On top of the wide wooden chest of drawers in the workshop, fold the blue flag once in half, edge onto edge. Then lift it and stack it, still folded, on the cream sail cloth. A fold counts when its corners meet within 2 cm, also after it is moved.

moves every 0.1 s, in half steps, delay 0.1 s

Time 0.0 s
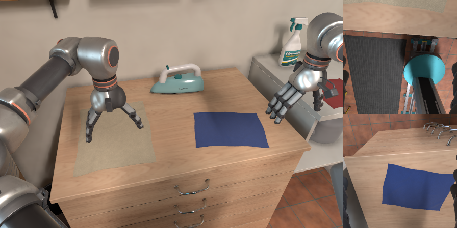C539 R594612390500600500403500477126t500425645i523574647m500574647r477574647e674570362 L460622382500600500597500524126t500576645i523426647m500426647r477426647e427577307

hold
Li500498499r500498499
Li500490495r500490495
Li500486493r500486493
Li500480489r500480489
Li500484491r500484491
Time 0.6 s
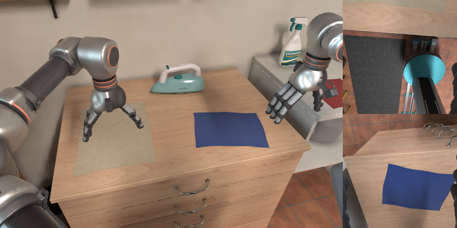C539 R594612390500600500403500477126t500425645i523574647m500574647r477574647e674570362 L460622382500600500597500523126t500576645i523416642m500426647r477416642e427577307

Li500487491r500487491
Li500491492r500491492
hold
hold
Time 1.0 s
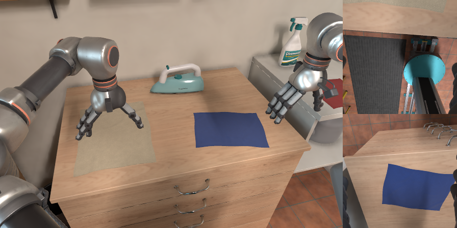C539 R594612390500600500403500477126t500425645i523574647m500574647r477574647e674570362 L460622382500600500597500523126t500576645i523400632m500426647r477400632e427577307

Ri500503499r500503499
Ri500511495r500511495 Li500499500r500499500
Ri500517491r500517491
Ri500519489r500519489
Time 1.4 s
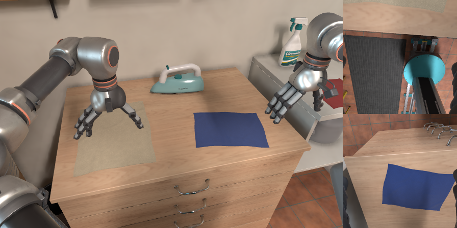C539 R594612390500600500403500477126t500425645i523579644m500574647r477579644e674570362 L460622382500600500597500523126t500576645i523397628m500426647r477397628e427577307

Ri500514491r500514491
Ri500512491r500512491
Ri500509493r500509493
hold
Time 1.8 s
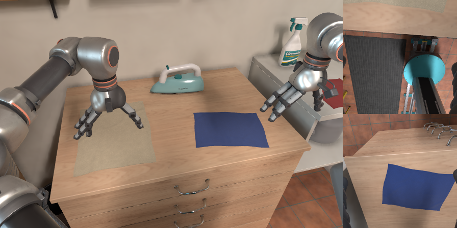C539 R594612390500600500403500477126t500424645i523597633m500574647r477597633e674570362 L460622382500600500597500523126t500576645i523397629m500426647r477397629e427577307

Ri500504497r500504497
B505500498
B518500493
B534500487
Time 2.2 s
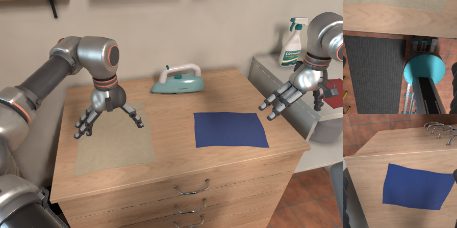C539 R595612391500600500403500477126t500424645i523603629m500574647r477603629e674570362 L461622384500600500597500523126t500576645i523398629m500426647r477398629e427577308

B545500482
B548501481
B543502484
B527502489
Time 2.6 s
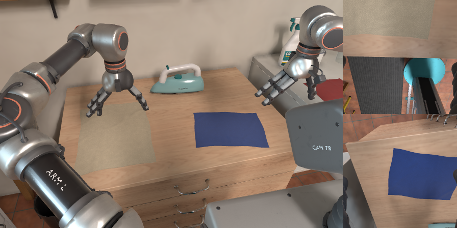C539 R597613409500600500402500482126t500424645i523603629m500574647r477603629e675570374 L463623409500600499598500518126t500576645i523398629m500426647r477398629e426577332

hold
hold
hold
hold
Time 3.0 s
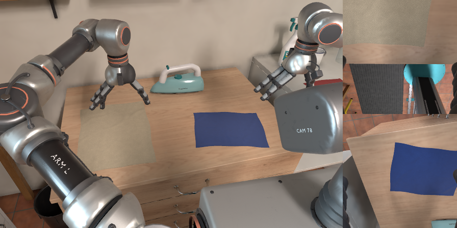C539 R598612411500600500401500483126t500424645i523603629m500574647r477603629e675570378 L464622413500600500599500517126t500576645i523398629m500426647r477398629e425577342

hold
hold
hold
hold
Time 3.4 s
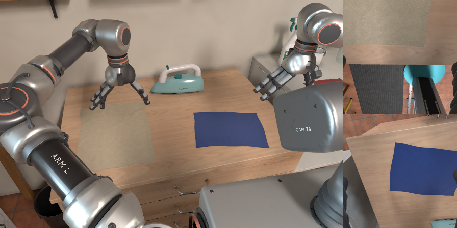C539 R597612412500600500401500483126t500424645i523603629m500574647r477603629e675570378 L463623414500600500599500517126t500576645i523398629m500426647r477398629e425577341

hold
hold
R501510510500492500500t500503500m500498500 L514506509500492500500t500497500m500503500
R503520519500484500500t500508500m500492500 L530512516500484500500t500492500m500508500
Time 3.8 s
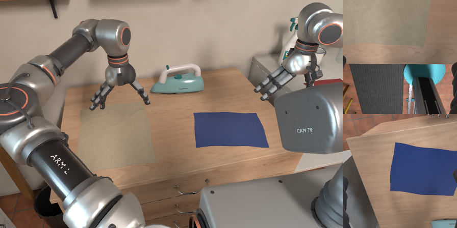C539 R597612412500600500402500483126t500425645i523603629m500574647r477603629e675570378 L464622414500600500598500518126t500575645i523398629m500426647r477398629e425577341

R506530530500476500500t500512500m500488500 L547518525500476500500t500488500m500512500
R507536537500468500500t500511500m500489500 L558524531500468500500t500489500m500511500
R505542538500466500500t500509499m500490499 L562528535500466500500t500491500m500511500
R505542538500466500500t500507499m500489499 L561528534500466500500t500493500m500511500
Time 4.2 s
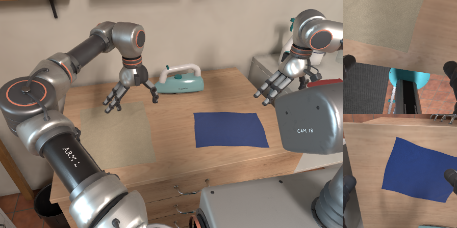C539 R599619419500600499407500463107t500436645i523603629m500561647r477603629e674574381 L474627420500600499593500537107t500564646i523398629m500439647r477398629e431577348

R504540537500466500500t500506500m500489500 L562526533500466500500t500494500m500511500
R504542537503466500500t500506500m500488500 L562528533501466499500t500494499m500511499
R505542536503466500500t500507500m500487500e495520510 L562528533503466500500t500493499m500511500
R505542536500466500500t500508500m500488500 L561528531500466500500t500493499m500512500
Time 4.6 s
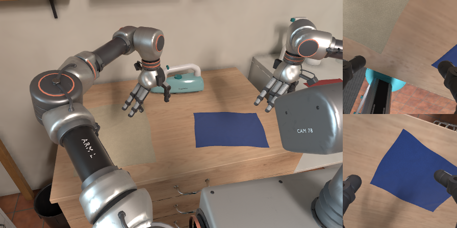C539 R600629427500600500420500440087t500443645i523603629m500548647r477603629e673581384 L488633427500600500580500560087t500557645i523398629m500452646r477398629e441579357

R505542536500466500500t500509500m500488500 L559530532500466500500t500492499m500512500e552502534
R504544534501466501500t500509500m500488500 L559532532501466499500t500491500m500512500e552506534
R506546533503466500500t500509500m500490500 L559532532503466500500t500491500m500511500
R506546533501466499500t500509500m500495500 L558534531500466500500t500491500m500505500
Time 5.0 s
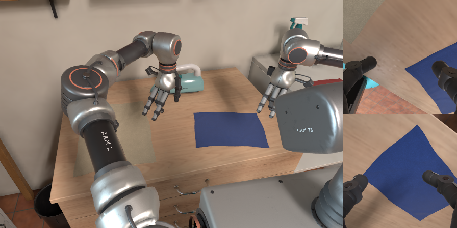C539 R601638435500600499438499421065t500452645i523603629m500534647r477603629e671586387 L501640434500600499561500579066t500548645i523398629m500465647r477398629e452580366

R504544531500466500500t500509500m500497500 L558534531500466500500t500491500m500504500
R504546531501466501500t500509500 L558536531501466499500t500490500
R504548529501466501500t500511500 L557538530503466500500t500488500m500502500
R503548524500466500500t500502499m500494499 L554542527501466501500t500497500m500506499
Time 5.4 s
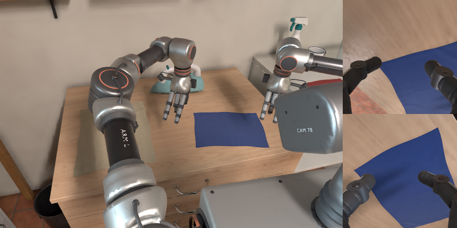C539 R602648442500600499461499408051t500461645i523603629m500530647r477603629e670592389 L514648441500600499539500592051t500539645i523398629m500470647r477398629e465585373

R503550524501466499500t500510498i500496503m500482496r500496503 L551546526500466500500t500490498i500503502m500518495r500502502
R503550521503466500500t500504500i500500499m500500501r500500499e493520507 L548550526501466499500t500497500i500500499m500499500r500500499
R501548516501468501500t500507499i500499500m500496499r500499500e496516504 L537552523503470500500t500494499i500500499m500504499r500501500
R501544510500472500500t500502501i500503498m500509502r500503498 L528548515501474501500t500499501i500497498m500491503r500498498
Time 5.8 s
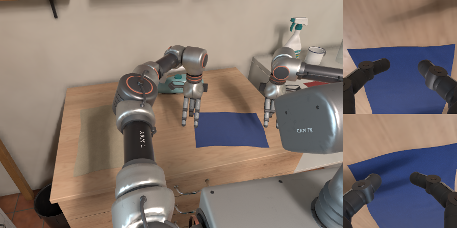C539 R602659447500600500486500401036t500468644i523600631m500522646r477600631e667597391 L525658447500600499513501599035t500531644i523400631m500478645r477399631e478592378

R501530504501480499500i500501500r500501500 L515538508500480500500i500499499m500494501
R500520500500488500500i500501500m500506501r500501500 L506526503501488499500i500499500r500496496
R500510500 L501512499501494499500r500496496
L500502500
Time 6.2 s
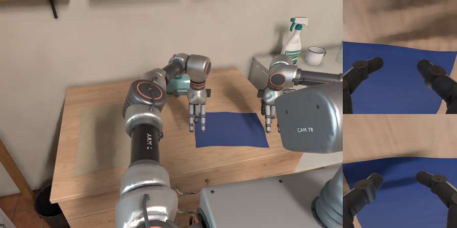C539 R602666448500600499500499400040t500470645i523603629m500528647r477603629e667600392 L528666449500600500500500600041t500531645i523397629m500472646r477400632e484598379

L500500500
hold
R497502500 L501502499
R487516495 L514516495
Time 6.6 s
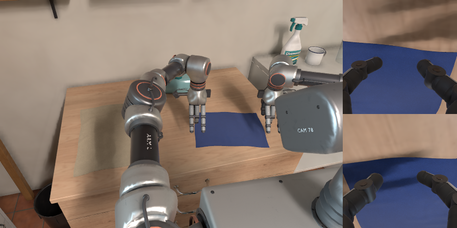C539 R602666448500600499500499400041t500470645i523603629m500529647r477603629e667601392 L528666449500600500500500600042t500531645i523397629m500471646r477400632e484598379

R479532489503500500500 L526532490
R478542488 L527542489
R482542492 L522544491501502501500
R489534497 L514534495
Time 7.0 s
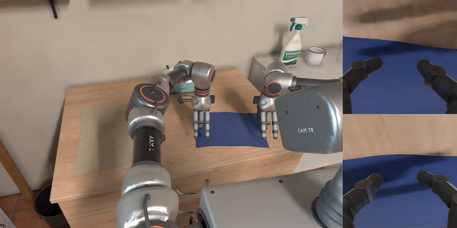C539 R598673446500600501500501400041t500470645i523603629m500529647r477603629e665604392 L533673447500600500500500600042t500531645i523397629m500471646r477400632e486601380

R494524497 L506524497
R499512499 L501514499
R500506500 L500506500
hold
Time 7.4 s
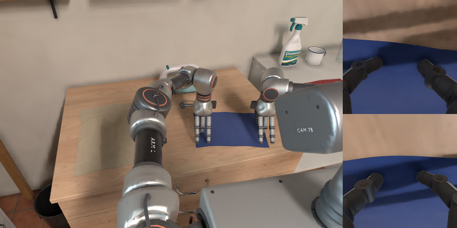C539 R597677446500600501500501400041t500470645i523603629m500529647r477603629e664606393 L534678446500600500501500600042t500531645i523397629m500471646r477400632e487604380

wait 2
R500502500 L500502500
R500504500 L500504500
R500504500 L500506500
R500506500 L500508500m500500501
hold
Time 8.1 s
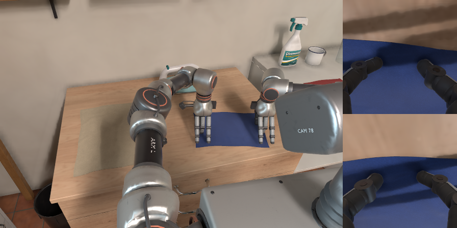C539 R597678445500600501500501400041t500470645i523603629m500528646r477603629e664607393 L534678446500600501501499600042t500531645i523397629m500471646r477400632e487604380

hold
Rm500502500
Rt500499499
hold
Rm500502501
hold
Rt500504500m500497501 Lt500495500m500504501r500497497
R500508500
Rm500496501 L500510503t500495500m500505500
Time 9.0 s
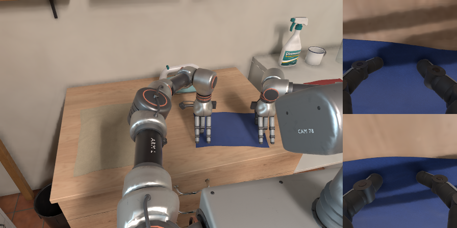C539 R597678445500600501500501400040t500470644i523603629m500528646r477603629e664607393 L534678446500600500501500600039t500529645i523397629m500472647r477401632e487604380

R500508503t500504501m500496501 L500510503t500495500m500505500
Rt500504500m500496500 Lt500495500m500505500
Rt500504500m500496500 L500510503t500495500m500505500
R500510503t500505500m500496500 Lt500495500m500504500
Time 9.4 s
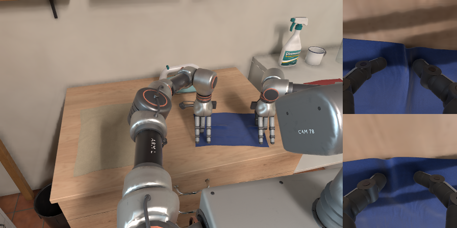C539 R597678445500600501500501400032t500474645i523603629m500524646r477603629e664607393 L534678446500600501501499600030t500524645i523397629m500477646r477401632e487604380

Rm500496500 Lt500495500m500504501
Rt500504500 L499512501t500495500m500504501
R501508501t500504500m500497501 Lt500495500m500504501
Rt500504500m500497501 Lt500495500m500504500
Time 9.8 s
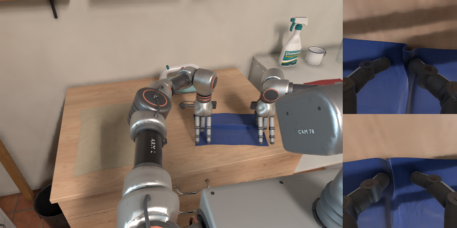C539 R597678445500600501500501400025t500478645i523603629m500520646r477603629e664607393 L534678446500600501501499600021t500520645i523397629m500481646r477401632e487604380

Rt500504500m500497500 Lt500495500m500504500
R501510501t500504500m500496500 L500510503t500495500m500504500
Rt500504500m500496500 Lt500495500m500504500
Rt500504501 L500512500t500495500m500504500
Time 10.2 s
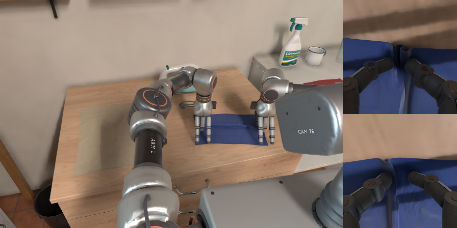C539 R597678445500600501500501400018t500482645i523603629m500517646r477603629e664607393 L534678446500600501501499600012t500515645i523397629m500485646r477401632e487604380

R501508501t500504501m500497501 Lt500496500
Rt500504501m500497501 Lt500496501m500503501
R500510500t500505500m500496501 Lt500496501m500503501
Rt500506500m500495500 Lt500496501m500503501
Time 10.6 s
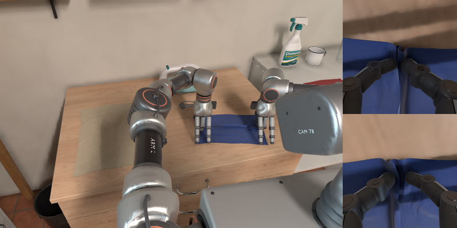C539 R597678446500600501500501400011t500485645i523603629m500514647r477603629e664607393 L534678446500600501501499600004t500510645i523397629m500489646r477401632e487604380

Rt500506500m500495500 Lt500495500m500504500
R501510501t500505500m500495500 L499512501497500500500t500501500m500505500
Rt500505500m500495500 Lm500503500
Rt500501500m500495500 Lt500490495i500502501m500514493r500498498
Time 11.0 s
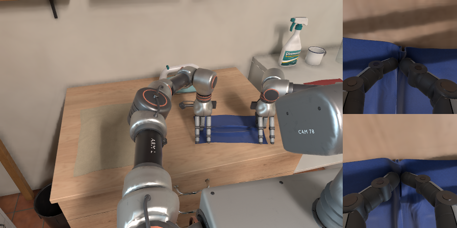C539 R597678445500600501500501400000t500491645i523603629m500509647r477603629e664607393 L534678446500600501501499600001t500509645i523397629m500490647r477401632e487604380

Rm500494500 L500512503t500480490i500504504m500526485r500501500
Rt500507497m500491496 Lt500474485i500507506m500535476r500504503
Rt500516492i500497503m500478488r500497503 Li500507506m500535477r500505504
Rt500525486i500494505m500467477r500494505 Li500507506r500504503
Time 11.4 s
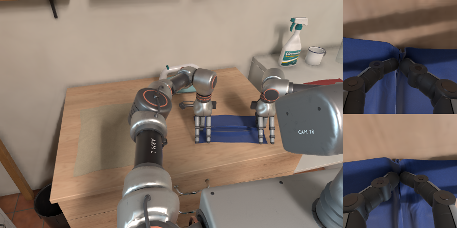C539 R597678445500600501500501400000t500490645i523602629m500507647r477602629e664607393 L534678446500600500501500600000t500508645i523402634m500491646r477406637e487604380

R501510501t500526485i500492506m500464475r500492506 L500512500i500506505r500503502
R501508501i500493505r500493505 Li500504503
Ri500494505r500494505 Li500503502
Ri500493504r500493504 Lr500499499
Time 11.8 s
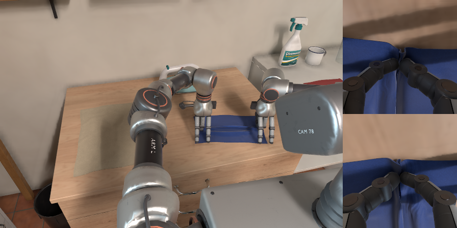C539 R597678445500600501500501400000t500491645i523594636m500507647r477594636e664607393 L534678446500600501501499600000t500508644i523410639m500491646r477412641e487604380

Ri500493504r500493504
Ri500494504r500494504 Li500501500
Ri500493504r500493504 Li500501501r500497498
Ri500493504r500493504 Li500502501
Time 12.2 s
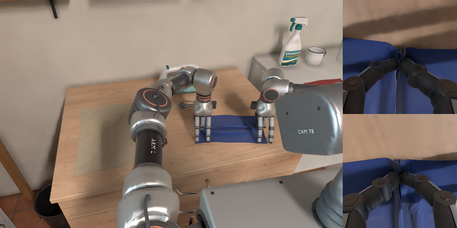C539 R597678445500600501500501400000t500491645i523587640m500507647r477587640e664607393 L534678446500600501501499600000t500508644i523412640m500491646r477415643e487604380

R501504501i500495503r500495503 L500506500i500504502
R501496501500500500500i500496502r500496502 L500498500500500500500i500502501
R501482501503500500500i500497501r500497501 L499484501503500500500i500503501
R501464501506500500500i500498500r500498500 L500466503506500500500i500503501
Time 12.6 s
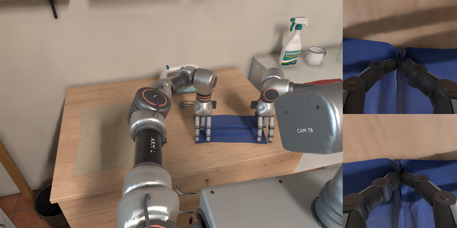C539 R597677446500600501500501400000t500491645i523581644m500507647r477581644e665607393 L534677446500600501501499600000t500508644i523415642m500491646r477415642e487604380

R500450503507500499500i500498500r500498500 L500450506508500500500
R500442508510502499500r500499501 L500442508510500499500i500504502
R501442516510502499500i500499501r500499501 L498440515510500499500i500505502
R502442523508500500500 L500442521508502500500
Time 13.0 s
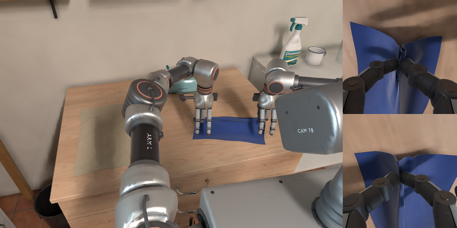C539 R597666447500600508499508400000t500491645i523578645m500507647r477579645e666603392 L534666448500600508501492600000t500508644i523419644m500491646r477414642e484597379

R503446530508500500500 L499446528508502500500
R503450536510500499500e493476501 L500448535510500499500
R501460534507500499500e487474504 L498460534510500499500
R503474527506500500500e490484504 L497474527
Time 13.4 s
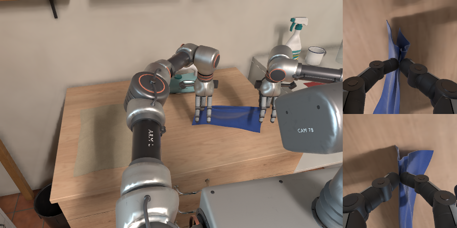C539 R598654454500599515499515401000t500491645i523578645m500507647r477578645e665598392 L534654455500599514501486599000t500508644i523423645m500491646r477414642e486592379

R502486517e496494501 L499486517503500500500
Re500502500
R501500501501500499500
hold
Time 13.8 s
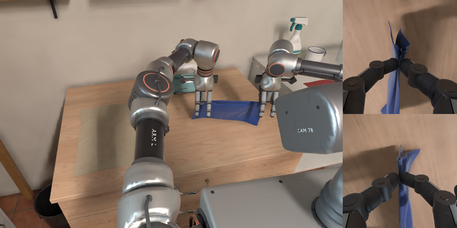C539 R598651457500599516499516401000t500491645i523578645m500507647r477578645e664596392 L534651458500599516502484599000t500508644i523423645m500491646r477414642e489591379

hold
hold
hold
hold
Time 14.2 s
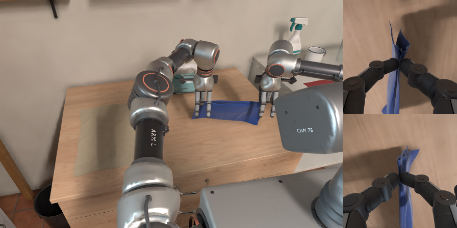C539 R598651457500599517499517401000t500491645i523578645m500507647r477578645e664596392 L534652458500599516502484599000t500508644i523423645m500491646r477414642e489591379

hold
L499500501
hold
hold
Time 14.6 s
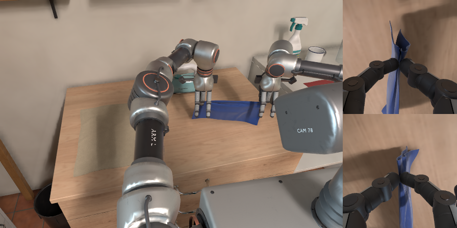C539 R598651457500599517499517401000t500491645i523578645m500507647r477578645e664596392 L534652458500599516502484599000t500508644i523423645m500491646r477414642e489591379

hold
hold
hold
hold
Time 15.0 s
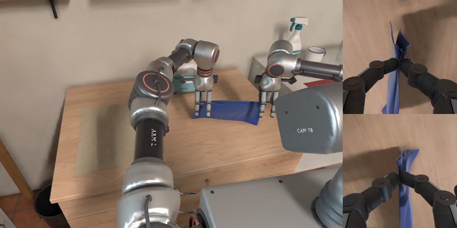C539 R598651457500599517499517401000t500491645i523578645m500507647r477578645e664596392 L534652458500599516502484599000t500508644i523423645m500491646r477414642e489591379

hold
R501510489497500500500 L499510487
R500520476 L498520474497500500500
R499528466496500501500 L497528467494500500500
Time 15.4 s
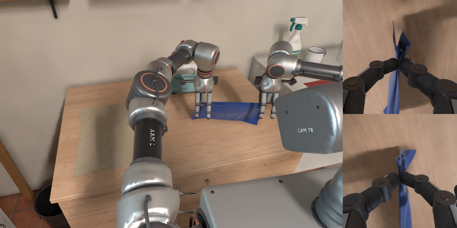C539 R598653455500599516499516401000t500491645i523578645m500507647r477578645e664596392 L534653456500599516502484599000t500508644i523423645m500491646r477414642e487591379

R499534460493502501500 L498534462493500501500
R499536457492502500500 L498536459493500501500
R499536457492500500500 L498536459493500501500
R499536457493500501500 L499534457492500500500
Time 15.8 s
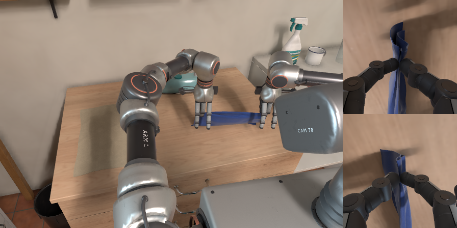C539 R598660447500599511498511401000t500491645i523578645m500507647r477578645e667599391 L534660448500599512502488599000t500508644i523423645m500491646r477414642e481592378

R500536459493500501500e515508492 L500534459492500500500
R500536459493500501500 L500534459493500498500
R500534459493500498500 L498536459494500500500
R498534459493500498500 L498536459493498501500
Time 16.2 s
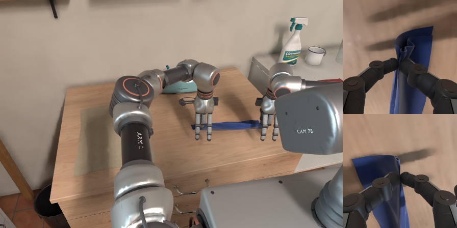C539 R598668437500600506498506400000t500491645i523578645m500507647r477578645e671602389 L534668438500600507502493600000t500508644i523423645m500491646r477414642e476594377

R498534459493500501500 L499534460492500500500
R500530465493500501500 L499528466493500501500
R500524473494500500500 L498524472494500500500
R499516482 L498518480
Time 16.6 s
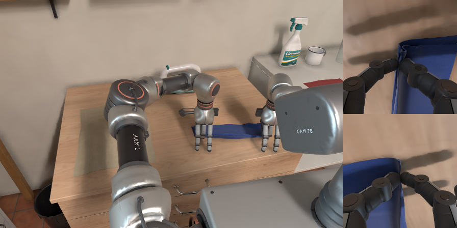C539 R597675429500600502498502400000t500491645i523578645m500507647r477578645e673605388 L534675430500600502501498600000t500508644i523423645m500491646r477414642e473596377

R499510487497500500500 L498510489497500500500
L500504494
R501502499
hold
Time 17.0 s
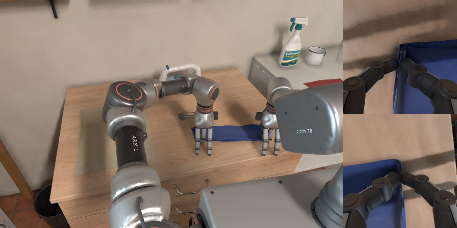C539 R597677427500600500498500400000t500491645i523578645m500507647r477578645e673607388 L533677428500600500501500600000t500508644i523423645m500491646r477414642e471597377

hold
Rm500465476 Lt500476486i500499500r500497498
Rt500518490i500506497m500474484r500506497 Lt500483491i500493497m500526485r500496497
Rt500504497i500514492m500492495r500514492 Lt500497497i500483491m500508495r500489492
Rt500493500i500523485m500506500r500522485 Lt500508500i500482488m500495500
Rt500491500m500509500 Lt500509500i500483488m500493500r500484487
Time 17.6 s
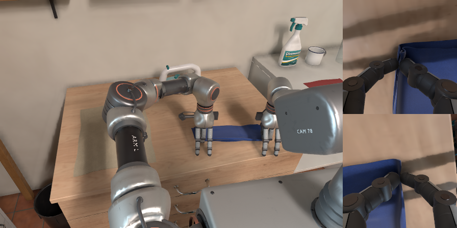C539 R597677427500600500498500400000t500491645i523583643m500508646r477583643e673607388 L533677428500600500501500600000t500509645i523416642m500491646r477412641e471597377

Rt500490501m500510501r500512491 Lt500510501i500489491m500491501r500489491
Rt500494501i500506495m500506501 Lt500506501m500494501r500492493
Rt500498500m500502500 Lt500502501i500496497m500498501r500496496
Rr500502499
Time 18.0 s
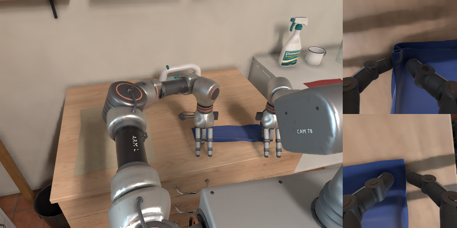C539 R597677427500600500498500400016t500482645i523601630m500516647r477601630e673607388 L533677428500600500501500600015t500517645i523399631m500484646r477399631e471597377

Rt500501500m500499500 Lm500501500r500497497
Lr500498498
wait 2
Rt500503500m500497500 Lt500496500m500503500r500496496
Rt500506500m500495500 Lt500494500m500505500r500496496
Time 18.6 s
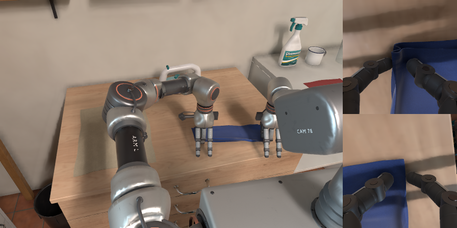C539 R597677427500600500498500400015t500483645i523603629m500515647r477603629e673607388 L533677428500600500501500600015t500517645i523397629m500484647r477402633e471597377

Rm500495500 Lm500505500
Rt500506500m500495500 Lt500494500m500505500
Rt500506500m500495500 Lt500494500m500505500
Rt500506500m500494500 Lt500494500m500505500
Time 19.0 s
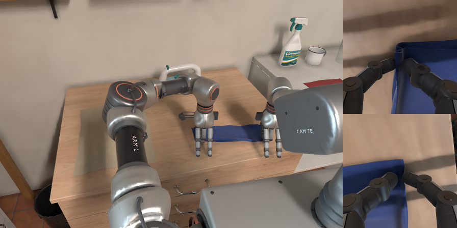C539 R597677427500600500498500400004t500489645i523603629m500510647r477603629e673607388 L533677428500600500501500600004t500511645i523397629m500490647r477402633e471597377

Rt500506500m500494500 Lt500494500m500505500
Rt500506500m500494500 Lt500493499m500506499
Rt500506499m500493499 Lt500492499m500507499
Rt500510495i500498502m500484492r500498501 Lt500492496m500510495r500496496
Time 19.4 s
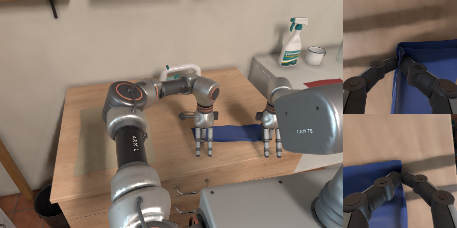C539 R597677427500600500498500400000t500493646i523603629m500507648r477603629e673607388 L533677428500600500501500600000t500509647i523397629m500491648r477402633e471597377

Rt500520489i500494505m500470482r500496504 Lt500482491i500503503m500525487r500498498
Rt500527483m500460471r500494505 Lt500473484i500506505m500537476r500501501
Ri500494505m500461472r500494505 Lt500471483i500507506m500541473r500504503
Ri500494505r500494505 Li500506505r500505504
Ri500494505r500494505 Li500506505r500505504
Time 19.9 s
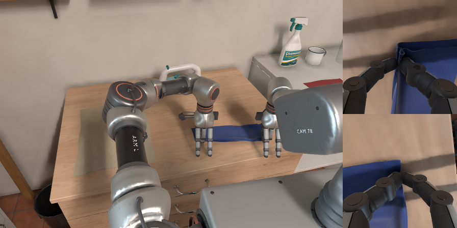C539 R597677427500600500498500400000t500496645i523597634m500506648r477598633e673607388 L533677428500600500501500600000t500508647i523402633m500491648r477404635e471597377

Rt500525485i500493505r500493505 Li500506505r500505504
Rr500493505 Li500506504
Rr500496503
Ri500497502r500496502 Li500503502
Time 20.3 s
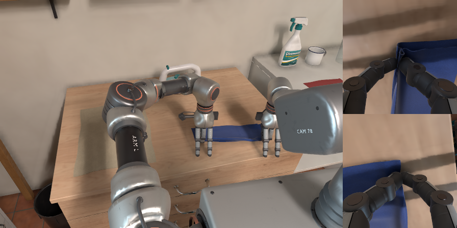C539 R597677427500600500498500400000t500496645i523590639m500506648r477590639e673607388 L533677428500600500501500600000t500508647i523409638m500491648r477410640e471597377

Ri500497502r500498501 Li500504503
Ri500497502r500499500 Li500505503
Rr500497502 Li500502501
Rr500496502 Li500499499
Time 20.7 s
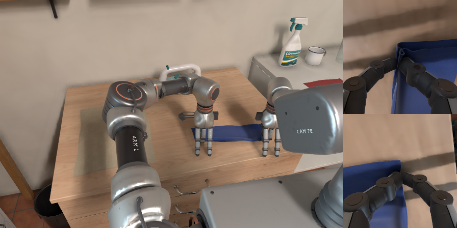C539 R597677427500600500498500400000t500496645i523587641m500506648r477587641e673607388 L533677428500600500501500600000t500508647i523413641m500491648r477412641e471597377

Li500501500
Rr500498501
Ri500501499r500498501 Li500504502
R500498500t500522487i500502499m500464475r500499500 Li500504502
R500494500t500508493i500508495m500480487r500507495 Li500504502
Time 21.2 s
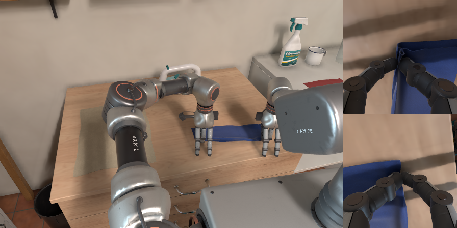C539 R597677427500600500498500400000t500496645i523586642m500506648r477583643e673607388 L533677428500600500501500600000t500508647i523416642m500491648r477412641e471597377

R500492500t500491499i500509493m500503497r500517489
R499492499t500485500i500513489m500514499r500519487 Li500503501
R494494500t500485501i500511491r500514490
R490496501i500511491 Li500502501
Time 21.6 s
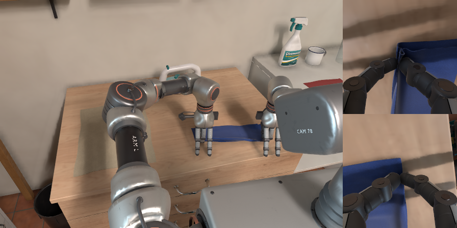C539 R597675427500600500498500400001t500490644i523593637m500508646r477596635e673606388 L533677428500600500501500600000t500508647i523420644m500491648r477412641e471597377

R483496502r500504497
R472498502t500497500i500504496r500502498
R466502501i500501499 Li500501500
R463506501
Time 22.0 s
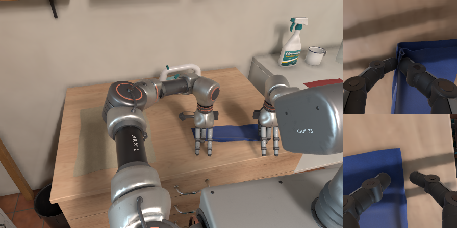C539 R593675427500600500498500400023t500479645i523602629m500520647r477602630e670606390 L533677428500600500501500600000t500508647i523422645m500491648r477412641e471597377

R465508500r500502498e471498516
R470510500
R477508502r500503497
R486506499
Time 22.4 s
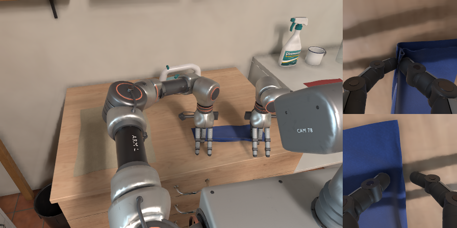C539 R586676427501600500498500400024t500478645i523603629m500520647r477601631e664606393 L533677428500600500501500600000t500508647i523423645m500491648r477412641e471597377

R494504500
hold
hold
R500500500
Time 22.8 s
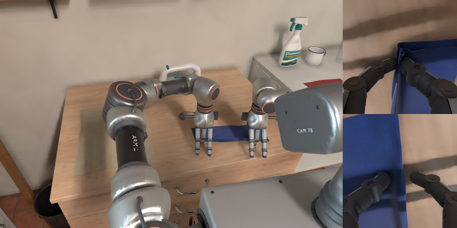C539 R584677427500600500498500400024t500478645i523603629m500520647r477601631e662607394 L533677428500600500501500600000t500508647i523422645m500491648r477412641e471597377

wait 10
R490500501504500502500t500503500m500497500r500502498
R480500502507500502500t500503499m500496499
R479500503508500500500t500510496i500497503m500484494r500500499
R480500505508500500500t500504500i500500499m500496500r500503498
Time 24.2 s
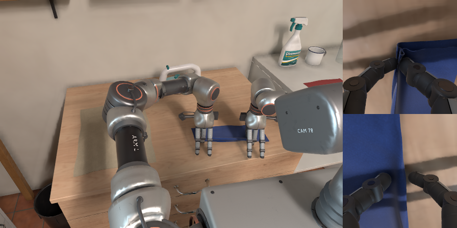C539 R581677427500600503498503400019t500480645i523603629m500517646r477600632e661607394 L533677428500600500501500600000t500508647i523422645m500491648r477412641e471597377

R483500505508500500500t500506498i500499501m500491497r500502498
R488500505506500500500t500511496i500496503m500486494r500499500
R494500505t500513495i500494505m500481491r500494505
R500500503t500508497i500493506m500489495
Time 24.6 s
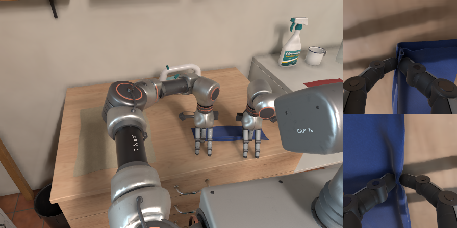C539 R578677429500600508498508400000t500488642i523599633m500506643r477599632e659607395 L533677428500600500501500600000t500508647i523422645m500491648r477412641e471597377

R501500501t500505499i500494505m500495498r500494505
Rt500502500i500494505m500498500r500494505
Rt500501501m500500501r500495504
Rt500500501i500499501m500501502r500498501
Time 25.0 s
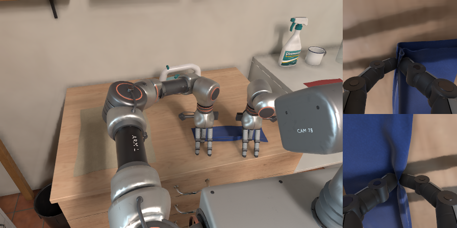C539 R578677429500600508498508400000t500488643i523591638m500506643r477593637e659607395 L533677428500600500501500600000t500508647i523422645m500491648r477412641e471597377

Rt500499501i500502499m500502502r500501499
Ri500504497r500504497
Ri500505496r500502498
Ri500506495m500501500r500502498
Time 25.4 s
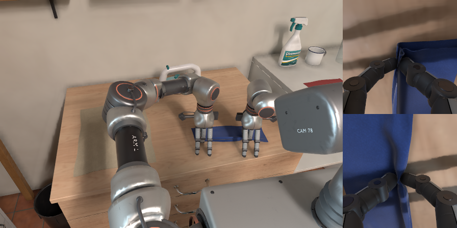C539 R578677429500600508498508400003t500488644i523593638m500508645r477593637e659607395 L533677428500600500501500600000t500508647i523422645m500491648r477412641e471597377

Ri500504497r500502498
R500500500501500499500t500499501i500503497m500502501r500504497
Rt500497501i500504497m500505501r500507495
Rt500495501i500505496m500507501r500508494
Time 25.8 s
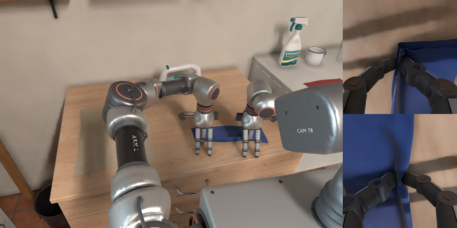C539 R578677429500600509498509400005t500487644i523597634m500509646r477595635e659607395 L533677428500600500501500600000t500508647i523422645m500491648r477412641e471597377

R503502500r500506495
R511502501497500500500i500502498
R518502499
R526500498497500500500i500501499r500502498
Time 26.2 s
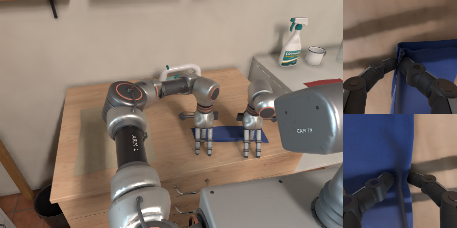C539 R580677429500600508498508400015t500483645i523601630m500516647r477601631e659607395 L533677428500600500501500600000t500508647i523422645m500491648r477412641e471597377

R533500497i500503497
R537500499497500500500
R540500499i500503497
R537500499
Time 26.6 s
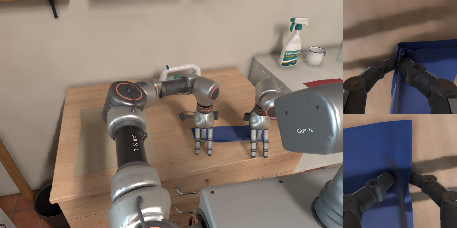C539 R587677428500600506498506400015t500483645i523601631m500516647r477601631e665607393 L533677428500600500501500600000t500508647i523422645m500491648r477412641e471597377

R531500499i500503497
R524500500
R517500501
R511500501
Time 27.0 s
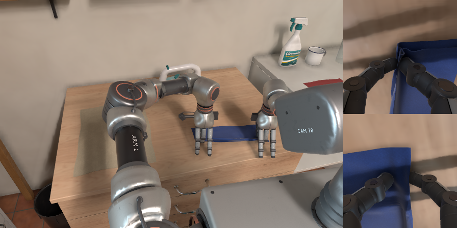C539 R593677428500600506498506400015t500483645i523600631m500516647r477601631e670607390 L533677428500600500501500600000t500508647i523422645m500491648r477412641e471597377

hold
hold
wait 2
Rt500505500i500502498m500495500r500502498
hold
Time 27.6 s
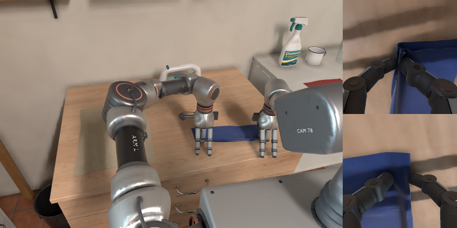C539 R594677428500600506498506400015t500483645i523600631m500516647r477601631e671607389 L533677428500600500501500600000t500508647i523422645m500491648r477412641e471597377

Rt500505500m500495500
Rt500506500m500495500
Rt500505500m500495500
Rt500505500m500495500
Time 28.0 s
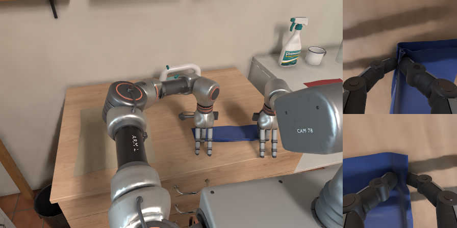C539 R594677428500600506498506400004t500488645i523600632m500510647r477600631e671607389 L533677428500600500501500600000t500508647i523422645m500491648r477412641e471597377

Rt500506500m500495500
Rt500506500m500494500
Rt500507499m500493499
Rt500506498m500492497r500502498
Rt500516492i500501499m500477488r500499500
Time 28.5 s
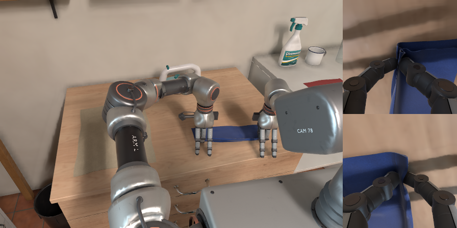C539 R594677428500600506498506400000t500491647i523600632m500508649r477600631e671607389 L533677428500600500501500600000t500508647i523422645m500491648r477412641e471597377

Rt500525486i500498502m500465478r500497503
Rt500529483i500494504m500460472r500494504
Ri500493505r500494504
Rt500528483i500494505r500494504
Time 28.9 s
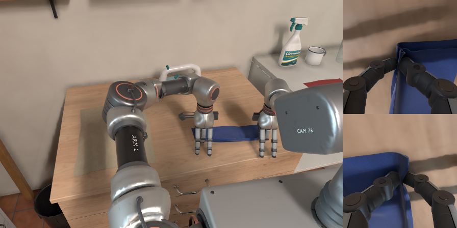C539 R594677428500600506498506400000t500492646i523595635m500508648r477595636e671607389 L533677428500600500501500600000t500508647i523422645m500491648r477412641e471597377

Ri500493504r500493504
Ri500493504r500493504
Ri500494504r500493504
Ri500493504r500493504
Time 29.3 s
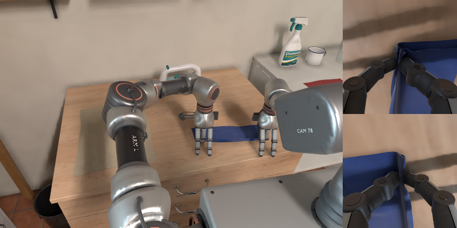C539 R594677428500600506498506400000t500492646i523587640m500508648r477587640e671607389 L533677428500600500501500600000t500508647i523422645m500491648r477412641e471597377

Ri500493504r500493504
Ri500497502r500493503
Ri500498501
hold
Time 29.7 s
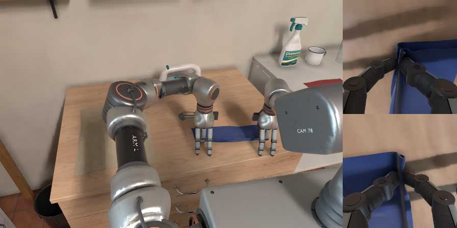C539 R594677428500600506498506400000t500492646i523582644m500508648r477579644e671607389 L533677428500600500501500600000t500508647i523422645m500491648r477412641e471597377

Ri500500499
Ri500499500
Ri500498500
Ri500497501
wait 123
R501490504499500501500e499488501 L499490501506500500500
R501476507 L498476504510500499500
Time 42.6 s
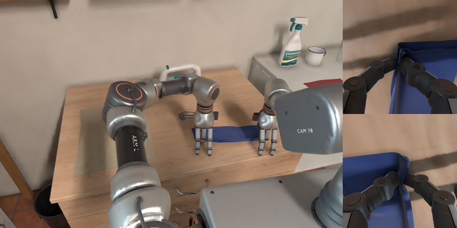C539 R594677428500600506498506400000t500491646i523578645m500507647r477577645e671607389 L533677428500600501501499600000t500508647i523422645m500491648r477412641e471597377

R501458510497500500500 L498460510
R501444516497498500500 L499446514
R500430521497498500500 L500430521497498500500
R502422526494498500500 L500422524496498501500
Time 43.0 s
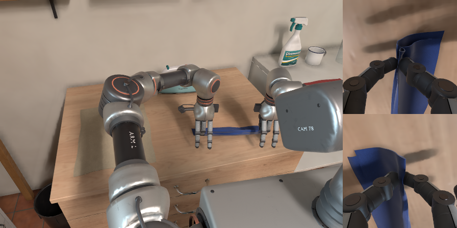C539 R595667431500600504499504400000t500491647i523578645m500507647r477577645e671603389 L533667430500600504501496600000t500508647i523422645m500491648r477412641e470592376

R500418527494498500500 L499418528496498501500
R499422528494498500500e478458506 L499424528494498500500
R499440523 L502440523e527476500
R501460516 L501462516499498501500
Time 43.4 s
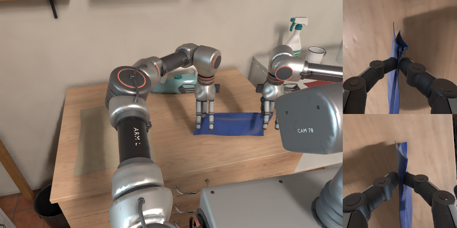C539 R595650437500600500501500400000t500491647i523578645m500507647r477577645e668594390 L533650436501600501499499600000t500508647i523422645m500491648r477412641e475586376

R501480510m500462474 L501480507
hold
L499500501
hold
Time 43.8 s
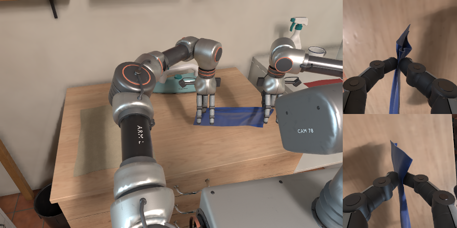C539 R595646439500600500501500400000t500491647i523578645m500507647r477577645e666592391 L533646438500600500499500600000t500508647i523422645m500491648r477412641e478583376

hold
hold
hold
hold
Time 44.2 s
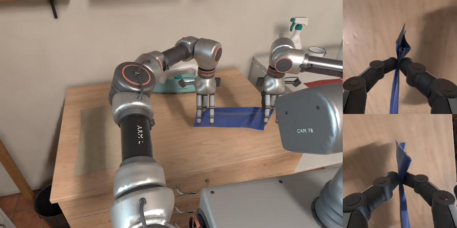C539 R595646439500600500501500400000t500491647i523578645m500507647r477577645e666592391 L533646438500600500499500600000t500508647i523422645m500491648r477412641e478583376

hold
hold
hold
hold
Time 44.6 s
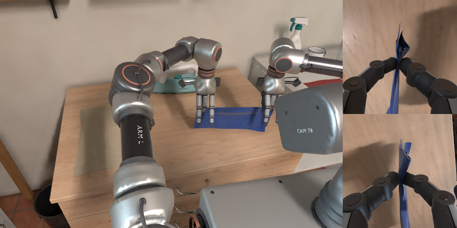C539 R595646439500600500501500400000t500491647i523578645m500507647r477577645e666592391 L533646438500600500499500600000t500508647i523422645m500491648r477412641e478583376

hold
hold
hold
hold
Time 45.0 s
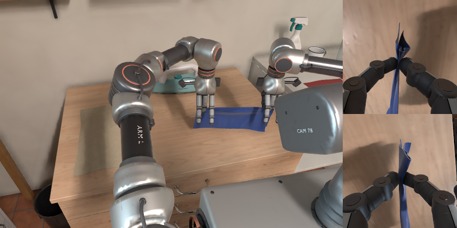C539 R595646439500600500501500400000t500491647i523578645m500507647r477577645e666592391 L533646438500600500499500600000t500508647i523422645m500491648r477412641e478583376

hold
hold
B500499501
B500499510
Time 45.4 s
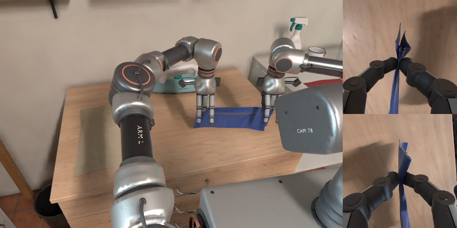C539 R595646439500600500501500400000t500491647i523578645m500507647r477577645e666592391 L533646438500600500499500600000t500508647i523422645m500491648r477412641e478583376

B500501526
B500501542
R493498498 B500499555
B500499562
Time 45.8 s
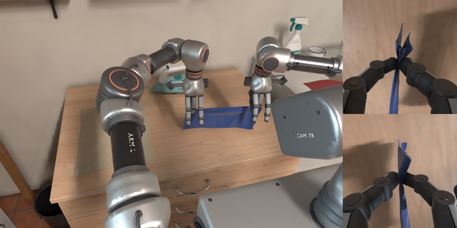C539 R580646441500600500510500400000t500491647i523578645m500507647r477577645e658592398 L518646434500600500489500599000t500508647i523422645m500491648r477412641e471583369

B500500563
B500500557
B500500545
B500501530
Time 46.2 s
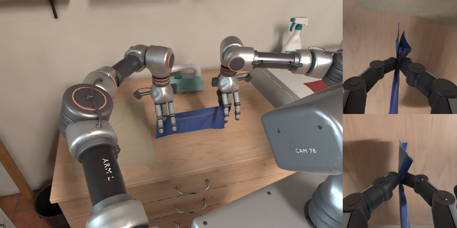C539 R550646441500600500528500404000t500491647i523578645m500507647r477577645e635592414 L491646424500600500472500596000t500508647i523422645m500491648r477412641e456583351

hold
hold
hold
hold
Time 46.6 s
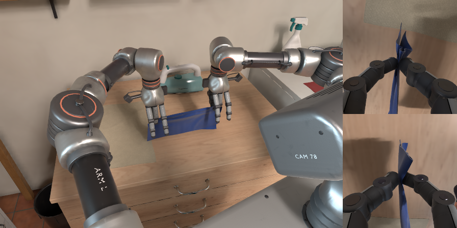C539 R545646441500600500531500405000t500491647i523578645m500507647r477577645e627592417 L486646421500600500468500595000t500508647i523422645m500491648r477412641e452583345

hold
hold
hold
hold
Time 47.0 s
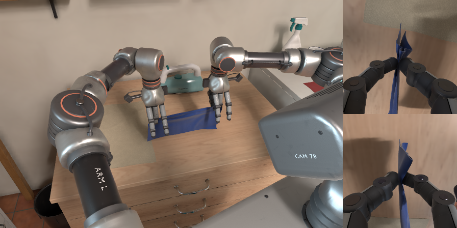C539 R545646441500600500531500405000t500491647i523578645m500507647r477577645e628592417 L486646421500600500468500595000t500508647i523422645m500491648r477412641e453583345

hold
hold
R486498502503500500500 L487500504503502500500
R470496506507502502500 L470498509506502500500
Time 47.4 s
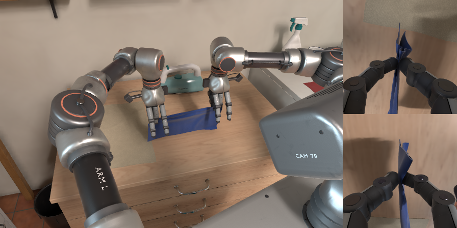C539 R545646441500600500531500405000t500491647i523578645m500507647r477577645e628592417 L486646421500600501469499595000t500508647i523422645m500491648r477412641e453583345

R451496509511502503500 L450496513510502502500
R434496511514502503500 L433496518514502503500
R419496515518502505500 L417496522518502505500
R407498517521504505500 L407498525521504505500
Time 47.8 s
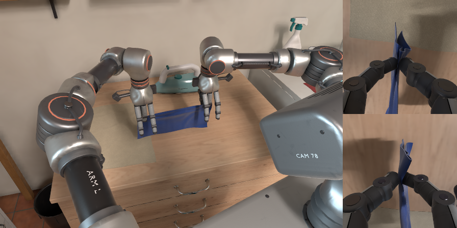C539 R533645443498600509529509405000t500491647i523578645m500507647r477577645e619591418 L474645425498600509470491595000t500508647i523422645m500491648r477412641e448583342

R403500518522504507500e419494498 L400500526522504507500
R401502519522504507500 L400502526522504507500
R404504520524504505500 L401504528522504507500
R404508520524504505500 L401508528524504505500
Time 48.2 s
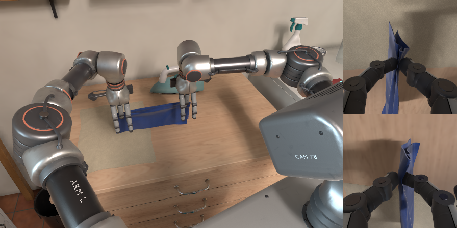C539 R511645448494597525526525407000t500491647i523578645m500507647r477577645e602591417 L452645431494597525474474593000t500508647i523422645m500491648r477413641e439585336

R401508519524504508500 L401510528524504505500
R401510519524502508500 L400510526522502507500
R403512518525502507500e412514472 L401512525522502507500
R406512518524504505500e413510463 L404512528522504507500
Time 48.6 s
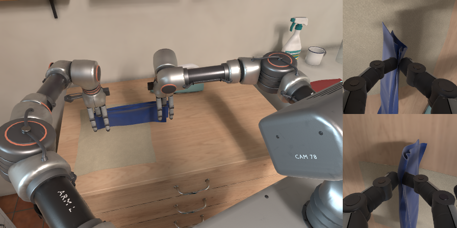C539 R490647452491591541522542412000t500491647i523578645m500506647r477577645e582594413 L430647437491591541478458588000t500508647i523422645m500491648r477413641e432590331

R413512517522504507500 L410512526521504505500
R421512515520502507500 L423514522518502505500m500540473
R443510512514502503500 L443510517515502505500
R464504508508502503500 L464506511511500503500
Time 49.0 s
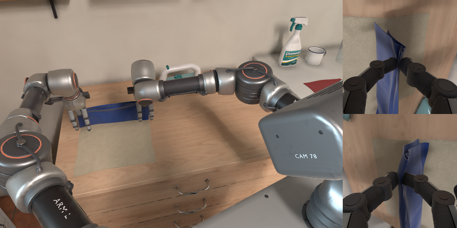C539 R471650455489584553518554418000t500491647i523578645m500506647r477577645e563597405 L411650442489584553482446582000t500508647i523422645m500491648r477413641e428597329

R483502505506500503500 L486502505
R497500503 L497500503
hold
hold
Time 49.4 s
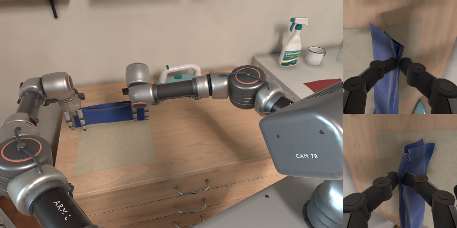C539 R468650456488582556517557420000t500491647i523578645m500506647r477577645e558599401 L408650444488582556482443580000t500508647i523422645m500491648r477413641e428600329

hold
hold
hold
hold
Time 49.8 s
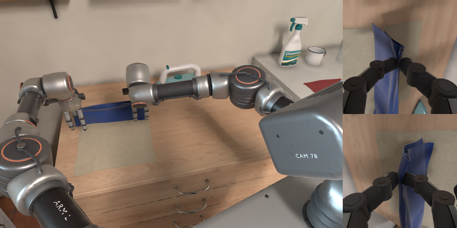C539 R468650456488582556517557420000t500491647i523578645m500506647r477577645e558599402 L408650444488582556482443580000t500508647i523422645m500491648r477413641e428600329

hold
hold
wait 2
R500506503503500500500 L500506503503502500500
R500514506504500502500 L500512506504502502500
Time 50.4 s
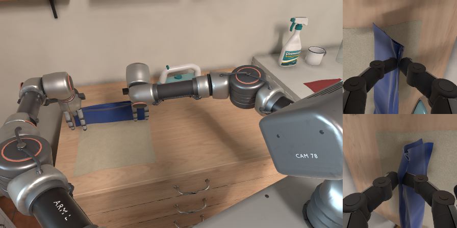C539 R468650456488582556517557420000t500491647i523578645m500506647r477577645e558599402 L408650444488582556482443580000t500508647i523422645m500491648r477413641e428600329

R500520506 L500518506
R500520503 L501520501
R502516496497500500500 L502518493497500500500
R503514486494500497500 L502514485493500498500
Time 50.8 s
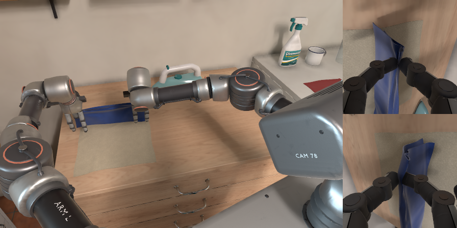C539 R468654457487581558517559421000t500491647i523578645m500506647r477577645e558601402 L408654445488581558484441579000t500508647i523422645m500491648r477413641e428602329

R505514473489500497500 L504512475490500498500
R507516464485500498500 L507514464486500497500
R509518457480500496500 L509520457479500495500
R511524452476500495500 L509526454473500495500
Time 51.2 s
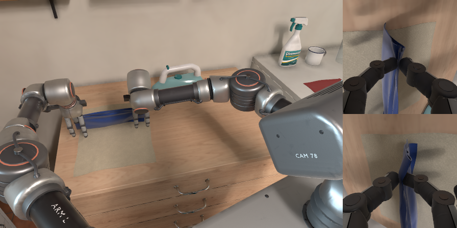C539 R469657452489585551518552417000t500491647i523578645m500506647r477577645e559602403 L409657439489585551483447583000t500508647i523422645m500491648r477413641e426601327

R511530452473500495500 L511530452473500495500
R511534452472500493500 L511534450473500495500
R509538451469500493500e494512497 L509536451471500494500
R509538451469500493500e492512497 L509538454469500493500
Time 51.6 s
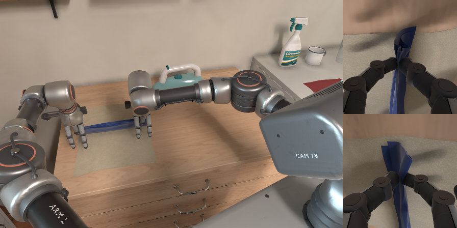C539 R472664441493594534520535408000t500491647i523578645m500506647r477577645e560604403 L412664428493594534481465592000t500508647i523422645m500491648r477413641e425601326

R511536455471500494500 L509538457469500493500
R509536459472500493500 L509536457471500494500
R507532464476500495500 L509530462476500495500
R506524465480500496500 L506524465480500496500
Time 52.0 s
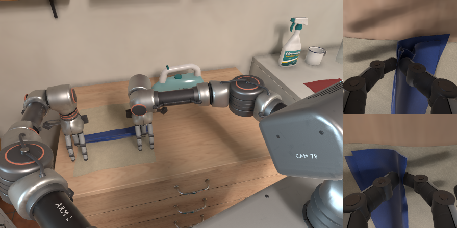C539 R474672430497599513521513403000t500491647i523578645m500506647r477577645e559608402 L414672417497599512480487597000t500508647i523422645m500491648r477413641e427604329

R505516473486500497500 L504516472485500498500
R505510482490500498500 L505510482490500498500
R502504490493500498500 L503506492
L500502497497500500500
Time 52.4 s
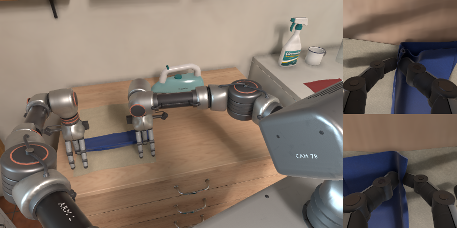C539 R475676424500600501521501402000t500491647i523578645m500506647r477577645e559611402 L415676411500600501479499598000t500508647i523422645m500491648r477413641e428605329

R500500500
hold
L500500500
hold
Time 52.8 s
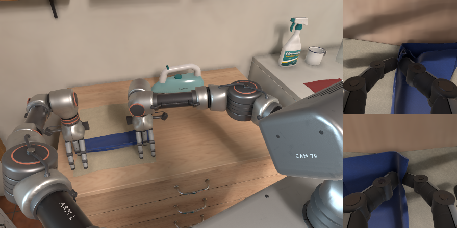C539 R475676424500600500521500402000t500491647i523578645m500506647r477577645e558611402 L415676411500600500479500598000t500508647i523422645m500491648r477413641e428605330

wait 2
R500500500501502501500t500525485i500502499m500466478r500503499 Lt500476485i500498499m500536477r500497498
R499500501t500509493i500511495m500485491r500512494 L499502501503500500500t500492493i500489494m500517489r500492494
R500500503504500502500t500490498i500518490m500509499r500515492 L500502503t500512498i500483490m500493498r500487490
R500502503506500500500t500483498i500518489m500519500r500518489 L500502503503500500500t500518499i500481488m500484499
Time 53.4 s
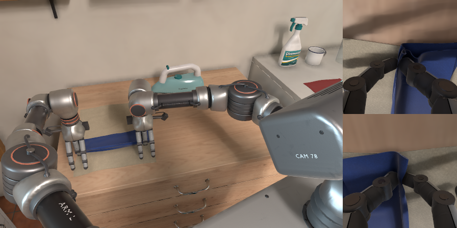C539 R475676424500600501520501402000t500490647i523581644m500506647r477581644e559611402 L415676411500600501479499598000t500508646i523420644m500491648r477411640e428605329

R501502501504500502500t500481499i500515488m500522501r500516489 L500502503506500500500t500521499i500483489m500481500r500490492
R499500501504500502500t500487500m500516501r500511491 L499500501506500500500t500514500m500486501r500493494
R499500501t500494500i500506495m500506500r500506495 L500500500t500506500m500495500r500496496
Rt500499500 Lr500497497
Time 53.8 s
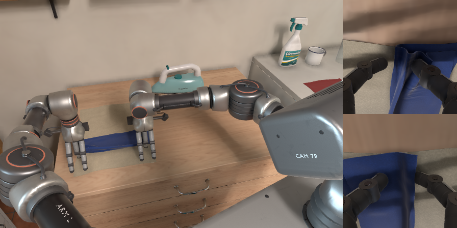C539 R475677425499600504520505402033t500474645i523600631m500525647r477600631e560611403 L415677412499600504479496598032t500525645i523400631m500475646r477400632e427605328

Rm500499500
hold
hold
R500502500 L500500497
R500502500499500499500 L500500494
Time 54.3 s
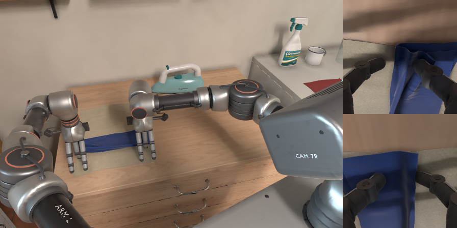C539 R475677425499600505520505402035t500473645i523603629m500525646r477603629e559611403 L415677411499600504479496598034t500527645i523398629m500475646r477400632e427605328

L500500492
L502500487
R500502500 L503500486
L505500487e491488487
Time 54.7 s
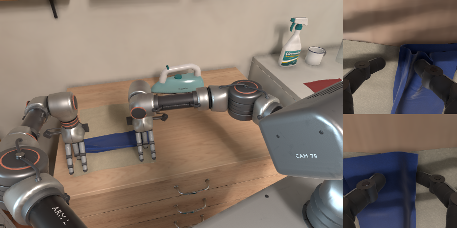C539 R475677424499600504521504402035t500473645i523603629m500525646r477603629e559611402 L415677410499600504479496598034t500527645i523398629m500475646r477400632e425605326

R501502501 L502500487
L502500487
R500502500 L503500489
L500500492
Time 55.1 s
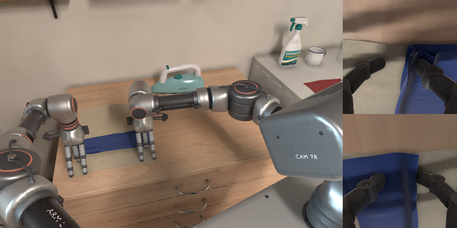C539 R475677425499600504520504402035t500473645i523603629m500525646r477603629e559612402 L416677407499600504479496598034t500527645i523398629m500475646r477400632e423603323

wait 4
R500502500
R500504500
R500506500
hold
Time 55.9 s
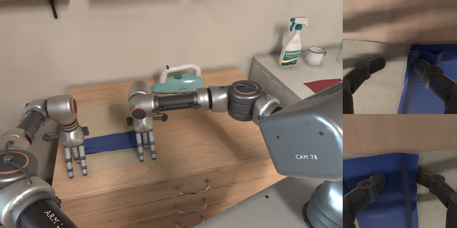C539 R475678424499600504521504402034t500473645i523603629m500525646r477603629e559612402 L416677406499600504479496598034t500527645i523398629m500475646r477400632e422603322

Rm500500501
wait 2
R500506503t500494500m500508501
R500506506m500509501
R498506507m500510501
R498506507m500509501
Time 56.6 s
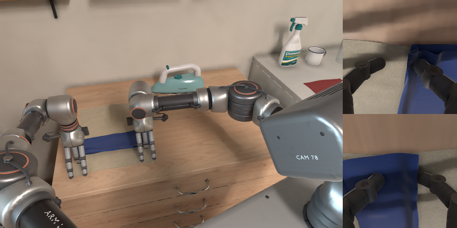C539 R475678425499600504521504402039t500470645i523603629m500527646r477603629e559612402 L416677406499600504479496598034t500527645i523398629m500475646r477400632e422603322

Rm500508501 L500500500
Rm500507501
hold
Rm500507502
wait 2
R499506501t500494500m500513501
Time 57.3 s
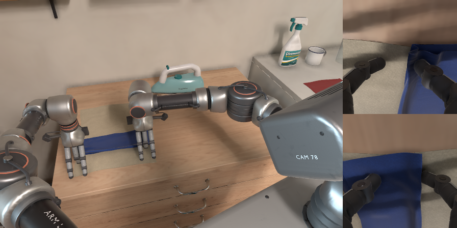C539 R475677426499600504520504402046t500467645i523603629m500531646r477603629e558612402 L416677406499600504479496598034t500527645i523398629m500475646r477400632e422603322

R498506504500498500500m500514501
R498506504499498499500m500514501
R498506504m500511501
hold
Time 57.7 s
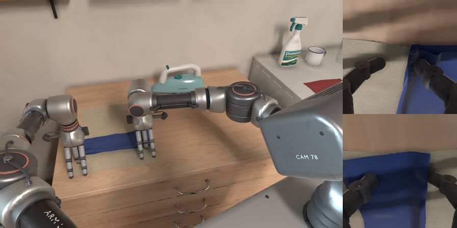C539 R475677427500600503521503402060t500462645i523603629m500540647r477603629e557612401 L416677406499600504479496598034t500527645i523398629m500475646r477400632e422603322

R499508501
Rt500503500m500498500
Rt500507499i500497502m500489499r500497502
Rt500511498i500494505m500482497r500494505
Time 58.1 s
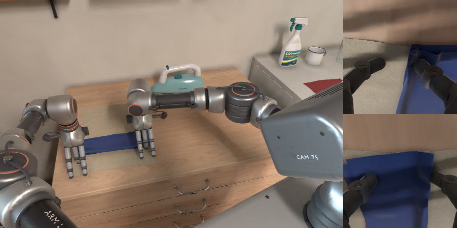C539 R475677427500600503521502402061t500463645i523603629m500541647r477603629e556612400 L416677406499600504479496598034t500527645i523398629m500475646r477400632e422602322

Rt500511498i500494505m500481497r500494505
Rt500508499i500494505m500488499r500494505
Rt500506500i500494505m500496501r500494505
Ri500493505r500493505
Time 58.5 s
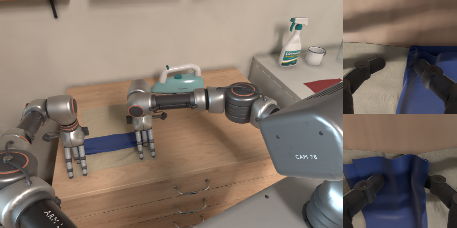C539 R475678427500600503521503402034t500472643i523596635m500524644r477596635e557612400 L416677406499600504479496598034t500527645i523398629m500475646r477400632e422603322

Rt500503501m500501501r500496503
Ri500498501m500502501r500500499
Rr500502498
Ri500503498r500503498
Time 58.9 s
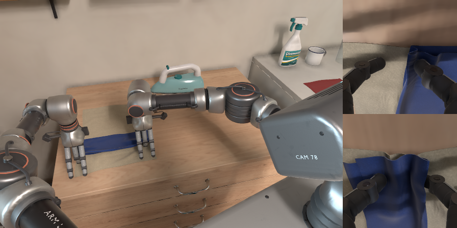C539 R475678427500600503521503402032t500475644i523590639m500524645r477591638e557612401 L416677406499600504479496598034t500527645i523398629m500475646r477400632e422602322

Ri500503498m500502501
Rt500495501i500505496m500507502r500503498
R500506500t500484501i500507494m500517502r500506495
R501506501t500477501i500509493m500523502r500507494
Rt500477500m500523501r500507494
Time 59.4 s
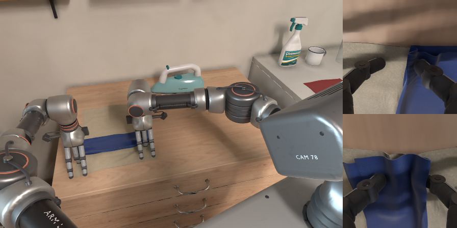C539 R475678427500600503521503402037t500472645i523595635m500526646r477596635e557612400 L416677406499600504479496598034t500527645i523398629m500475646r477400632e422602322

R500508503t500480499m500522500
Rt500491499i500501499m500520499
Rt500498500m500517500
Rm500513500
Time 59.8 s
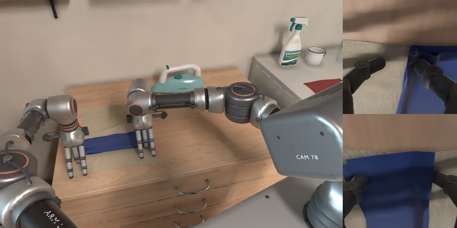C539 R475678428500600503521503402079t500449645i523603629m500546646r477602629e556612400 L416677406499600504479496598034t500527645i523398629m500475646r477400632e422603322

R499508501501500501500m500509500
Rt500501500i500502498m500506500
Rt500504500i500502498m500496501
R499506501t500508500i500499500m500486501r500496503 L499498501
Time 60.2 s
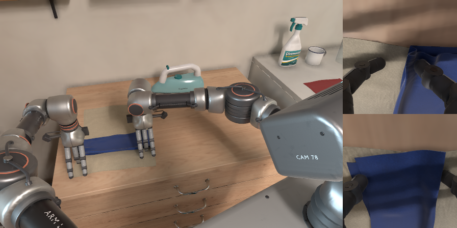C539 R475678428499600502521502402087t500450645i523601631m500555645r477602629e556612400 L416677406499600504479496598034t500527645i523398629m500475646r477400632e422603322

R499502501t500513499i500497503m500476500r500494505 L500496503
R499498501t500518498i500495504m500468498r500494505 L500492503
R499492501t500513498i500494504m500477498r500494505 L500488503
R500484500t500513499i500494504m500486498r500494505 L499486501
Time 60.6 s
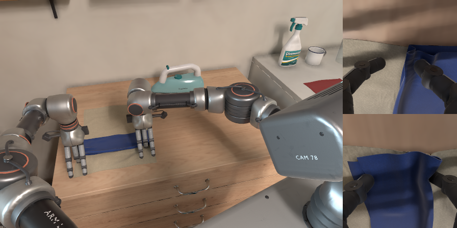C539 R475678428499600502521503402057t500461644i523597634m500536646r477598633e556612400 L416676406499600504479496598034t500527645i523398629m500475646r477400632e422602322

R500480500t500511499i500493505r500493505 L500484500
R500480500t500508500i500493504m500498501r500493504 L500484500
R501484499i500494504m500500501r500496503 L500488500
R500488497t500491502i500511492m500511503r500511491 L500494500
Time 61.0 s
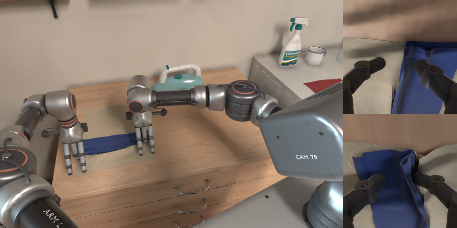C539 R474674428499600503521503402031t500474643i523589640m500523644r477590639e557610401 L416672406499600504479496598034t500527645i523398629m500475646r477400632e422600322

Rt500484502i500513491m500516502 L500496500
R499498499t500479501m500520501r500511491
Rt500481500i500506495m500517500r500509492
Ri500505496r500507494
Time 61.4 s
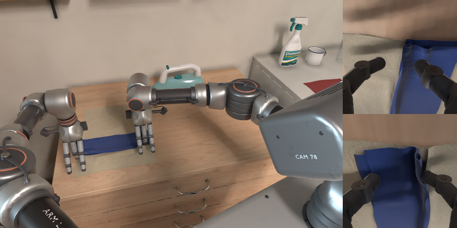C539 R474672428499600503521503402055t500463645i523598633m500536647r477597634e557610401 L416671406499600504479496598034t500527645i523398629m500475646r477400632e422600322

Rr500503497
Rm500503500
hold
hold
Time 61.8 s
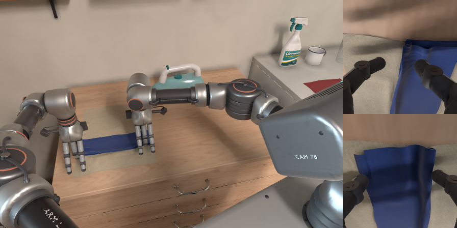C539 R474672428499600503521503402078t500451645i523601631m500547647r477602629e557610401 L416671406499600504479496598034t500527645i523398629m500475646r477400632e422600322

hold
R501486499 L500490500
R503470497 L499476499
R509454489499500499500 L498458491499500501500
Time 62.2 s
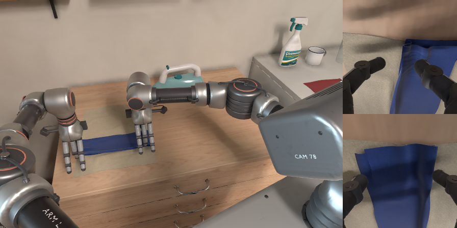C539 R475670428499600503521503402080t500451645i523601631m500548647r477603629e557609401 L416670406499600504479496598034t500527645i523398629m500475646r477400632e422599322

R517442477 L495446486497500500500
R523438466497500500500e536460521 L493444477
R530442456e541462525 L489444470497500500500
R535450449e543466523 L485448462
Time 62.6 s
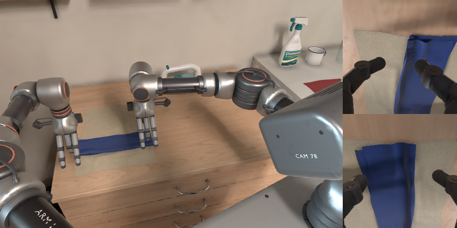C539 R479658422499600502521502402080t500451645i523601631m500548647r477603629e562602405 L415658402499600503479497598034t500527645i523398629m500475646r477400632e420594319

R538456447496500498500 L484454458497500500500
R536464448 L482462457496500498500
R530470453 L483470461
R524480464 L489480470
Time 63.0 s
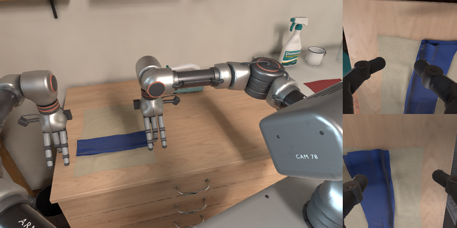C539 R486648411500600501521501402080t500450645i523601631m500548647r477603629e572596409 L411649393500600501479499598034t500527645i523398629m500475646r477400632e416588310

R515488478 L492488480
R508496490 L495496491
L499500499
hold
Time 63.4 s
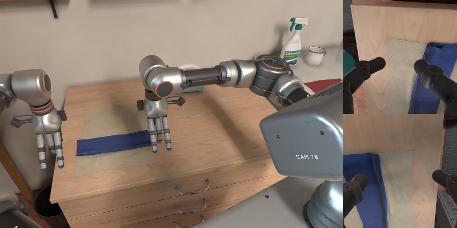C539 R489646406500600501521501402080t500450645i523601631m500548647r477603629e575595411 L410646389500600501479499598034t500527645i523398629m500475646r477400632e414587306

L500500500
Rt500504500m500498500
R493506507t500510500m500492500
R487516515t500513500m500488500
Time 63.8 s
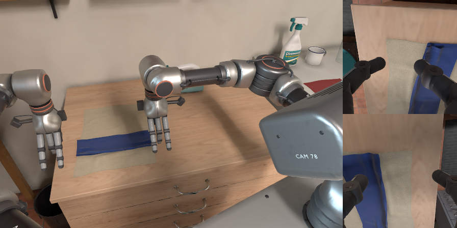C539 R489646407500600500521500402078t500452645i523601631m500547647r477603629e575595411 L410646389500600501479499598034t500527645i523398629m500475646r477400632e414587306

R481526523t500510500m500488500
R476534530t500509500m500488500
R476538530t500501500m500498500
R477538529500498500500t500508499i500500499m500489498r500498502
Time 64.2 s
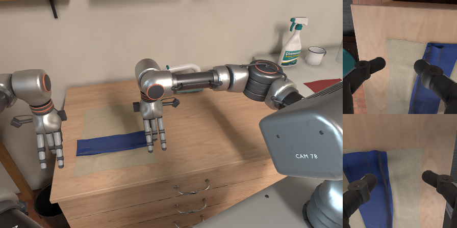C539 R485652412500600500521500402053t500463645i523601631m500534647r477603629e571598409 L410646389500600500479499598034t500527645i523398629m500475646r477400632e414587306

R478542526t500502500i500502498m500498500r500500501
R479544525t500505500i500502498m500496500
R483546520t500504499i500503497m500494499
R486548518t500513498i500500499m500481495r500497503e485518492
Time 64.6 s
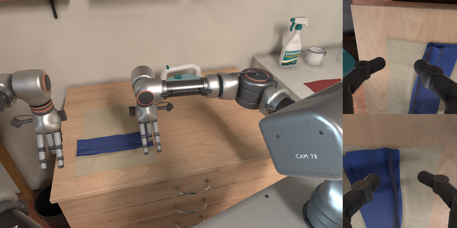C539 R480662418501600499522499402045t500467645i523600632m500530646r477602630e565604407 L410646389500600501479499598034t500527645i523398629m500475646r477400632e414587306

R488546514501498501500t500501500i500503497m500498500r500501499
R492544510t500499501i500503498m500505502
R496538504t500496501i500505495
R497530503499500501500i500504496m500506501
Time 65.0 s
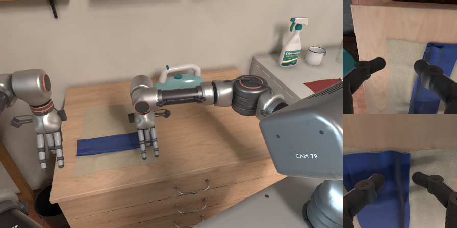C539 R478672420500600500523500403037t500471644i523599632m500525646r477602630e562608405 L410646389500600501479499598034t500527645i523398629m500475646r477400632e414587306

R499522501
R500514500
R500510500
R500508500
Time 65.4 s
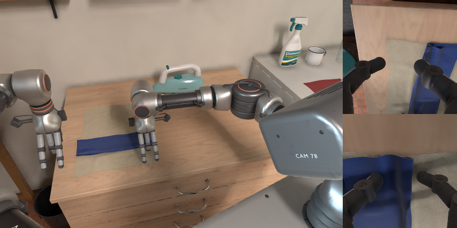C539 R478676420500600499523499403041t500470645i523602629m500529647r477603629e562611404 L410646389500600501479499598034t500527645i523398629m500475646r477400632e414587306

hold
hold
hold
R500500503503498500500
R500502506504498499500
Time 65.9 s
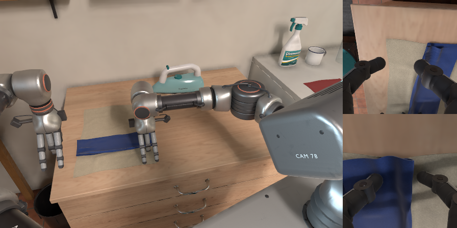C539 R478677421500600499523499403041t500470645i523602629m500529647r477603629e562612404 L410646389500600501479499598034t500527645i523398629m500475646r477400632e414587306

R498502507
R497502508
R497500511501500501500
R497500511
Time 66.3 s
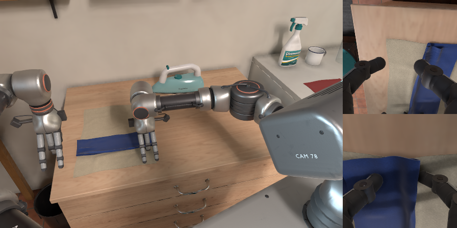C539 R477677422500600501524501403041t500470645i523602629m500529647r477603629e561612403 L410646389500600501479499598034t500527645i523398629m500475646r477400632e414587306

R498500513
R497500511
R497500511
R498500510
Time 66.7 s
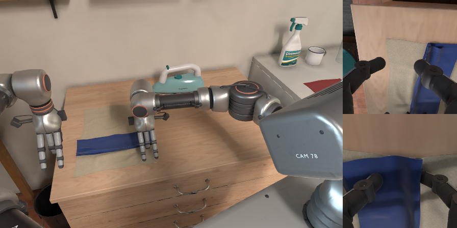C539 R476677425500600501524501403041t500470645i523602629m500529647r477603629e560612403 L410646389500600501479499598034t500527645i523398629m500475646r477400632e414587306

hold
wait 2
R500498500
R500496500
R500492500
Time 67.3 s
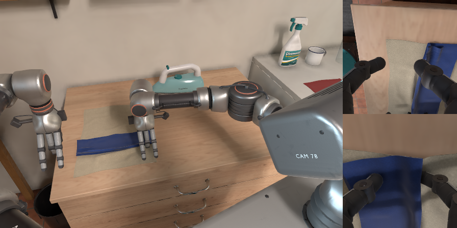C539 R476677426500600501524502403041t500470645i523602629m500529647r477603629e559612402 L410646389500600501479499598034t500527645i523398629m500475646r477400632e414587306

R500490497
R502486493
R502482490
R503478489
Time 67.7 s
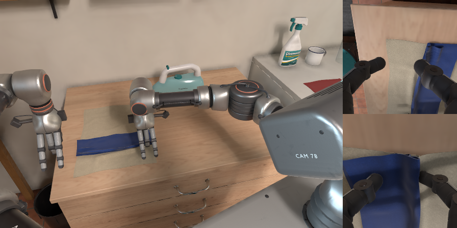C539 R477675425500600502524502403041t500470645i523602629m500529647r477603629e560611403 L410646389500600501479499598034t500527645i523398629m500475646r477400632e414587306

R503472486
R505466485
R508462482e510472508 Le500500500
R515452475499500499500
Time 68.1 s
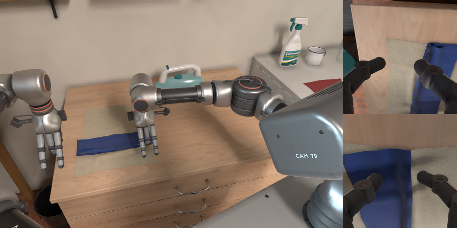C539 R477669422500600502524502403042t500470645i523602629m500529647r477603629e562608404 L410646389500600501479499598034t500527645i523398629m500475646r477400632e414587306

R523440466
R529438460
R533442459497502500500
R534448461
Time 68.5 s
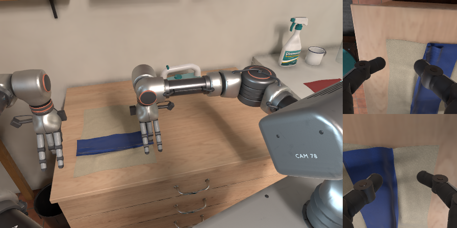C539 R482657415500600502524502403042t500469645i523602629m500529647r477603629e568601408 L410646389500600501479499598034t500527645i523398629m500475646r477400632e414587306

R531456466
R522468474e520478507
R514480482e511484503
R506492492e503490500
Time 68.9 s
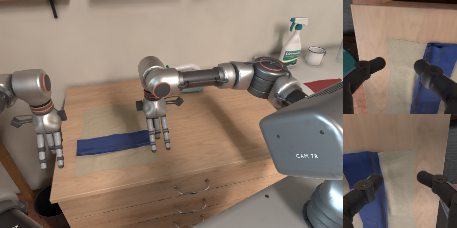C539 R488647408499600501523501403042t500469645i523602629m500529647r477603629e574596411 L410646389500600501479499598034t500527645i523398629m500475646r477400632e414587306

R501498499499500499500
hold
hold
hold
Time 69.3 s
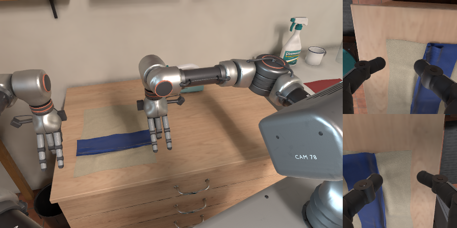C539 R489646407500600500523500403042t500469645i523602629m500529647r477603629e575594411 L410646389500600501479499598034t500527645i523398629m500475646r477400632e414587306

hold
hold
hold
hold
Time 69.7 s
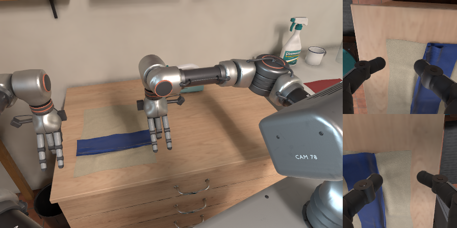C539 R489646407500600500523500403042t500469645i523602629m500529647r477603629e575594411 L410646389500600501479499598034t500527645i523398629m500475646r477400632e414587306

hold
hold
hold
hold
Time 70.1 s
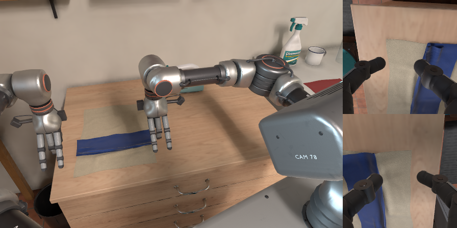C539 R489646407500600500523500403042t500469645i523602629m500529647r477603629e575594411 L410646389500600501479499598034t500527645i523398629m500475646r477400632e414587306

done
